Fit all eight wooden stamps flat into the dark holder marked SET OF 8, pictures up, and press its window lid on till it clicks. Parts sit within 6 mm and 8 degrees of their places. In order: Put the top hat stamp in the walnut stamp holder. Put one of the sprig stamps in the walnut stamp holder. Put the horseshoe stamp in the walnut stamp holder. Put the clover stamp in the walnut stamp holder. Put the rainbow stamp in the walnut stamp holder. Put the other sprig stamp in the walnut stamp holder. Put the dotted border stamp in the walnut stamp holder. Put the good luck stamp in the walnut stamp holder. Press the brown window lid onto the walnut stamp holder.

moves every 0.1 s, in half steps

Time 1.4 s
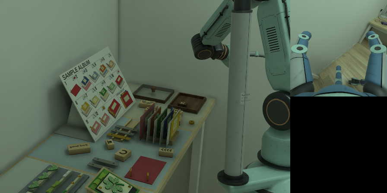C525 R610631629586534539523542412142t500418647i571541647m429541647e595546559

hold
R500504500
R500516498e500516500
R500530498e505532497
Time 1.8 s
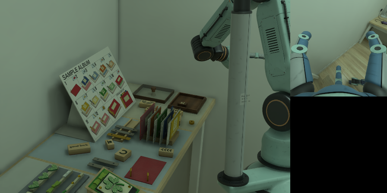C525 R610634629586535539523541412142t500418647i571541647m429541647e595547560

R500540498e505546495
R500542498500500500500e504548499
R500548502e500548502
R499548504e500546502
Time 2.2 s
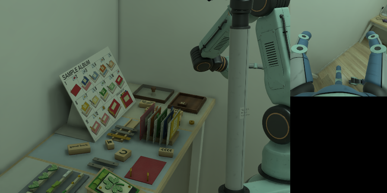C525 R610645629586535538523541412142t500418647i571541647m429541647e595558560

R500542502e500542500
R500538498e502540498
R500538500e502540498
R500538502e502540500
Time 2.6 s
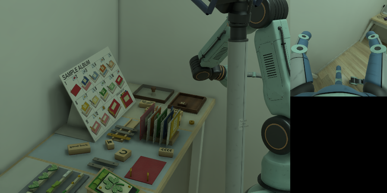C525 R610653629586535539523541412142t500418647i571541647m429541647e595567560

R500540502e500540500
R500540500e500540502
R500542500e500540502
R500542500e500540502
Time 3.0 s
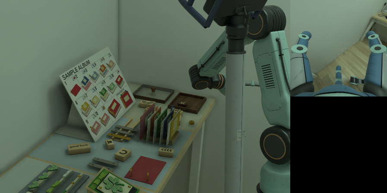C525 R610662629586535539523541412142t500418647i571541647m429541647e595576560

R500542500e500540502
R500540500e502540502
R500532500e505538497
R500520500e509532493
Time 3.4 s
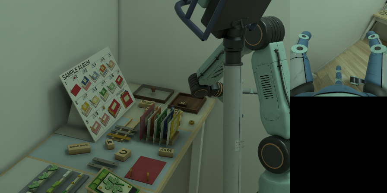C525 R610670629586535539523541412142t500418647i571541647m429541647e596584560

R500510500
hold
hold
hold
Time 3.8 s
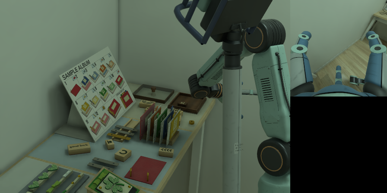C525 R610671629586535539523541412142t500418647i571541647m429541647e597586560

hold
Rt500504500i498499499m502499499
Rt500506501i492495502m508495502
Rt500518505i480488506m520488506
Rt500519505i480488505m520488505
Rt500515503i479488503m521488503
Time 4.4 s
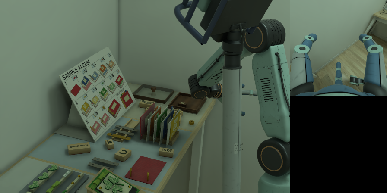C525 R610671629586535539523541412111t500435651i554531651m446531651e597586560

Rt500509501i479488501m521488501
Rt500506499i480489499m520489499
Rt500506499i484491498m516491498
Rt500509498i489494497m511494497
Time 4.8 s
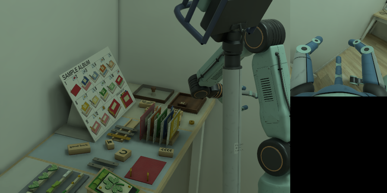C525 R610671629586535539523541412068t500446651i531518651m469518651e597586560

Rt500511497i492495496m508495496
Rt500512496i494497496m506497496
hold
R500496500501498504500i498499499m502499499
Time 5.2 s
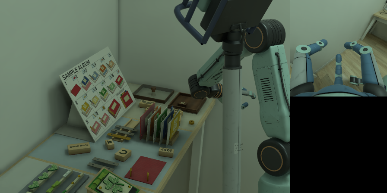C525 R610671629586535539523541412045t500460647i522513647m478513647e597586560

R500474498501494524500
R497450495501488547500
R473440488503486563500
R442444484506488572500
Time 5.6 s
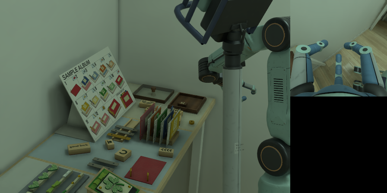C525 R607663628568557545516549414043t500460647i521512647m479512647e610580543

R412454479507492580500
R395464475506494584500
R387470472505496590500
R387476474503500591500
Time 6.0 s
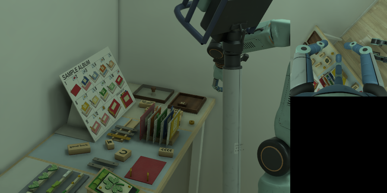C525 R584655623522583552487555417043t500460647i521512647m479512647e624578526

R385478473499504591500
R385482473496506584500
R381490473492510572500
R381500473486516557500
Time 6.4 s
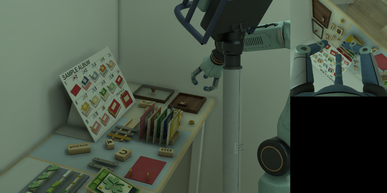C525 R558650617473581552454536419043t500460647i521512647m479512647e629579520

R379510473480518544500
R379520473477520535500
R379530473475520531500
R381536473476520529500
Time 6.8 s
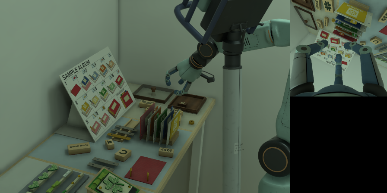C525 R531653612458579545435508424043t500460647i521512647m479512647e624578532

R385544471476520527500
R385550471474520525500
R387556474475520521500
R389562474474522512500
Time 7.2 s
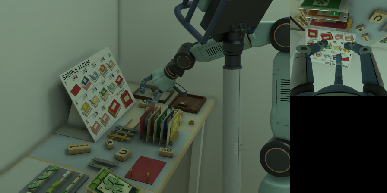C525 R506662606450577538425483436043t500460647i521512647m479512647e609580544

R391564474469522502500
R388566476467520491500
R390564476466518483500
R394562477467518477500
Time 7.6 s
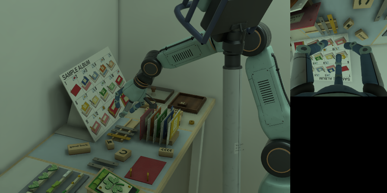C525 R482676601459588526415474454043t500460647i521512647m479512647e583589555

R411562483468514469500
R433564488471510464500
R460556496472508458500
R482542499476504456500
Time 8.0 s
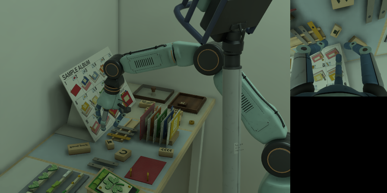C525 R468689598487599507406490467043t500460647i521512647m479512647e556609562

R496524501484500471500
R500506502495500489500
hold
hold
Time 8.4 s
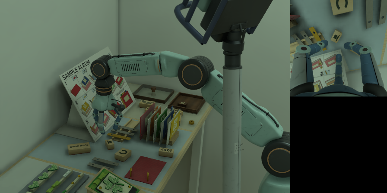C525 R468692598501600500405501468043t500460647i521512647m479512647e548620565

R503514494
R507528491500498502500
R510534489
R507532491500498500500
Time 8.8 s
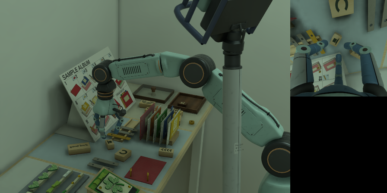C525 R469697596500600500406500467043t500460647i521512647m479512647e549618564

R505532493
R503534496
R500530500
R500526500
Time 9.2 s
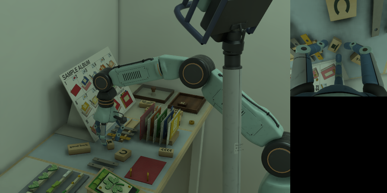C525 R470704595500600500406500466043t500460647i521512647m479512647e548619565

R500518500
R500512502
hold
R500502500
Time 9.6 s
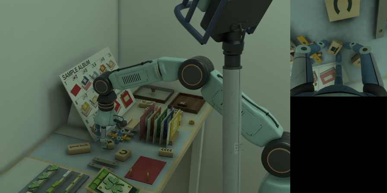C525 R470707595500600500406500466043t500460647i521512647m479512647e548620565

hold
hold
Rt500509500i491495500m509495500
hold
Rt500507500m508495500
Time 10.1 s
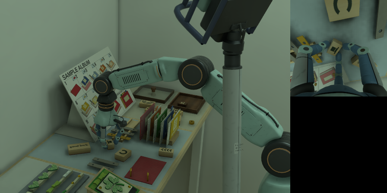C525 R470707595500600500406500466030t500467647i516509647m484509647e548620565

Rt500503500
Rt500504499i495496499m504497499
Rt500506499i494495499m505496498
Rt500508498i494494498m505495497
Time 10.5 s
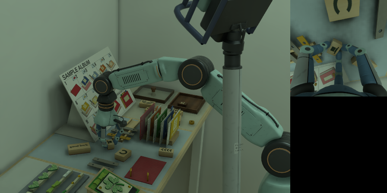C525 R470707595500600500406500466024t500468647i511508647m488508647e548620565

Rt500509497i495494497m505494497
Rt500511497i497494497m504494497
Rt500512496i498493496m502494497
hold
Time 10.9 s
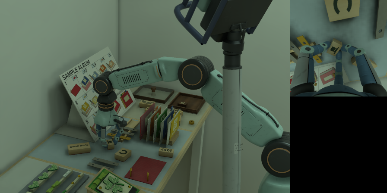C525 R470707595500600500406500466022t500469647i510507647m490507646e548620565

hold
R502472500511500524500
R508440499522500546500
R526402500529500555500
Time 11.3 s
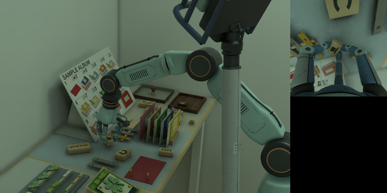C525 R470701596484598508407487466022t500469647i510507646m489507646e557609562

R538388505529500555500
R559390514527500550500
R582402522527502540500
R600418524523502525500
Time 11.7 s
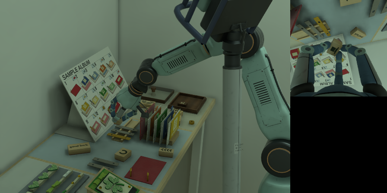C525 R481678599450582528416463461022t500469647i510507646m489507646e585587554

R609432530516504512500
R612448534512504502500
R618458537511504493500
R624468538510506487500
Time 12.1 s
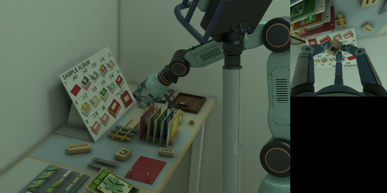C525 R506665606447576538417463458022t500469647i510507646m489507646e608580545

R626476538508506485500
R624484538508506483500
R626492538508508483500
R626500540508508483500
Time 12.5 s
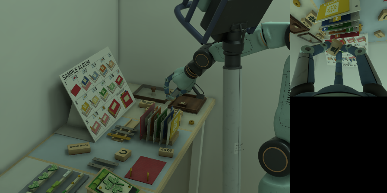C525 R533661614457578545412475460022t500469647i510507646m489507646e621578533

R628506540509508481500
R626516540509508481500
R626524540509508479500
R622532540509508479500
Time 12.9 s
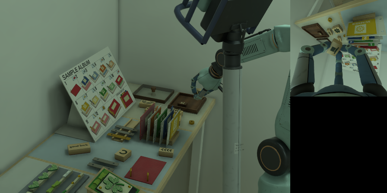C525 R561664622469579553408489463022t500469647i510507646m489507646e623578522

R622538540507508479500
R624546540505508479500
R620550537501508478500
R618554539497508477500
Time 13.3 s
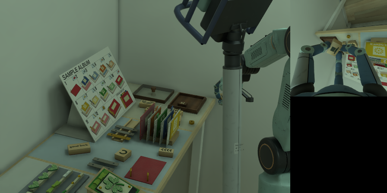C525 R587673630484580557405504468022t500469647i510507646m489507646e615578521

R618558539493506479500
R618560539491506480500
R618558537491506480500
R608554536490506482500
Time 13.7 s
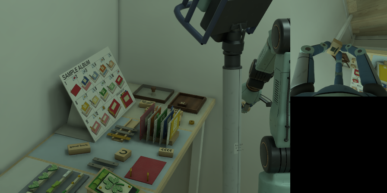C525 R613685637498585553406516471022t500469647i510507646m489507646e609579535

R591546531490504486500
R569536524485502492500
R550526517482502495500
R525514510488502498500
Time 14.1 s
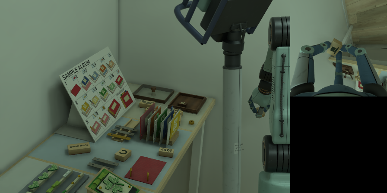C525 R628693642504590544406519471022t500469647i510507646m489507646e610581549

hold
R500500500
hold
hold
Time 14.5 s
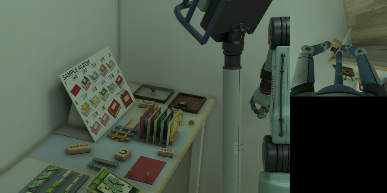C525 R629693642505590542406518471022t500469647i510507646m489507646e611581550

R500500500 B502499506
B506498515
B512496526
B516494537
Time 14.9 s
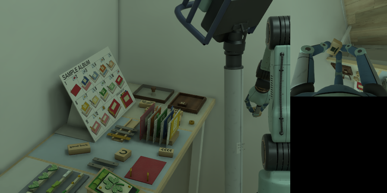C525 R623693646502590543408518466022t500469647i510507646m489507646e610581553

B520493546
B524492556
B527492563
B530491569
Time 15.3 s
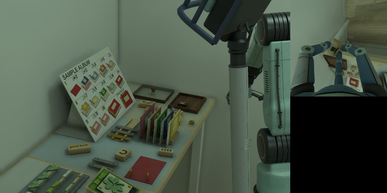C525 R603694658495590542415518451022t500469647i510507646m489507646e607581563

B532491574
B534490578
B534490579
B533490578
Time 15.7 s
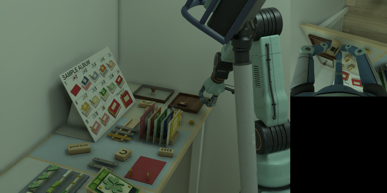C525 R573694668485591540429518432022t500469647i510507646m489507646e599581575

B533490577
B532490574
B530491569
B528492565
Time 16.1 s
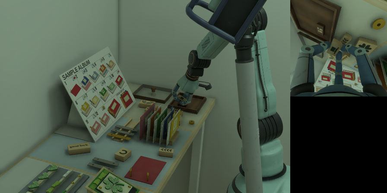C525 R544694670477591536446518418022t500469647i510507646m489507646e589581586

B524493557
B521493549
B517494540
B512496529
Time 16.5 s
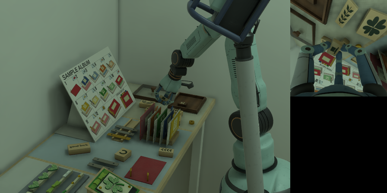C525 R525694668472591532458518411022t500469647i510507646m489507646e581581591

B508497519
B503499508
hold
hold
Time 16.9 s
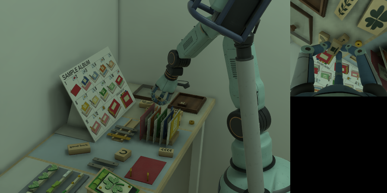C525 R522693667471590531460518410022t500469647i510507646m489507646e579581592

hold
hold
hold
hold
R518494515509500505500
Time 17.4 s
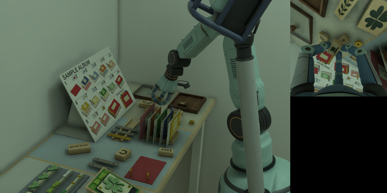C525 R522693667471590531460518410022t500469647i510507646m489507646e579581592

R540488534519502507500
R565480554520504503500
R579476568517504496500
R586482577512504490500
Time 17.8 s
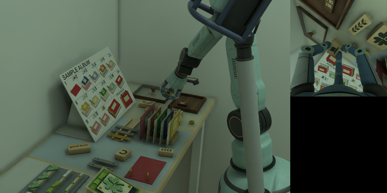C525 R535689678470585543458529414022t500469647i510507646m489507646e582580590

R591490582506506485500
R589502581495506481500
R582514576485504480500
R566528564471502476500
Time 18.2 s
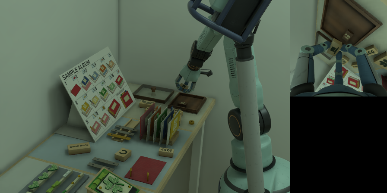C525 R554689695482589541459531414022t500469647i510507646m489507646e579583600

R546536547457502474500
R524540528449502475500
R508536513449502477500
R501522504468502485500
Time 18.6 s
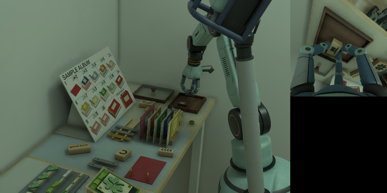C525 R561698700499600507462506408022t500469647i510507646m489507646e575592622

R500508500491500495500
R500500498
R500500500500500500500
hold
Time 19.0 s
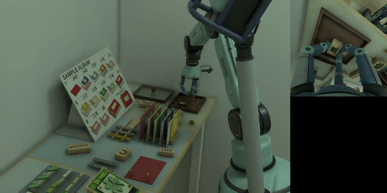C525 R561699700502600502462503408022t500469647i510507646m489507646e575594624

R500498500504500501500
R498488498525500510500
R498478500544498518500
R498472500544498518500
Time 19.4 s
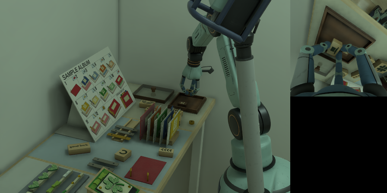C525 R560696701495598519461516409022t500469647i510507646m489507646e576589616

R497476504533500511500
R497494508506500501500
R497514506481500493500
R497528508464500485500
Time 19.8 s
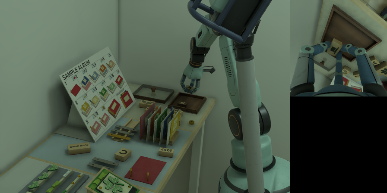C525 R560695702493596526461521410022t500469647i510507646m489507646e577588614

R497530506454500481500
R499520504467500487500
hold
hold
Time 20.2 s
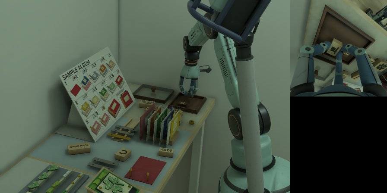C525 R560699702502600503462504407022t500469647i510507646m489507646e574594625

hold
hold
hold
R500502500
R500506500
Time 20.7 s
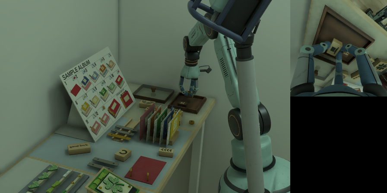C525 R560699702501600504462504407022t500469647i510507646m489507646e574594625

R500510500
R498512500
R498512498
R500510498
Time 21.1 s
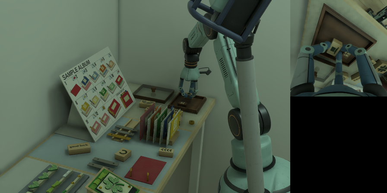C525 R560702702501600504463504407022t500469647i510507646m489507646e574595626

R502510500
R500512500
R500512500
R500510500
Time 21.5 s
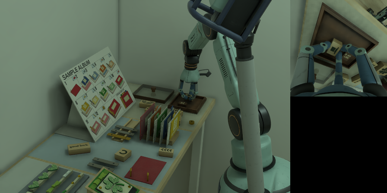C525 R560704702501600504463504407022t500469647i510507646m489507646e574596627

R500510500
R500512500
R500508500
hold
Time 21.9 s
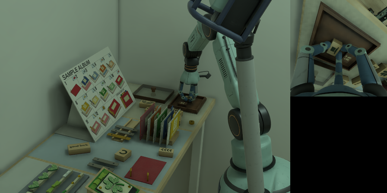C525 R560706702501600504463504407022t500469647i510507646m489507646e573596628

hold
Rt500490500i509505500m491505500
Rt500483499i508505499m492505499
Rt500480499i508505499m492505499
Rt500494500i508505500m492504500
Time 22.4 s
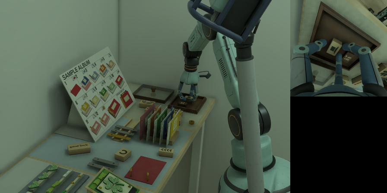C525 R560706702501600504463504407043t500453646i517511645m482511645e573596628

Rt500505500i505502501m496502501
Rt500509501i502500502m498500502
Rt500506500
Rt500503500
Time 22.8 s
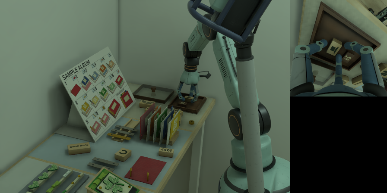C525 R560706702501600504463504407045t500459647i522513647m478513646e573596628

hold
hold
R500474498521500509500
R497444490542502518500
R485424462545510523500
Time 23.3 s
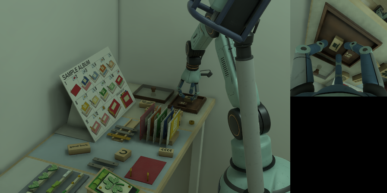C525 R559700702495598519461516409044t500460647i521512647m478512647e576590619

R471422437541518526500
R458436415526522528500
R448448400512526530500
R442458395492530525500
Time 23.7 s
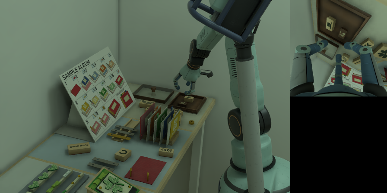C525 R550685685481589542443525422044t500460647i521512647m478512647e582580590

R440462394475534517500
R438464394463538505500
R443464393458540498500
R451466390467542501500
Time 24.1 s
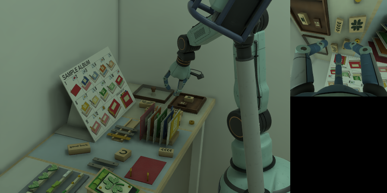C525 R537678662484595527422505438044t500460647i521512647m478512647e588579579

R456470385479544509500
R462472381484544512500
R467474380484544512500
R473476379484542512500
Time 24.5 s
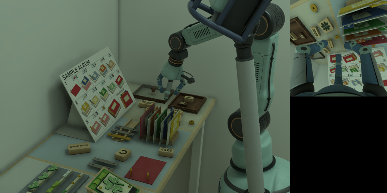C525 R528671636484597520406491467044t500460647i521512647m478512647e601578573

R477478378484542512500
R481480376482540510500
R484484372483538508500
R483494376483534504500
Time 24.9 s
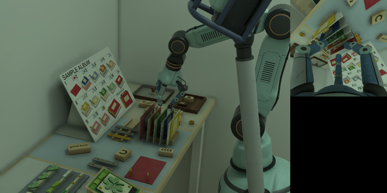C525 R524667609481597515402481498044t500460647i521512647m478512647e616579578

R485506381484530502500
R488528403486524496500
R490546432492518487500
R491550462498512473500
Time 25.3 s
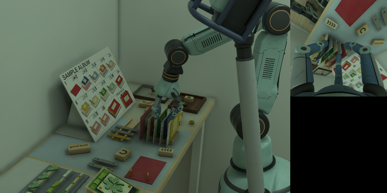C525 R521672588486599510403485518044t500460647i521512647m478512647e610579589

R494544485503506466500
R496526497503502478500
hold
hold
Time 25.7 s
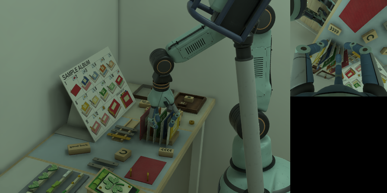C525 R521678586502599512402500520044t500460647i521512647m478512647e597578589

R500498500500500500500
hold
Rt500489500i495497500m505497500
Rt500476500
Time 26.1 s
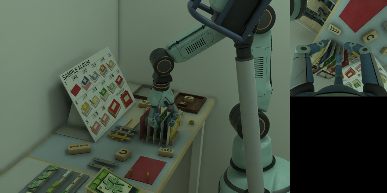C525 R521678586502599512402500520044t500458647i521512647m479512647e597578589

Rt500478500
Rt500484500
Rt500491500
hold
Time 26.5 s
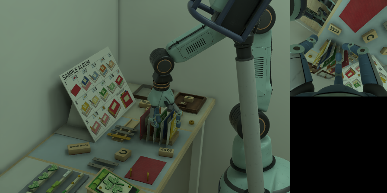C525 R521678586502599512402500520054t500433647i517510647m483509647e597578589

hold
hold
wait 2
R502514500495500518500
R502532500491498533500
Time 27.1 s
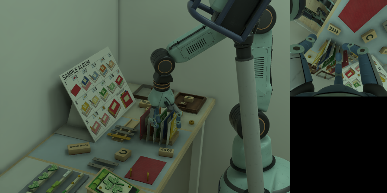C525 R520680586498599511402495520056t500431647i516510647m483509647e600578589

R506550501492498527500
R502566500
R498572500499500496500
R498566500502502484500
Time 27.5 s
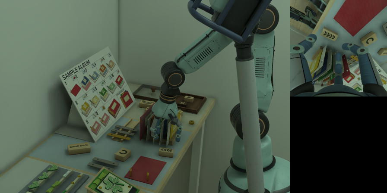C525 R521693586488599507403486520056t500431647i516510647m483509647e598578588

R498550500505502479500
R496536499507500477500
R498518500506500485500
hold
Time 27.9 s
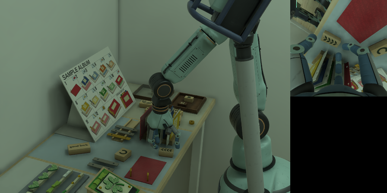C525 R521701586502599512402500520056t500431647i516510647m483509647e583580587

hold
hold
hold
R498510498
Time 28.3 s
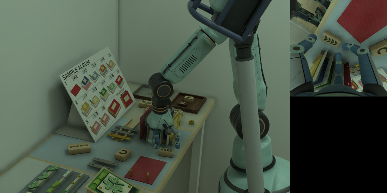C525 R521701586502599512402500520056t500431647i516510647m483509647e583580587

R499520496
R498524498
R500524500
R500520500
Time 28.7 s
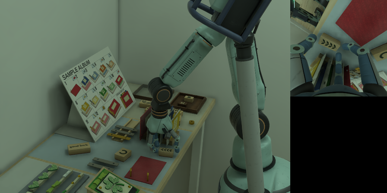C525 R520706585502599512402500520056t500431647i516510647m483509647e579581587

R500512500
R500506500
hold
hold
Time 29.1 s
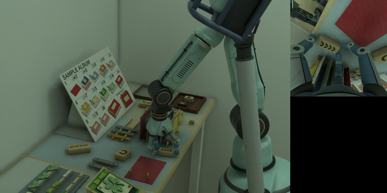C525 R520707585502599512402500520056t500431647i516510647m483509647e577581587

Rt500510500i492495500m508495500
Rt500511500
hold
Rt500506499i495497499m505497499
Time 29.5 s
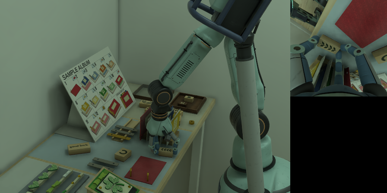C525 R520707585502599512402500520042t500439647i510507648m490506647e577581587

Rt500508499i494496498m506496498
Rt500511498i493494496m507495497
Rt500512499i493492496m507493497
Rt500513500i495491495m506491496
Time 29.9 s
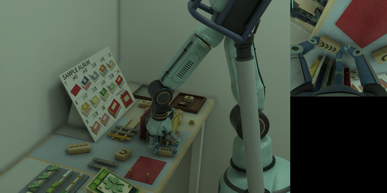C525 R520707585502599512402500520037t500440645i508507647m493507647e577581587

Rt500513502i496489495m505490495
hold
hold
R500472500500500502500
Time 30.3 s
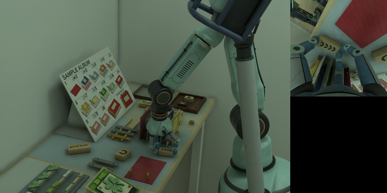C525 R520707585502599512402500520037t500439647i508505647m493505647e577581587

R500440502497500506500
R501408504497500508500
R503388507499502504500
R504376515502504502500
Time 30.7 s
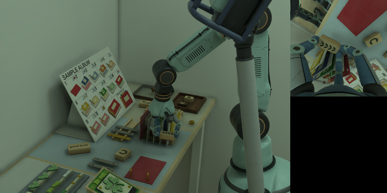C525 R521686587498599511402496521037t500439647i508505647m493505647e594578588

R505374525502504500500
R508380540502504498500
R512396554502504498500
R516416571502504498500
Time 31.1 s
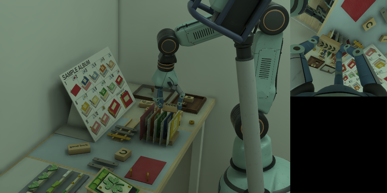C525 R523661596498599512403495524037t500439647i508505647m493505646e608578587

R520440588502504498500
R523470604504504501500
R526494615504506501500
R529512621504506499500
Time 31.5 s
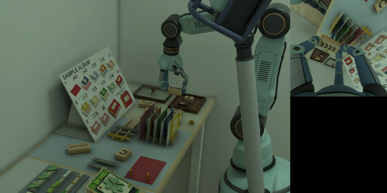C525 R529656619498599513404495527037t500439647i508505647m493505646e609578577

R529524625504506499500
R529532625504506499500
R531536626504506499500
R531542624504506499500
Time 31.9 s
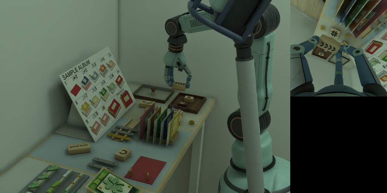C525 R536662645499599514405495531037t500439647i508505647m493505646e596578575

R529548621506506501500
R529554619518504513500
R530558615531502525500
R533560610535502525500
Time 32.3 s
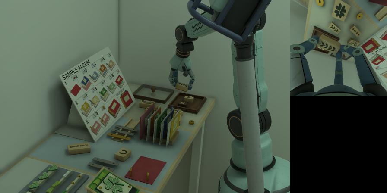C525 R542674671488595528407479531037t500439647i508505647m493505646e586579582

R532564614532504519500
R528562613521506507500
R529564611507506497500
R523566594490506488500
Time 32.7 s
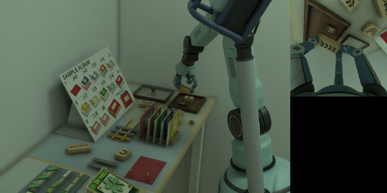C525 R548687694486592537409473532037t500439647i508505647m493505646e579582597

R518568575477504480500
R508562546467504475500
R501548518467504475500
R501526504480502483500
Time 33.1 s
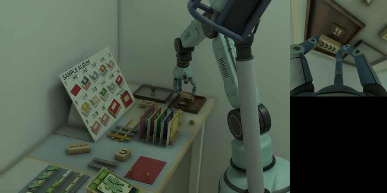C525 R550699702503599515408497538037t500439647i508505647m493505646e572592619

hold
hold
hold
R498500502498500500500
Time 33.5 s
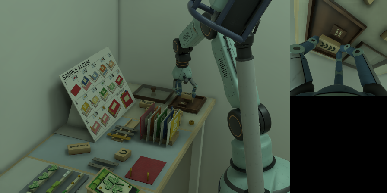C525 R550699702504599514407498538037t500439647i508505647m493505646e571593621

R496502501496500501500
R494502499496500501500
R494502497
R496502499498500500500
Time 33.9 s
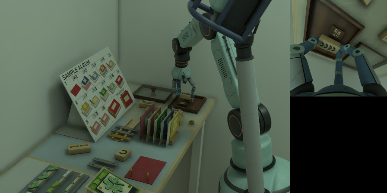C525 R549699702504599511407499538037t500439647i508505647m493505646e570594622

R500506500
R502510500
R500510500
R500510502
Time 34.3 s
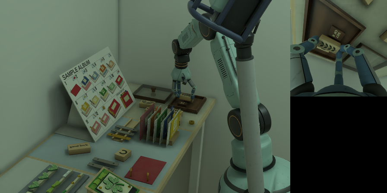C525 R549701702504599511407499538037t500439647i508505647m493505646e570595623

R502510502
R502510502
R500510500
R500512500
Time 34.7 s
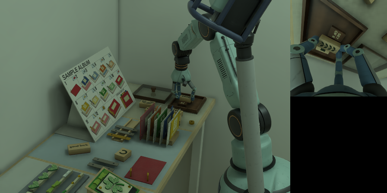C525 R549703702504599511407499538037t500439647i508505647m493505646e570595624

R500512500
R500512500
R500512500
hold
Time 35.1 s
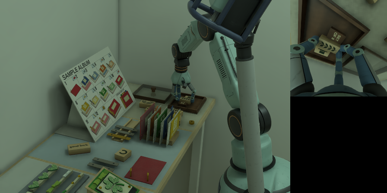C525 R549706702504599511407499538037t500439647i508505647m493505646e569596626

R500502500
hold
hold
Rt500488499i508505499m492505499
Rt500486498
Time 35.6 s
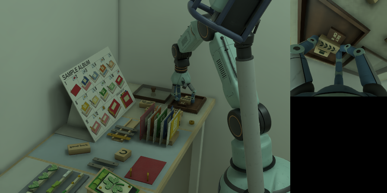C525 R549706702504599511407499538044t500434647i510506645m491506645e569596626

Rt500484497i508505499m492505499
Rt500491499i508505501m491505501
Rt500501501i504502501m495502501
Rt500507502
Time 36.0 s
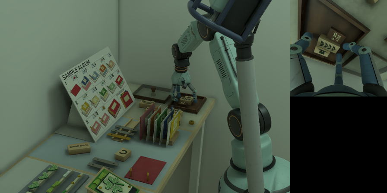C525 R549706702504599511407499538063t500424646i519511646m482511646e569596626

Ri500500501
Rt500504501
hold
hold
R501474496517500510500
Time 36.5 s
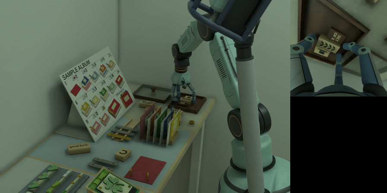C525 R549706702504599511407499538060t500430647i519511647m482511646e569596626

R497446490529500520500
R487426462525508522500
R473420437516516518500
R459422417504524517500
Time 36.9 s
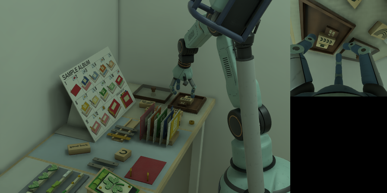C525 R546692695491595529411479541059t500430647i519511647m482511646e575586607

R453426406496528516500
R453432404490530513500
R453434404488534514500
R452434400486538514500
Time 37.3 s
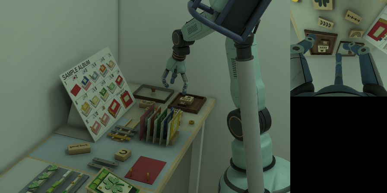C525 R535676675487595528426472562059t500430647i519511647m482511646e582580588

R450436398487538518500
R450444396495538536500
R451452392503538553500
R451460388498538556500
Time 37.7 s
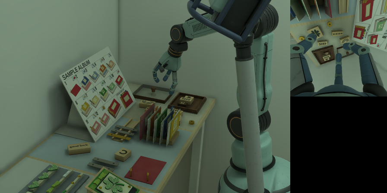C525 R524663652470590531456458580059t500430647i519511647m482511646e598578572

R449470388486536555500
R444480385473534547500
R444488385464532537500
R444500385458530528500
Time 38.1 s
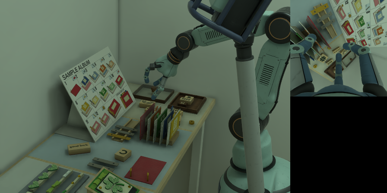C525 R512658628449581529494463593059t500430647i519511647m482511646e616579569

R442510385454528522500
R441524387453528516500
R445540391456526512500
R448560396457526506500
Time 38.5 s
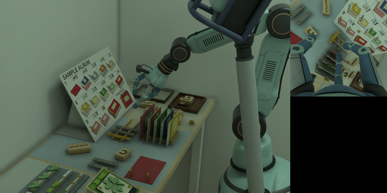C525 R499663604442580514518495598059t500430647i519511647m482511646e615579581

R453578406460526496500
R460600426466526481500
R469612445473524466500
R479608467480522455500
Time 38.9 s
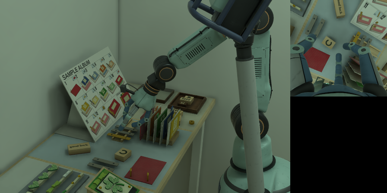C525 R491683587455589504538515591059t500430647i519511647m482511646e592579587

R486596484487518448500
R491576493492510442500
R492550499496504445500
R496524499499502465500
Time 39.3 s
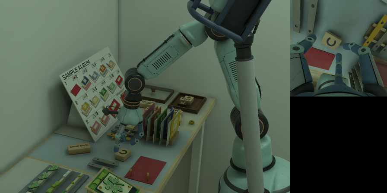C525 R490700585494600500550503586059t500430647i518511647m482511646e564586587

R500508500
hold
hold
R498508502500498500500
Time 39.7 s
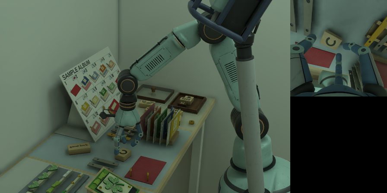C525 R490701585500600500551500586059t500430647i518511647m482511646e561587587

R498518502
R498524502
R500524502
R500520500
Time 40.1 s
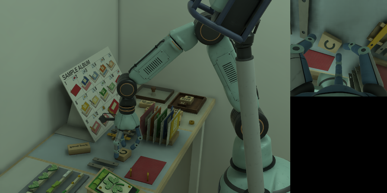C525 R490705585500600500550500587059t500430647i518511647m482511646e558589587

R500512500
R500506500
hold
hold
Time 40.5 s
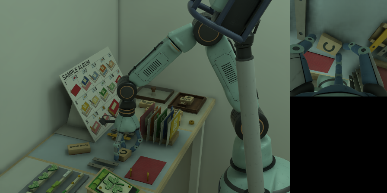C525 R490707585500600500550500587059t500430647i518511647m482511646e557589587

hold
Rt500512500i492495500m508495501
hold
hold
Rt500504499i495497499
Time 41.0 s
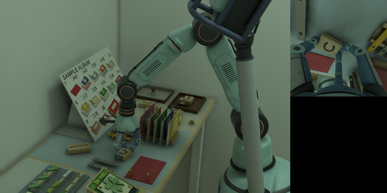C525 R490707585500600500550500587044t500439647i512508647m488508648e557589587

Rt500506499i494496498m505496498
Rt500508499i493494497m506495497
Rt500510500i494493497m506494496
Rt500511501i495492496m505493496
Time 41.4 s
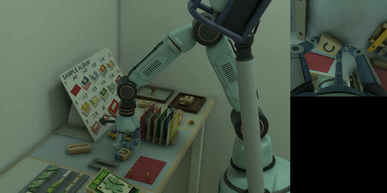C525 R490707585500600500550500587039t500440646i509507647m491507647e557589587

Rt500511502i497491496m504493496
Rt500512503i498490496m503492496
hold
hold
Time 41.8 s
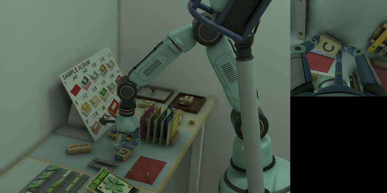C525 R490707585500600500550500587038t500439648i509505646m491505646e557589587

R502474500501500524500
R506442501503500551500
R511410508504498559500
R510392516506498557500
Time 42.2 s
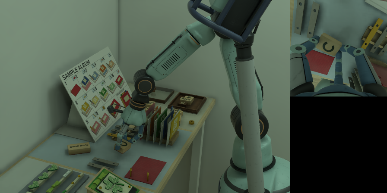C525 R490696586471596502547513587038t500439648i509505646m491505645e576581587

R511390534509500550500
R517398553510500540500
R520416576514500526500
R523436594520502515500
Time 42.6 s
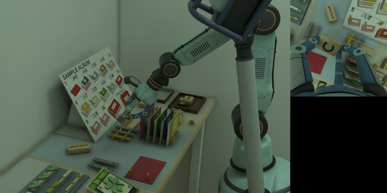C525 R493673597443582509542519589038t500439648i509505646m492505645e603578585

R523462608522502503500
R525482619521504495500
R527498623521504493500
R531510626523504491500
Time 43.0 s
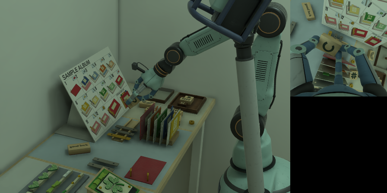C525 R498668622443579522543506590038t500439648i509505646m492505645e605578578

R537518622522504489500
R546520620520504489500
R554522617520504489500
R559524611520504487500
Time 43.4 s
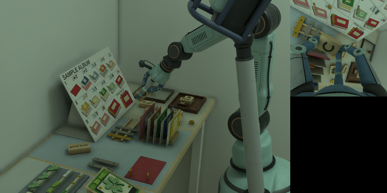C525 R508671648450579536545489588038t500439648i509505646m492505645e597578576

R568526607518504484500
R574528602515504482500
R583530597513504482500
R588532591511504481500
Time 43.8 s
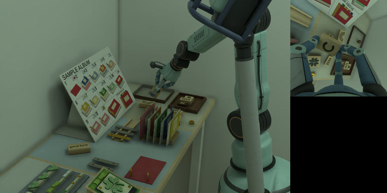C525 R524676670460580546545473585038t500439648i509505646m492505645e588579580

R593532584509504479500
R598534581507504479500
R598534577503504478500
R598534575497504477500
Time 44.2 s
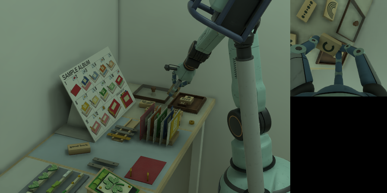C525 R545682687473582550542463583038t500439648i509505646m492505645e583580588

R600534575486502474500
R597534572471500474500
R584544564459500474500
R563550551451500477500
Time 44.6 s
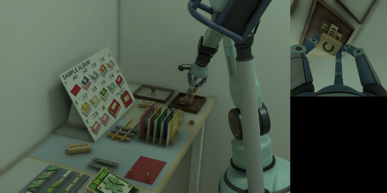C525 R566690701489594533535472589038t500439648i509505646m492505645e580585607

R536550533446500480500
R514542516448502484500
R501524504467502491500
R500510500
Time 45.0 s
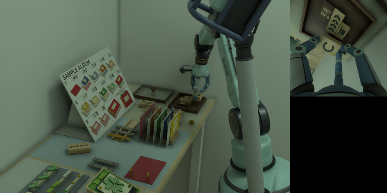C525 R571699705499600499534501594038t500439648i509505646m492505645e578595629

hold
hold
hold
R500500502500500502500
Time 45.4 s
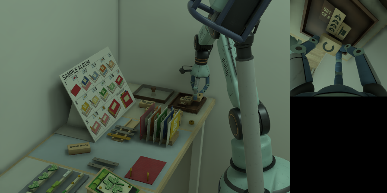C525 R571699705499600499534501594038t500439648i509505646m492505645e578595629

R499500504499500504500
R499504504
R500510502500500502500
R500512500
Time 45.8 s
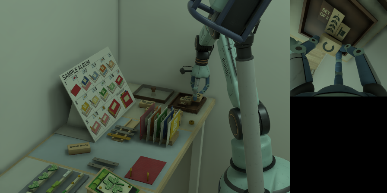C525 R571701705497600498534502594038t500439648i509505646m492505645e579596630

R500510500
R498510502
R498510500
R498510500
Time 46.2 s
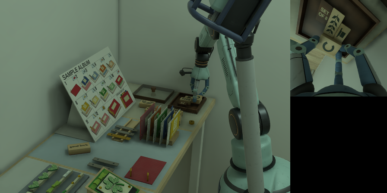C525 R571703705497600498534502594038t500439648i509505646m492505645e578597631

R500510500
R500512500
R500512500
R500510500
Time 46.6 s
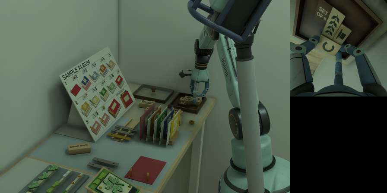C525 R571705706497600498534502594038t500439648i509505646m492505645e578597632

hold
hold
hold
Rt500485498i508505499m492505499
Rt500481496
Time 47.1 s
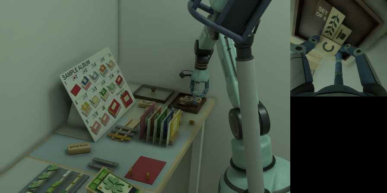C525 R571706706497600498534502594041t500437648i510505645m491505645e578598632

Rt500477494i508505499m492505499
Rt500490498i507504501m492505501
Rt500504502i503502502m496502502
Rt500512503i501500502m499501502
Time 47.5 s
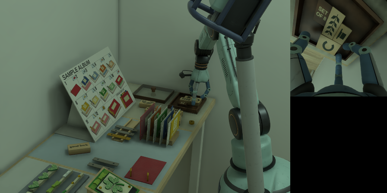C525 R571706706497600498534502594068t500419645i519511646m481511645e578598632

Rt500511502m501499502
Rm501499501
Ri499500500
Rt500501500
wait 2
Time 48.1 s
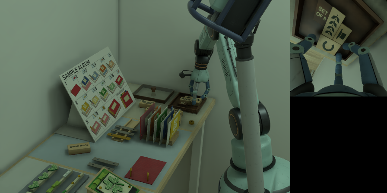C525 R571706706497600498534502594059t500430647i518511647m482511647e578598632

R501478496523500505500
R497454492549504511500
R490442468556516516500
R479448447548530521500
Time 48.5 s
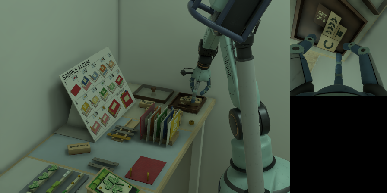C525 R570698704491596526540479589059t500430647i518511647m482511647e579588616

R469458423534546531500
R461468406521558539500
R460478401504564543500
R461486406488564545500
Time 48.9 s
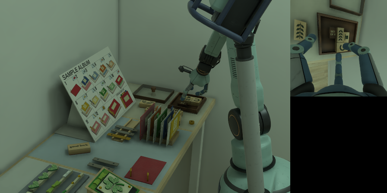C525 R561690685483586548577482561059t500430647i518511647m482511647e582580589

R464496416476560539500
R463500420469556532500
R461506420462556525500
R461512420457556516500
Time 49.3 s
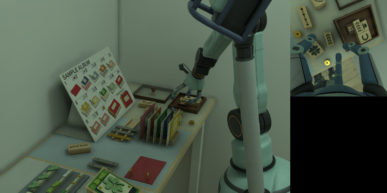C525 R553690667480590538597512522059t500430647i518511647m482511647e587579579

R463520422456554508500
R469532435460544498500
R476542454461532488500
R486542482459518478500
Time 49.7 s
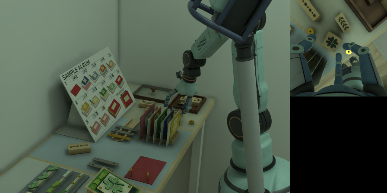C525 R546697652489598516598513485059t500430647i518511647m482510647e585579584

R494532497465506477500
R498516502482502487500
hold
hold
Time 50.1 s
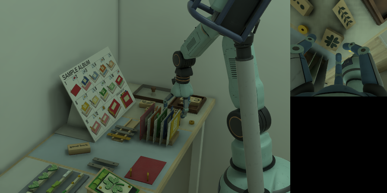C525 R546701651500600500598500481059t500430647i518511647m482510647e579582594

hold
R500500502t500505500i507504500m494504500
hold
Ri505503500m495503500
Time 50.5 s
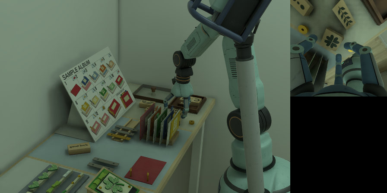C525 R546701652500600500598500481063t500434647i522513647m478513647e579582594

Rt500501500
hold
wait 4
R500504502
R499508506500498500500
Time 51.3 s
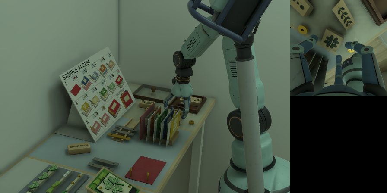C525 R546701652500600500598500481065t500435647i524514647m476514647e578582594

R499510506
R500512502
R500518500
R500524500
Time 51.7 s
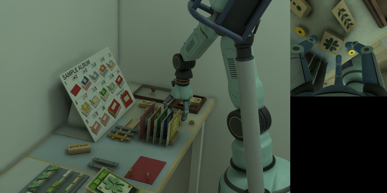C525 R546705652500600500598500482065t500435647i524514647m476514647e577582596

R500520500
R500512500
hold
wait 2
Rt500509500i492495500m508495500
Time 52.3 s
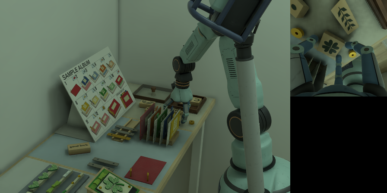C525 R546707652500600500598500482065t500435647i524514647m476514647e576583598

hold
hold
Rt500503500
Rt500505500i497498499m503498499
Rt500507500i497497499m503497499
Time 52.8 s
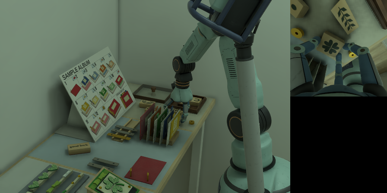C525 R546707652500600500598500482049t500443647i517511647m483511647e576583598

Rt500508500i496496498m504496498
Rt500509500
Ri497495497m504495498
Rt500509500i497494497m503494497
hold
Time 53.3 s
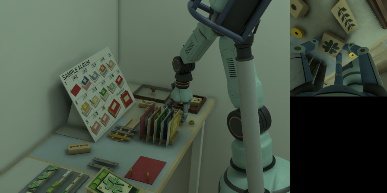C525 R546707652500600500598500482047t500444647i516510646m484510646e576583598

hold
R502476500518500515500
R506450501536500527500
R518440513542504530500
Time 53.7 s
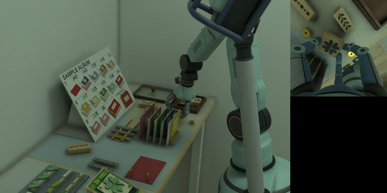C525 R546700653487598517597516483047t500444647i516510646m484510646e582580589

R527448534537508525500
R543456565530512516500
R559464585523518507500
R561478594508520499500
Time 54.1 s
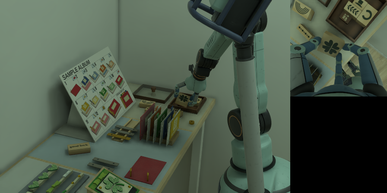C525 R557691668481590538593530477047t500444647i516510646m484510646e587579579

R557492593493518493500
R547512581477514489500
R536528562464510485500
R519538535452504481500
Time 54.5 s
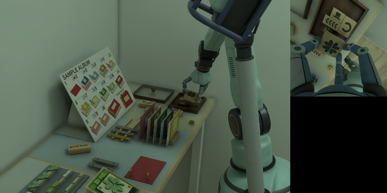C525 R566694683491598520592515464047t500444647i516510646m484510646e581582597

R508538515448502482500
R499524504467502489500
R500508500
R500500498
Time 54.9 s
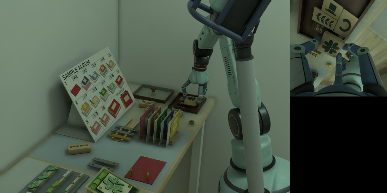C525 R567699684498600500592502462047t500444647i516510646m484510646e578587613

hold
hold
R502500500
R504502501502498498500
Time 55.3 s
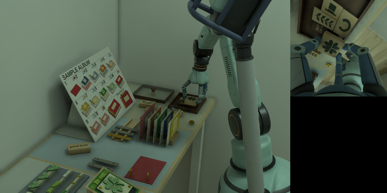C525 R567699684498600500592502462047t500444647i516510646m484510646e578587613

R504506501
R502510500500500500500
R500510500
R500510502
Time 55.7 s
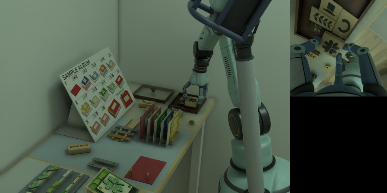C525 R568701684499600501593502462047t500444647i516510646m484510646e578587613

R502510502
R502510502
R500510500
R500512500
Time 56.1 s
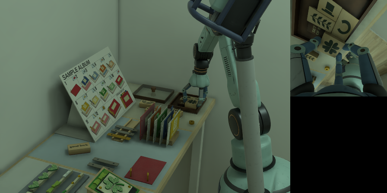C525 R568703684499600501593502462047t500444647i516510646m484510646e577588615

R502512500
R502510500
hold
R500502498
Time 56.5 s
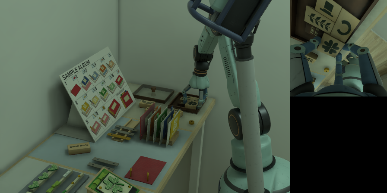C525 R568705684498600501593502462047t500443647i516510646m484510646e577588616

hold
hold
Rt500491500i508505500m492505500
Rt500483498i509505499m491505499
Rt500479496i508505498m492505498
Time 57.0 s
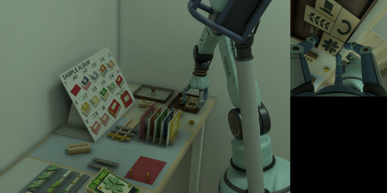C525 R568705684498600501593502462065t500431646i522513645m478513645e577588616

Rt500491499i507504500m493504500
Rt500504501i502501501m498501501
Rt500509502i500499502m500500502
Rt500508501m501499501
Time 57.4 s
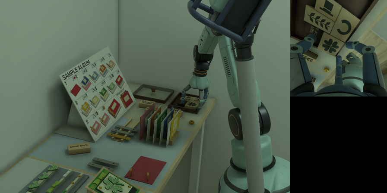C525 R568705684498600501593502462069t500432646i525515646m474515646e577588616

Rt500504501m501499501
hold
hold
R500476498523498507500
R494450497548494515500
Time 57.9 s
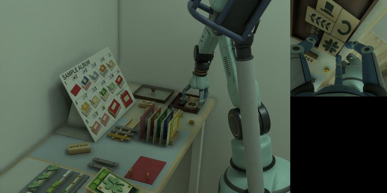C525 R568704685496600507593506463066t500434647i525514646m475515647e578587612

R470440496557478514500
R441450504551458507500
R419462513547440499500
R411474516540430490500
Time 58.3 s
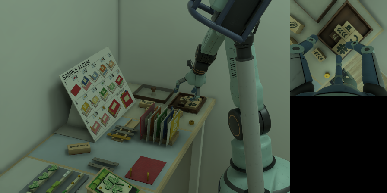C525 R556692686483589541598520497066t500434647i525514646m475515647e581581594

R411484516533426480500
R413490514526426475500
R411496516520426473500
R411500516512426469500
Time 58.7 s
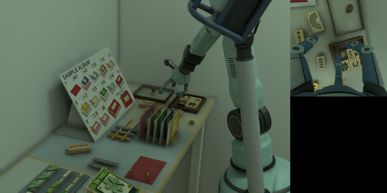C525 R537689690474584547586498552066t500434647i525514646m475515647e578582597

R409506517503426464500
R404514519493428461500
R413528518480438459500
R427538516469448459500
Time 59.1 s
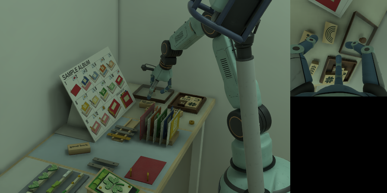C525 R517693693480594528544483588066t500434647i525514646m475515647e568590611

R456542512461468462500
R483538508458486466500
R497524504473496478500
hold
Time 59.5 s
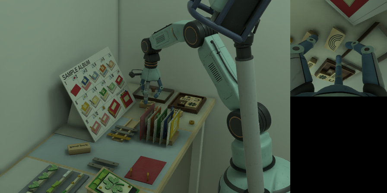C525 R512701694500600501528499596066t500434647i525514646m475515647e557604627

R500498498
hold
Rt500513500
hold
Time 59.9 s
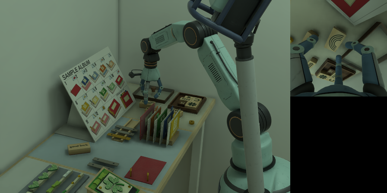C525 R512701694500600501528499596064t500438647i525514646m475515647e557604627

hold
hold
hold
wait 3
R500500500498500500500
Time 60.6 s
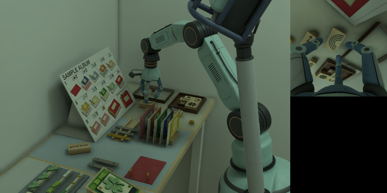C525 R512701694500600500528499596058t500447647i525514646m475515647e557604627

hold
hold
R498504500
R496508501
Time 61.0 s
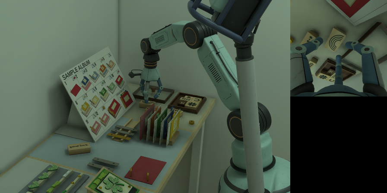C525 R512701694500600500528500596058t500447647i525514646m475515647e557604628

R496512501
R498514500
R498518500
R498522500
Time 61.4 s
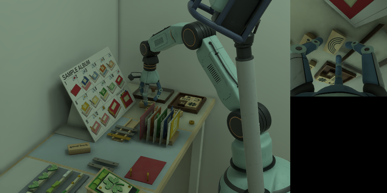C525 R511705694500600500528500596058t500447647i525514646m475515647e556606629

R500520500
R500512500
R500506500
hold
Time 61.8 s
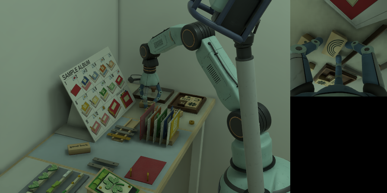C525 R511707694500600500528500596058t500447647i525514646m475515647e555607629

hold
hold
Rt500512500i492495500m508495500
hold
hold
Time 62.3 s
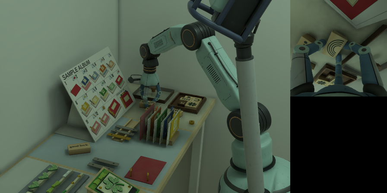C525 R511707694500600500528500596043t500456647i519511647m481511647e555607629

Rt500504500i496498500
Rt500505499i495497499m504497499
Rt500507499i494496499m505496498
Rt500509498i494495498m506495498
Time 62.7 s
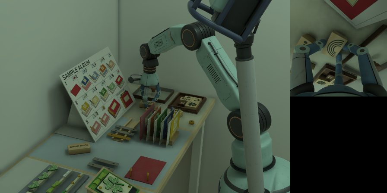C525 R511707694500600500528500596038t500457647i515510647m484510647e555607629

Rt500510498i496495498m506494498
Rt500511497i498494497m504493497
Rt500512498i500493497m503493497
hold
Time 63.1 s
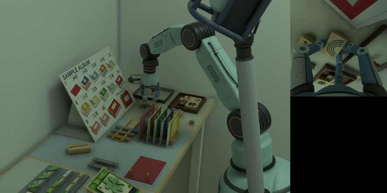C525 R511707694500600500528500596037t500458647i516510646m485510646e555607629

hold
R502474498520498517500
R510448499540492530500
R533436509550474529500
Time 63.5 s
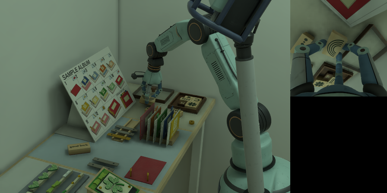C525 R513700695486597518524485596037t500458647i516510646m486510646e560598622

R551444525554454518500
R560460535552444503500
R558474533546444490500
R559480537542440478500
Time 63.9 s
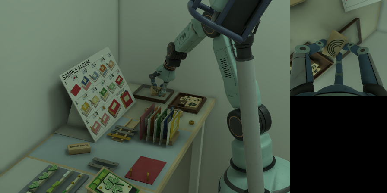C525 R525692703473586544485452586037t500458647i516510646m486510646e571588611

R563484539533436464500
R568490544523430453500
R570496548506426444500
R570506550490430444500
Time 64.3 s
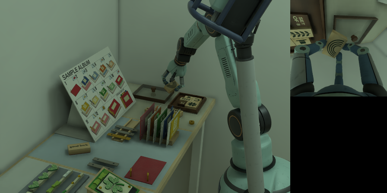C525 R540690712481589540429459557037t500458647i516510646m486510646e573589614

R566522548473436448500
R547534537462454456500
R525540524452474465500
R507534509457490476500
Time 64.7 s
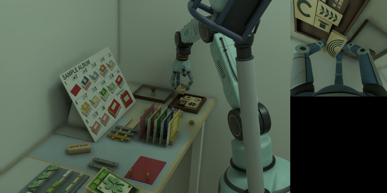C525 R549698718500600508408497539037t500458647i516510646m486510646e571600633

R500520502
R500504500494500497500
R500498498
hold
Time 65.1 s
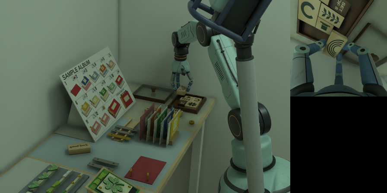C525 R549699718503600502408502539037t500458647i516510646m486510646e570605638

R498500498
R497500493498502500500
R497502493
R498502498498502500500
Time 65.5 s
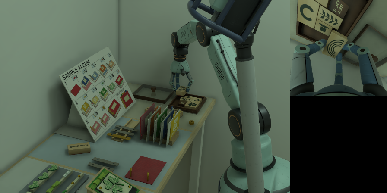C525 R549699717503600501408503540037t500458647i516510646m486510646e569605638

R500502500
R500506500
R500510500
R500510500
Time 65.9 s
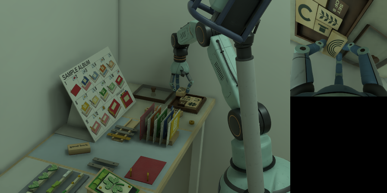C525 R549701717503600501408503540037t500458647i516510646m486510646e569606639

R502510498
R502510498
R502512498
R500512500
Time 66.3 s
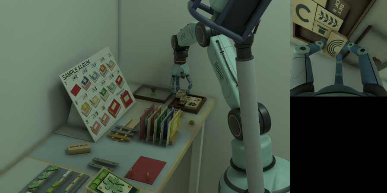C525 R549703717503600501408503540037t500458647i516510646m486510646e569606639

R498510502
R498510502
hold
R500502500
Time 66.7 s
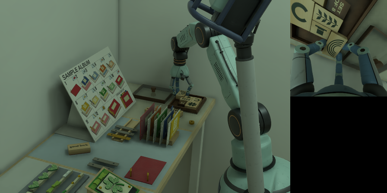C525 R549705717503600501408503540037t500457647i516509646m486510646e569607640

hold
R500500502
Rt500493500i506503500m494504500
Rt500480499i509505499m492505499
Rt500473497i508505498m492505498
Rt500487499i508505500m491505500
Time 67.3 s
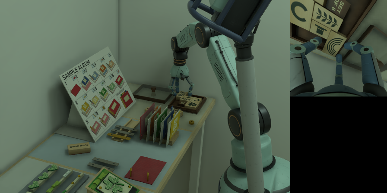C525 R549705717503600501408503540059t500439646i523513645m480514645e569607640

Rt500505500i503502501m495502501
Rt500512501i500500502m498500502
Rt500510501m500498501
hold
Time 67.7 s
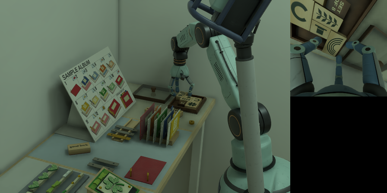C525 R549705717503600501408503540060t500445646i525515646m475515646e569607640

hold
hold
R501474496523498509500
R502448488546492521500
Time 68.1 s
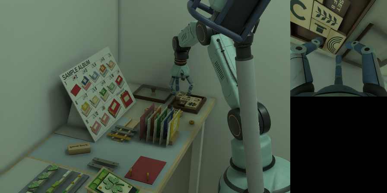C525 R548701717498599512408494538058t500447647i525514646m475514646e570604637

R500438456553474522500
R496450429551456511500
R494464414546442501500
R495476408540434490500
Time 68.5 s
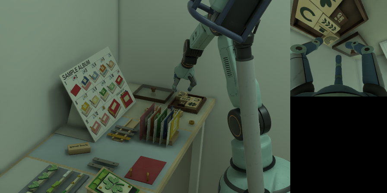C525 R547691703482588543402480499058t500447647i525514646m475514646e576586610

R495488406529428480500
R494494404520424471500
R492502404509424465500
R490510402496422459500
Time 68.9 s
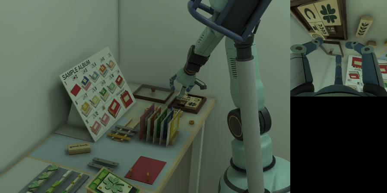C525 R545690681477588542417504445058t500447647i525514646m475514646e581581592

R489522408480428459500
R491534422467440459500
R493542452459460462500
R495544481452480465500
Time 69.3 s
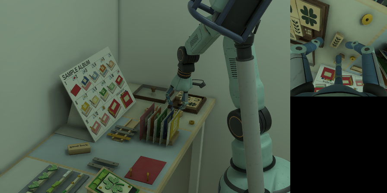C525 R543698666492599512446506416057t500447647i525514646m475514646e579582594

R498532500463492475500
R500514502
R502502498496500497500
hold
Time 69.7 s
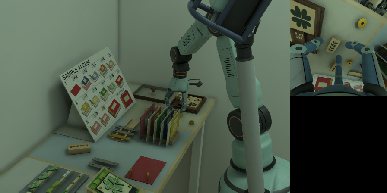C525 R544701666500600500447500415057t500447647i525514646m475514646e574585604

Rt500504500i497498500m503498500
Rt500511500i493496500m507496500
hold
hold
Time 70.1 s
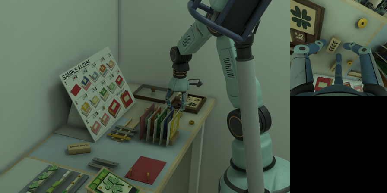C525 R544701666500600500447500415042t500457647i519511647m481511646e574585604

hold
Rt500501500
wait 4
R500510500
R502520500
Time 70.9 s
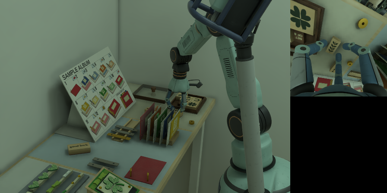C525 R544702666500600500447500415039t500458647i518510646m482510646e573585604

R502524500
R500524500
R500520500
R500512500
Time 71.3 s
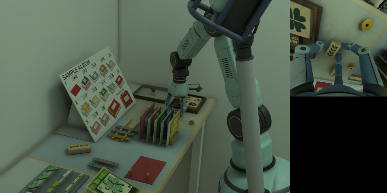C525 R544707666500600500447500415039t500458647i518510646m482510646e572587607

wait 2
R500500500
hold
Rt500509500i492495501m508495501
Ri491495501
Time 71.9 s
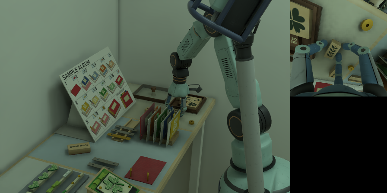C525 R544707666500600500447500415036t500461647i517510647m483509647e572587607

Rt500507500i492495500m508496500
Rt500503500
Rt500504499i495497498m506497498
Rt500506499i494496497m507495498
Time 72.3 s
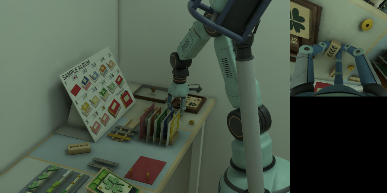C525 R544707666500600500447500415022t500466647i510506648m491506647e572587607

Rt500508498i494495496m507494497
Rt500509498i495494496m505494497
Rt500511497i496494496m503493497
Rt500512496i498494496m501493496
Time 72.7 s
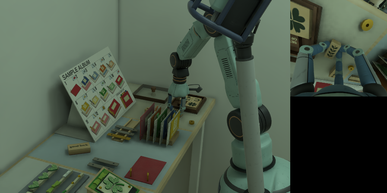C525 R544707666500600500447500415018t500467647i507505646m493505647e572587607

hold
hold
hold
R500476498520500515500
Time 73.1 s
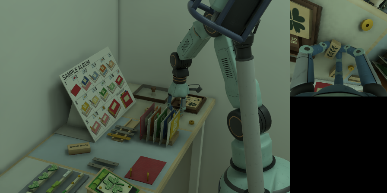C525 R544707666500600500447500415018t500467647i507505645m493505646e572587607

R502452500540504528500
R504442515544526535500
R499448536535550539500
R494462554521564539500
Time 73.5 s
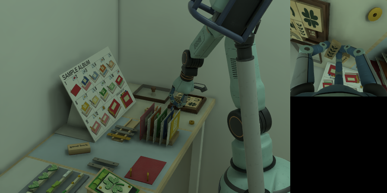C525 R543696671480593530431509428018t500467647i507505645m493505646e581581591

R493470560508572540500
R493480562497574536500
R491488561486572530500
R491492565475570523500
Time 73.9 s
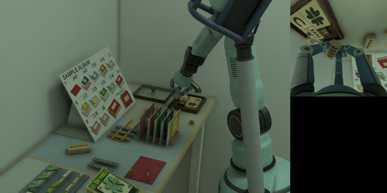C525 R542691684477588542404486475018t500467647i507505645m493505646e580581594

R490498567465570515500
R491512563459566502500
R492526557453558489500
R494536540451540479500
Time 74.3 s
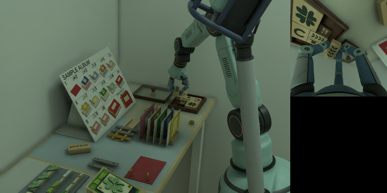C525 R540694697491597522405485527018t500467647i507505645m493505646e572589613

R495538520451522475500
R497524506468508481500
R500508500
R501500496
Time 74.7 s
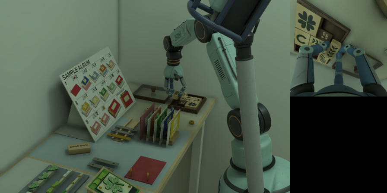C525 R540699699505600499408505538018t500467647i507505645m493505646e567598627

hold
R498500500500500500500
hold
R500502498
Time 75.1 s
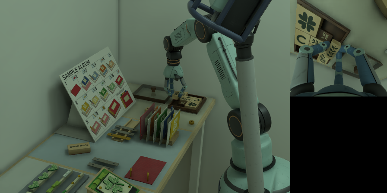C525 R540699699505600499408505538018t500467647i507505645m493505646e567598627

R500506498
R500508500
R500510500
R500510500
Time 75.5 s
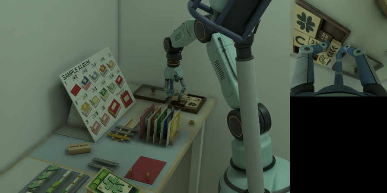C525 R540701699505600499408505538018t500467647i507505645m493505646e567599628

R502510502
R502510502
R500512500
R500512500
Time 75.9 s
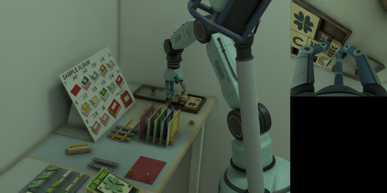C525 R541703699504600499408505538018t500467647i507505645m493505646e566599628

R500512500
R500508500
R500504500
hold
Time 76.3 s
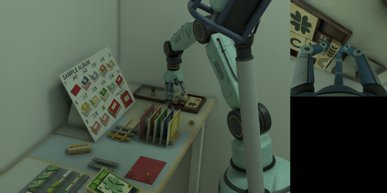C525 R541705699504600499408505538018t500467647i507505645m493505646e566600629

hold
hold
Rt500488500i508505499m492505499
Rt500481499
Rt500479498i508505499m492505499
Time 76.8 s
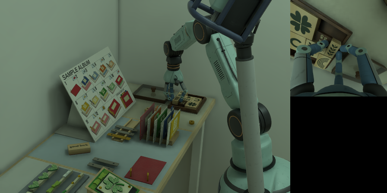C525 R541705699504600499408505538032t500457647i512508644m488508644e566600629

Rt500495500i510505500m490505500
Rt500507501i512506502m488506502
Rt500510501i509504503m491504502
Rt500507500m496502502
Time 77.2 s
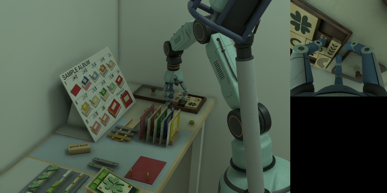C525 R541705699504600499408505538050t500455647i524514645m476514646e566600629

Ri501500501
hold
hold
R500474498522498513500
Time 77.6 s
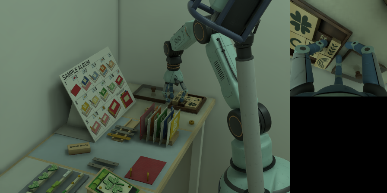C525 R540705699503600501408503538050t500459646i525514646m476514647e566600629

R499450492543492526500
R488440470551474527500
R472450454550454519500
R458466443546436507500
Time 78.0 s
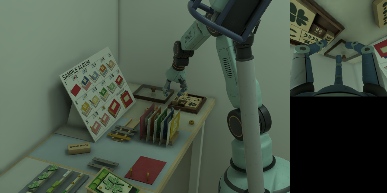C525 R536693693481592534403477510050t500459646i525514646m476514647e574586608

R454478437541426496500
R452486437532422486500
R454494439521424479500
R450502442508424471500
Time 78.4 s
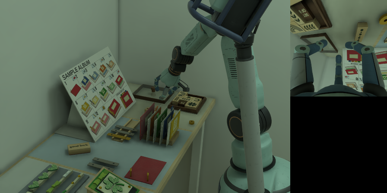C525 R525691680471587539413492451050t500459646i525514646m476514647e577582596

R448508440499424464500
R451522447486432460500
R458536456474444458500
R473542476465464459500
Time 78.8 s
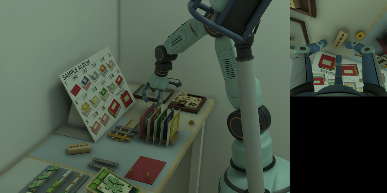C525 R516697668486598515444505417050t500459646i525514646m476514647e571585601

R489540494463482460500
R498524502475494474500
R500508502
R502500498498502500500
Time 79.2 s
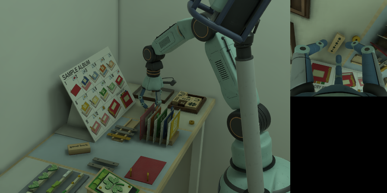C525 R515701668500600500449500414050t500459646i525514646m476514647e562592611

hold
hold
R500510500
R500518500
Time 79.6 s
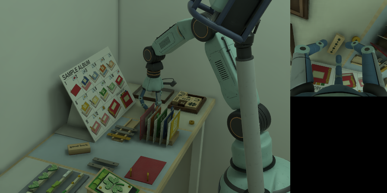C525 R515702668500600500448500414050t500459646i525514646m476514647e562592611

R500524500
R500526500
R500520500
R500512500
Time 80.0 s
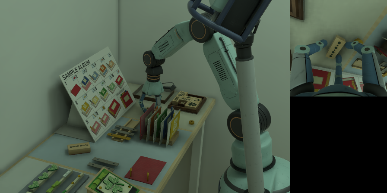C525 R515707668500600500448500414050t500459646i525514646m476514647e561594613

hold
hold
hold
Rt500513500i492496500m508495500
hold
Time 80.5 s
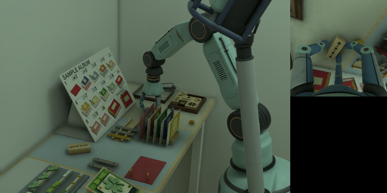C525 R515707668500600500448500414040t500466647i521512646m479512647e560594613

hold
Ri497498500
Rt500504500i497498500m503498499
Rt500505500i497496500m503497499
Rt500507499i496495500m504496499
Rt500507498
Rt500508497i497494498m503495498
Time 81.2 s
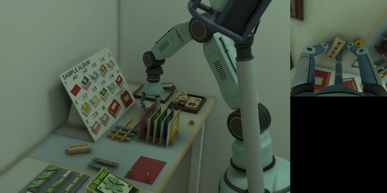C525 R515707668500600500448500414029t500471647i516510648m484510647e560594613

Rt500508496i498494497
hold
hold
R502476498518498519500
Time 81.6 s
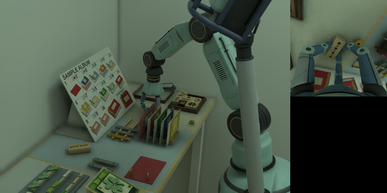C525 R515707668499600501449500414028t500471646i516509647m484510647e560594613

R506452499535498535500
R523442505541498538500
R540446518540496532500
R564454535534492517500
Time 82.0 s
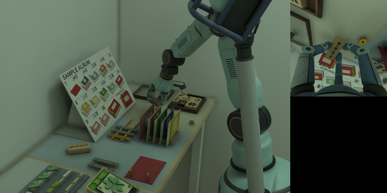C525 R521695671473592530450513415028t500471646i516509647m484510647e574584598

R584462546528490502500
R593476554514490488500
R587492555497490477500
R568512548478490473500
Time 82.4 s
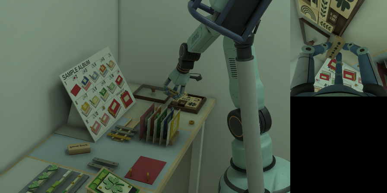C525 R540691682480592533458522412028t500471646i516509647m484510647e579582595

R548530535464494469500
R525538522454496467500
R508536511452498471500
R501524506468500481500
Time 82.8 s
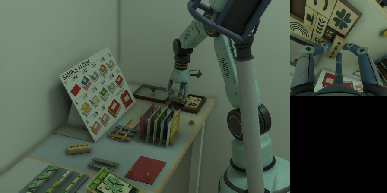C525 R545698685499600501463500407028t500471646i516509647m484510647e572589613

hold
hold
hold
hold
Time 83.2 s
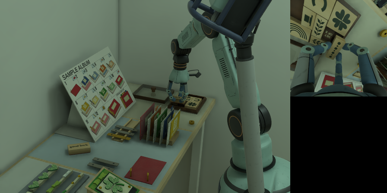C525 R545699685501600499463499407028t500471646i516509647m484510647e571591616

R502500500500502502500
R504502501499502504500
R504506501
R502510500
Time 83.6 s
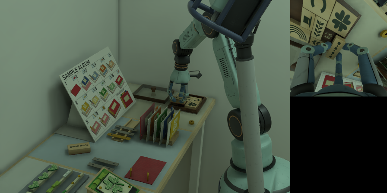C525 R546700685499600499462498407028t500471646i516509647m484510647e571591617

R500510500
R500508500
R502504502500502500500
R503500505
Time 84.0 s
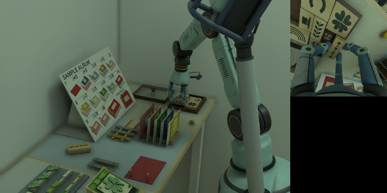C525 R546701686499600499462498408028t500471646i516509647m484510647e571591617

hold
R500500500
R500504498
R500506498
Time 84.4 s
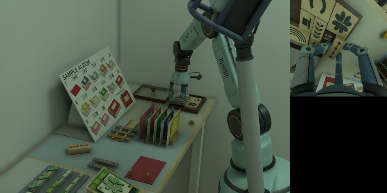C525 R547702686499600499462498408028t500471646i516509647m484510647e571591618

R500510500
R500512500
R500512500
R500510500
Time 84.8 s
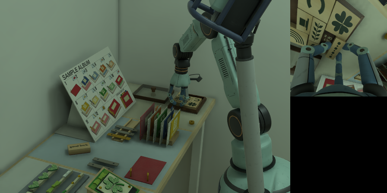C525 R546704686499600499462498408028t500471646i516509647m484510647e571592619

R500510500
hold
hold
Rt500498500i503502500m498501500
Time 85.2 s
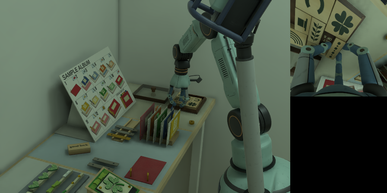C525 R546705686499600499462498408029t500471646i516509647m484510647e570592619

Rt500490500i510506499m490506499
Rt500486500i508505498m492505498
Rt500490500i510505499m490505499
Rt500499500i503502501m496502501
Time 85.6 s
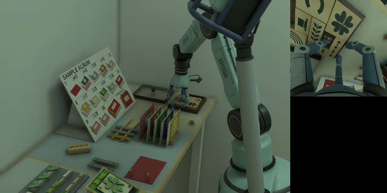C525 R546705686499600499462498408052t500458646i526515645m475515645e570592619

Rt500504500i500500501m499500501
Ri498499501m501499501
hold
hold
hold
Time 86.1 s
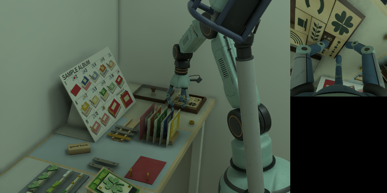C525 R546705686499600499462498408048t500462646i525514647m475515646e570592619

R501474496521500511500
R497444492542498520500
R480424469545496525500
R459420450541494526500
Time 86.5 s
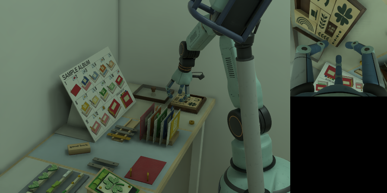C525 R543693682484595526462518409048t500462646i525514647m475515646e576584603

R441428433533490523500
R428438423525486522500
R423446418514484518500
R419450418504484515500
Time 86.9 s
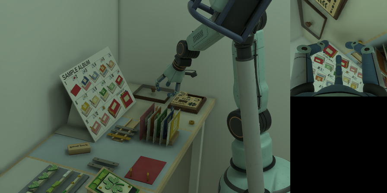C525 R527679666468586538468528410048t500462646i525514647m475515646e587579582

R417452415500482512500
R417454415500480512500
R415462415498480512500
R411468413497480510500
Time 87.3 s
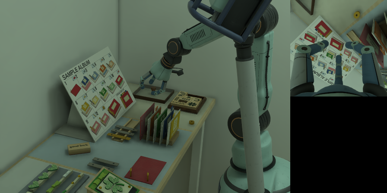C525 R508669648455583534478526406048t500462646i525514647m475515646e595578577

R412476411495478507500
R410484408493478505500
R410496408493478503500
R408504410493478503500
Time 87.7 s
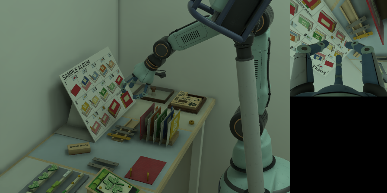C525 R489667628448582524492523403048t500462646i525514647m475515646e595578582

R408514410495478503500
R410522410495478503500
R412532411495480503500
R411538413496482501500
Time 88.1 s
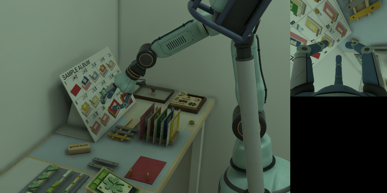C525 R469671609443581513506520402048t500462646i525514647m475515646e583580587

R411546413495482495500
R415552417494484487500
R418562422493486475500
R425572431495486463500
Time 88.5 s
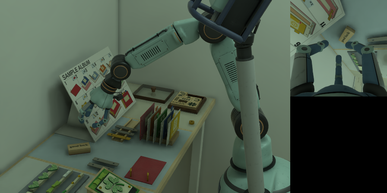C525 R452683591454589504520515403048t500462646i525514647m475515646e561587588

R443578447496488455500
R459582464497492449500
R476566482497496447500
R489548494499498451500
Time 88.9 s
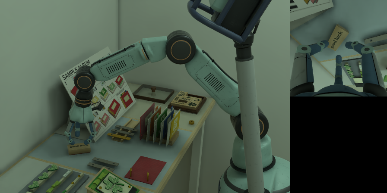C525 R445699584491600500528503404048t500462646i525514647m475515646e535605586

R498526500500498470500
R500508500499500490500
hold
hold
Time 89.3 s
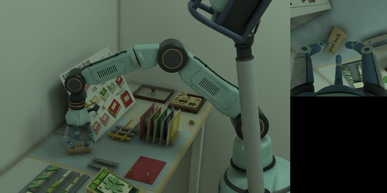C525 R445701584500600500528500404048t500462646i525514647m475515646e528613585

Rt500489500
Rt500486500
Rt500488500
hold
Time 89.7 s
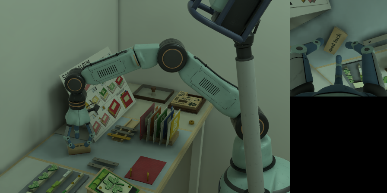C525 R445701584500600500528500404057t500449647i525514647m475515646e528613585

hold
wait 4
R504508501
R506516499
R504524499
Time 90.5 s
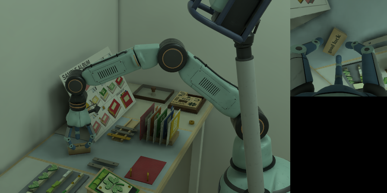C525 R446703584500600500528500404057t500448647i525514647m475515646e528612585

R500526498
R500520500
R500512500
hold
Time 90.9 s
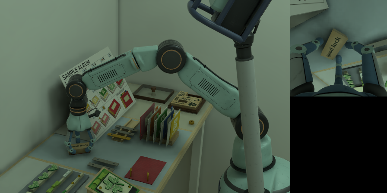C525 R446707584500600500528500404057t500448647i525514647m475515646e527614585

hold
hold
Rt500511500i492495500m508495500
hold
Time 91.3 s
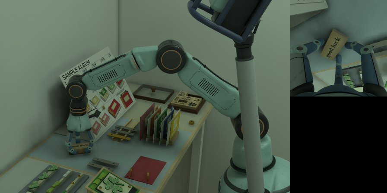C525 R446707584500600500528500404048t500454647i521512647m479513647e527614585

Rm507496500
Rt500504500
Rt500505499i496497499m504497499
Rt500507499i495496499m505496499
Rt500509499i494495498m505495499
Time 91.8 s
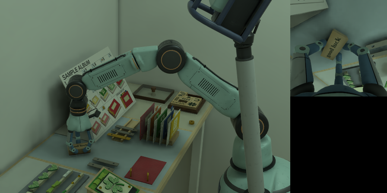C525 R446707584500600500528500404038t500457647i516510647m484510647e527614585

Rt500510499i495494498m505494498
Rt500511499m503493498
Rt500512498i497493497m502493497
hold
hold
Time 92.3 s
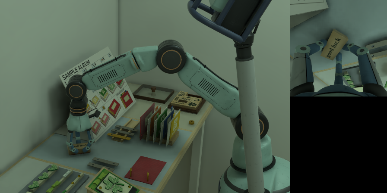C525 R446707584500600500528500404037t500458647i515510647m484510647e527614585

R504472501501500524500
R508442503501500551500
R518410513501504561500
R526396528501506561500
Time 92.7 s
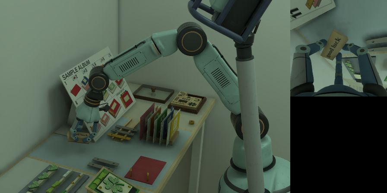C525 R447693586465594502525511404037t500458647i515510646m484510647e543598586

R541404550503508553500
R558416573506510545500
R568438587508512529500
R571458595508514515500
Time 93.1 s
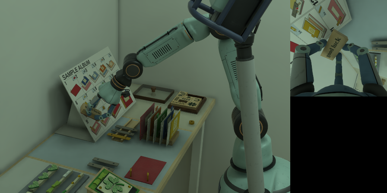C525 R459676602440579509512521403037t500458647i515510646m484510647e570584589

R570476601507516505500
R572486603507516497500
R574494604507516495500
R576500602507518495500
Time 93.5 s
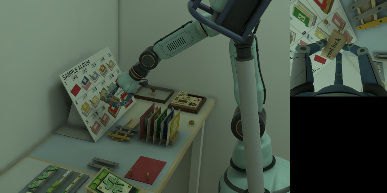C525 R476673624442579520501526403037t500458647i515510646m484510647e582580587

R580502604507518493500
R582502603507518493500
R585504601507520493500
R585506597507520493500
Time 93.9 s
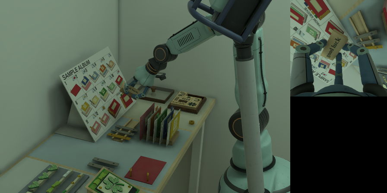C525 R494674646448580531489530405037t500458647i515510646m484510647e588579584

R587508595507520493500
R591510596507520493500
R592510590507520493500
R596512591507520491500
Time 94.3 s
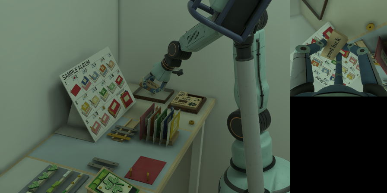C525 R514675666457580542477536409037t500458647i515510646m484510647e588579582

R598514589505518491500
R597514587502518488500
R599514585500518486500
R600516581498518486500
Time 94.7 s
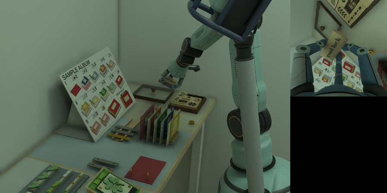C525 R536678684469582548469539413037t500458647i515510646m484510647e584579585

R602518581496518485500
R600520581494516485500
R599530583488514484500
R592542578478512483500
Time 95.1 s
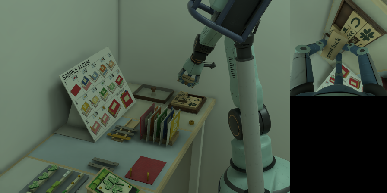C525 R558683700483588544463536414037t500458647i515510646m484510647e581582597

R570558563466508481500
R548568547454506481500
R524562528448504480500
R508546513450502483500
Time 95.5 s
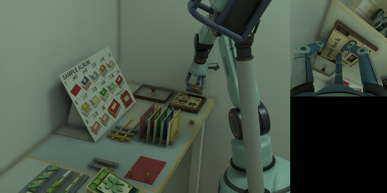C525 R568696708497599512463510408037t500458647i515510646m484510647e578591622

R501526504467502489500
hold
hold
hold
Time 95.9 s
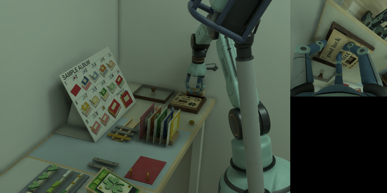C525 R568699708500600502462502407037t500458647i515510646m484510647e577596630

hold
R500502500
R500504498502498500500
R500506498
R500508500502500500500
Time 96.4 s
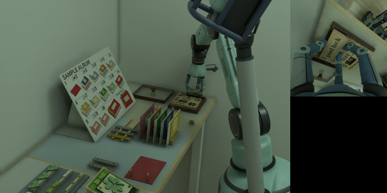C525 R568700708500600503463503407037t500458647i515510646m484510647e577596630

R498512500
R498512498
R498510498
R498506500
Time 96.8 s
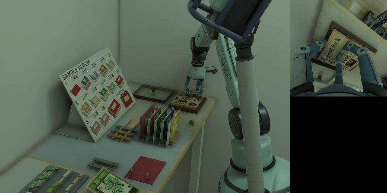C525 R568702708500600503463503407037t500458647i515510646m484510647e577596630

R498506500
hold
hold
Rt500502499i503499500m498499500
Rt500496499i505501500m495502500
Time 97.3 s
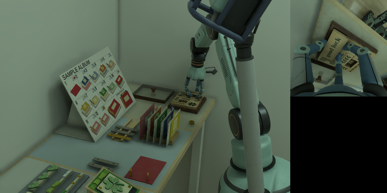C525 R567703707500600503463503407039t500457647i516511646m484510647e577597630

Rt500482499i510504499m491505499
Rt500475498i509504498m491504498
Rt500487499i510506499m491505499
Rt500503500i505503501m496502501
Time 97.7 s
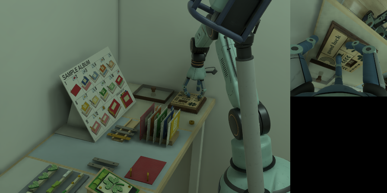C525 R567703707500600503463503407067t500436646i527515645m474515645e577597630

Rt500511501i501501502
Rt500509501
Rm501499501
Ri497499500
Ri497498500
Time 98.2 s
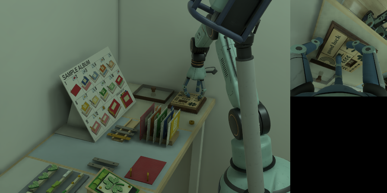C525 R568702707500600503463503407060t500447647i526516647m473515647e577597630

Ri497498500
Rm501500500
Ri500500501m501500499
Ri502501501
R500484500518500505500i504502500
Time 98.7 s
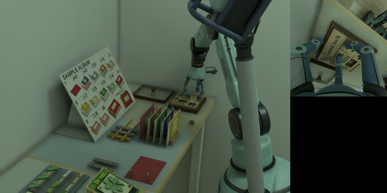C525 R568702707500600503463503407057t500447647i524514647m475515646e577597630

R498462498541500512500i506503500
R482446497552500518500i503502500
R461444507554500520500i500500499m499500501
R430452520548498521500i498499500
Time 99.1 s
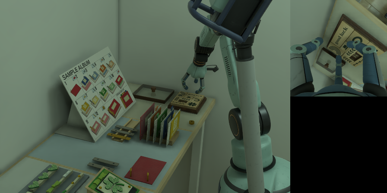C525 R563692709489592537461530413061t500447647i528516647m474515646e578587613

R407462529537498522500
R392474537520498517500
R385484540504498513500
R381494542487496506500
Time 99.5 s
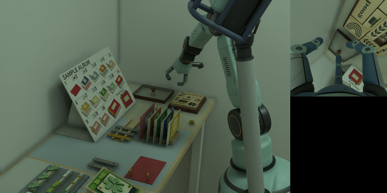C525 R541686717478583552458540418060t500447647i527515647m474515647e575588613

R383504542470498496500
R404520537460498486500
R427534530452500479500
R455538520449500475500
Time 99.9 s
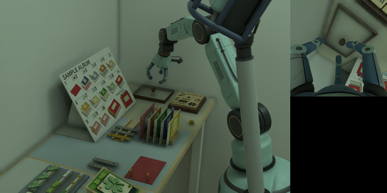C525 R520690724485595526461519410060t500447647i526515647m474515647e564604632

R480538513449500473500
R495526505465500479500
R500512500
R500500498
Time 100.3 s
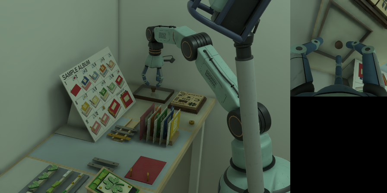C525 R518696725500600500462500407060t500447647i526515647m474515647e557624648

hold
Rt500501500i498499500m502499500
R500506500498500500500t500512500
R500514498
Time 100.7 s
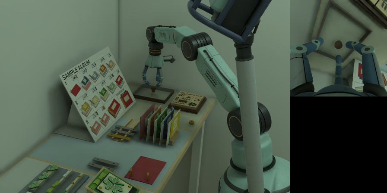C525 R518696725500600500462500407056t500451647i525515647m475514647e558624648

R500524500500498500500t500512500
R500528500t500513500
R500524500t500513500
R500516500t500504499i493496498m507496498
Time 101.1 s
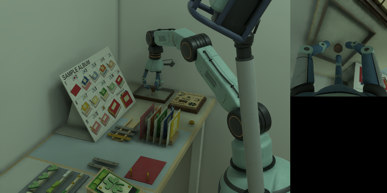C525 R518702725500600500463500407043t500468647i525514647m475514647e557625648

R500508500t500510496i484491493m516491493
Rt500502500i501500500m499501500
hold
Ri509505503m491506503
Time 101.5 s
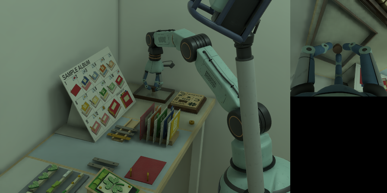C525 R518703725500600500463500407034t500472646i520512645m480512646e557625648

Rt500500501i501501501m499501501
Rt500505500i497498500m504498500
Rt500506500i496498500m504497500
Rt500506500i496498500m504497500
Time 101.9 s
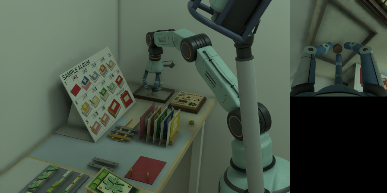C525 R518703725500600500463500407032t500476647i521512646m480512646e557625648

Rt500505500i496498500m504497500
Rt500501500i496498500m504498500
Ri496498500m504498500
Ri496498500m504498500
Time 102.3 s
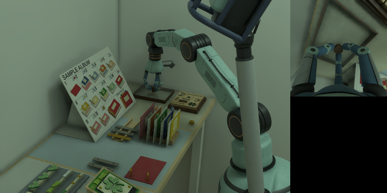C525 R518703725500600500463500407024t500478647i516510647m484509647e557625648

Rt500502500i499500500m501499500
Rt500514494i485491491m516491491
Rt500525486i472484479m529484478
Rt500530481i465480470m536480469
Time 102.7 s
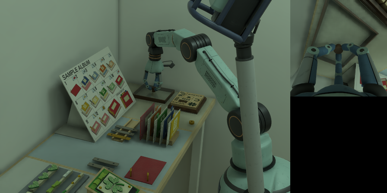C525 R518703725500600500463500407019t500482646i515509646m486508646e557625648

R500500500
Rm534480471
hold
hold
R500472498515502510500
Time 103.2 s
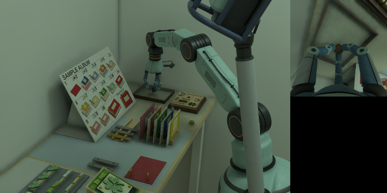C525 R518703725499600501463501407018t500482645i514509645m486508646e557625648

R503444496530506518500
R510422483531522521500
R516420474525538524500
R526432459527548534500
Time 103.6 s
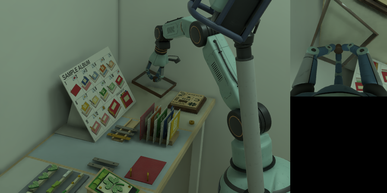C525 R519686722485596525444513418018t500483645i514509645m486508646e563604633

R539448441530556543500
R553466427522564546500
R563484424510570546500
R572498438489570535500
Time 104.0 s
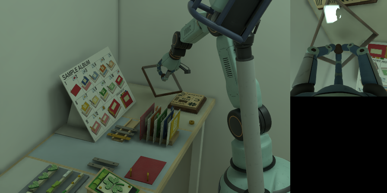C525 R531680707473583548410497457018t500483645i514509645m486508646e574586608

R582506451470572526500t500527483m535481471
R593514471458574514500
R599522488449572505500
R591534499446564494500
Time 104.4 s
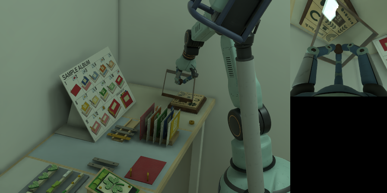C525 R551683701486594531403482513018t500483645i514509645m486508646e578584604

R576544503447552488500
R546548505456532486500
R518544505467514487500
R504526501483504493500
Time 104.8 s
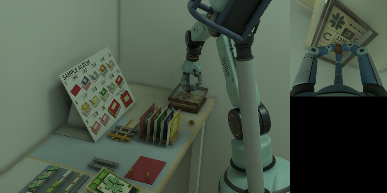C525 R559693701498600505407497536018t500483645i514509645m486508646e576591620

R502508500494500497500
hold
R500500500
hold
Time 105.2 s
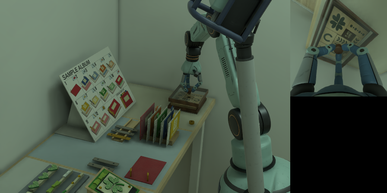C525 R560693700499600504407498536018t500483645i514509645m486508646e575592621

R498504498
R496508497500498502500
R496510499
R498510500
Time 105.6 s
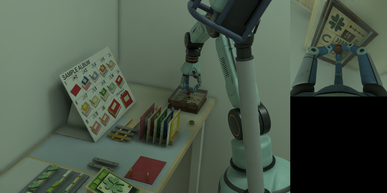C525 R559695700498600504406497535018t500483645i514509645m486508646e575592622

R500510500
R500510500m535482471
R500512500
R498510500
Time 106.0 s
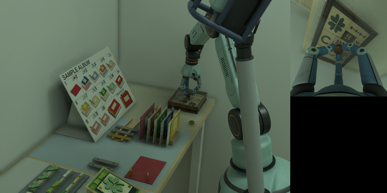C525 R559697700498600504406497535018t500483645i515509645m486509646e575593623

R497504504
R497502506
R499504504496500499500
R500508502492500497500
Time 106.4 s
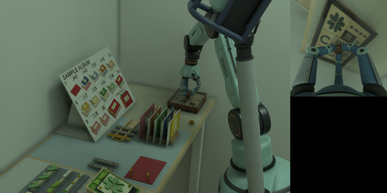C525 R559698701499600502406498535018t500483645i514509645m486509646e575593624

R500510502
R500510502
R500510498
R500510500
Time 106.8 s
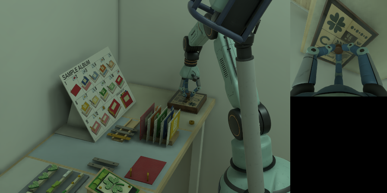C525 R559700701499600501406499535018t500483645i514509645m486509646e574595626

R500500502
R500500500
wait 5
R500504500
R500510500
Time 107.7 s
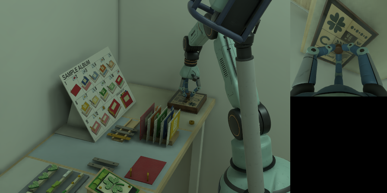C525 R559700701499600501406499535018t500483645i514509645m486509645e574595626

R500514500
R500518500t500527484i466481472m535482471
R500522500
R500524500t500528483i466480472m534480471
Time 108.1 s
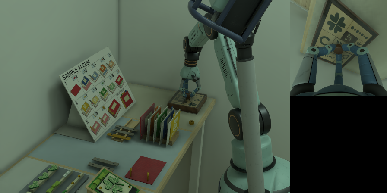C525 R559700701499600501406499535018t500483645i515509645m486508645e574595626

R500530500
R500534500
R500500502500500500500
R500500502498500500500
hold
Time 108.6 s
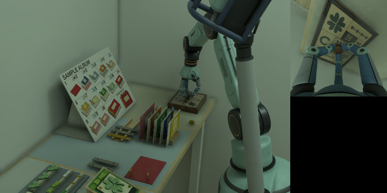C525 R559700701499600501406499535018t500483645i515509645m486508645e574595626

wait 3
R500498500
R500494500
R500494500
hold
R500494500
hold
Rt500522488i473484481m527484481
R500496500t500508497i490494495m510494495
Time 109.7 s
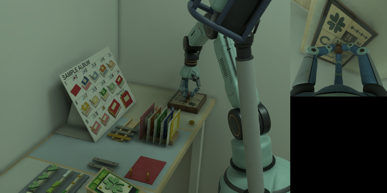C525 R559700701499600500406499535019t500482645i515509645m486508646e574595626

Rt500499500i501500500m499500500
Rt500497500i502501500m498501500
Rt500496499i504502499m496502499
R500494500t500485500i513507500m486508500
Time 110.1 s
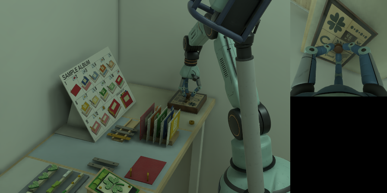C525 R558699701499600501406499535027t500478645i518511645m482510646e574594626

R500488500t500487501
R500472500t500492501i509505501m491506501
R503456496502500500500
R506442487513500506500m499501500
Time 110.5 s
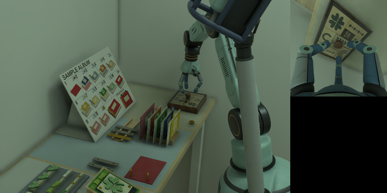C525 R559692701499600503406498535051t500467647i529517646m471517647e575593623

R510434473527500510500
R513436464538500514500
R514444458542500516500
R514456460542500516500
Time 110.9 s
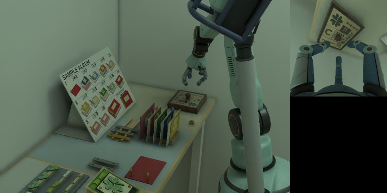C525 R561678693488594531408478531052t500467647i529517646m471517646e580582600

R513468465536500513500
R507480477525500510500
R504488486516500504500
R503496494508500501500
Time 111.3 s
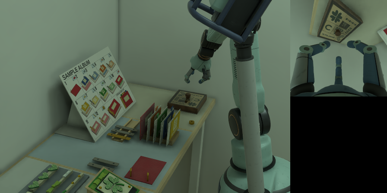C525 R563674689483586547409468526052t500467647i529517646m471517646e584579584

hold
hold
hold
hold
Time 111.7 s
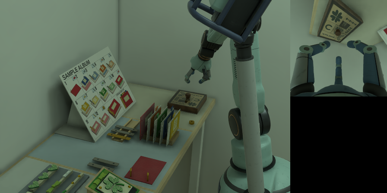C525 R563674689483586548409467526052t500467647i529517646m471517646e584579583

hold
hold
hold
hold
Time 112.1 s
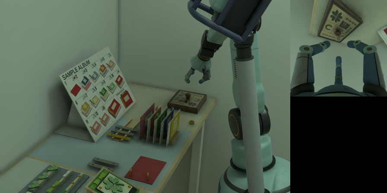C525 R563674689483586548409467526052t500467647i529517646m471517646e584579583

hold
hold
hold
hold
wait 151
done
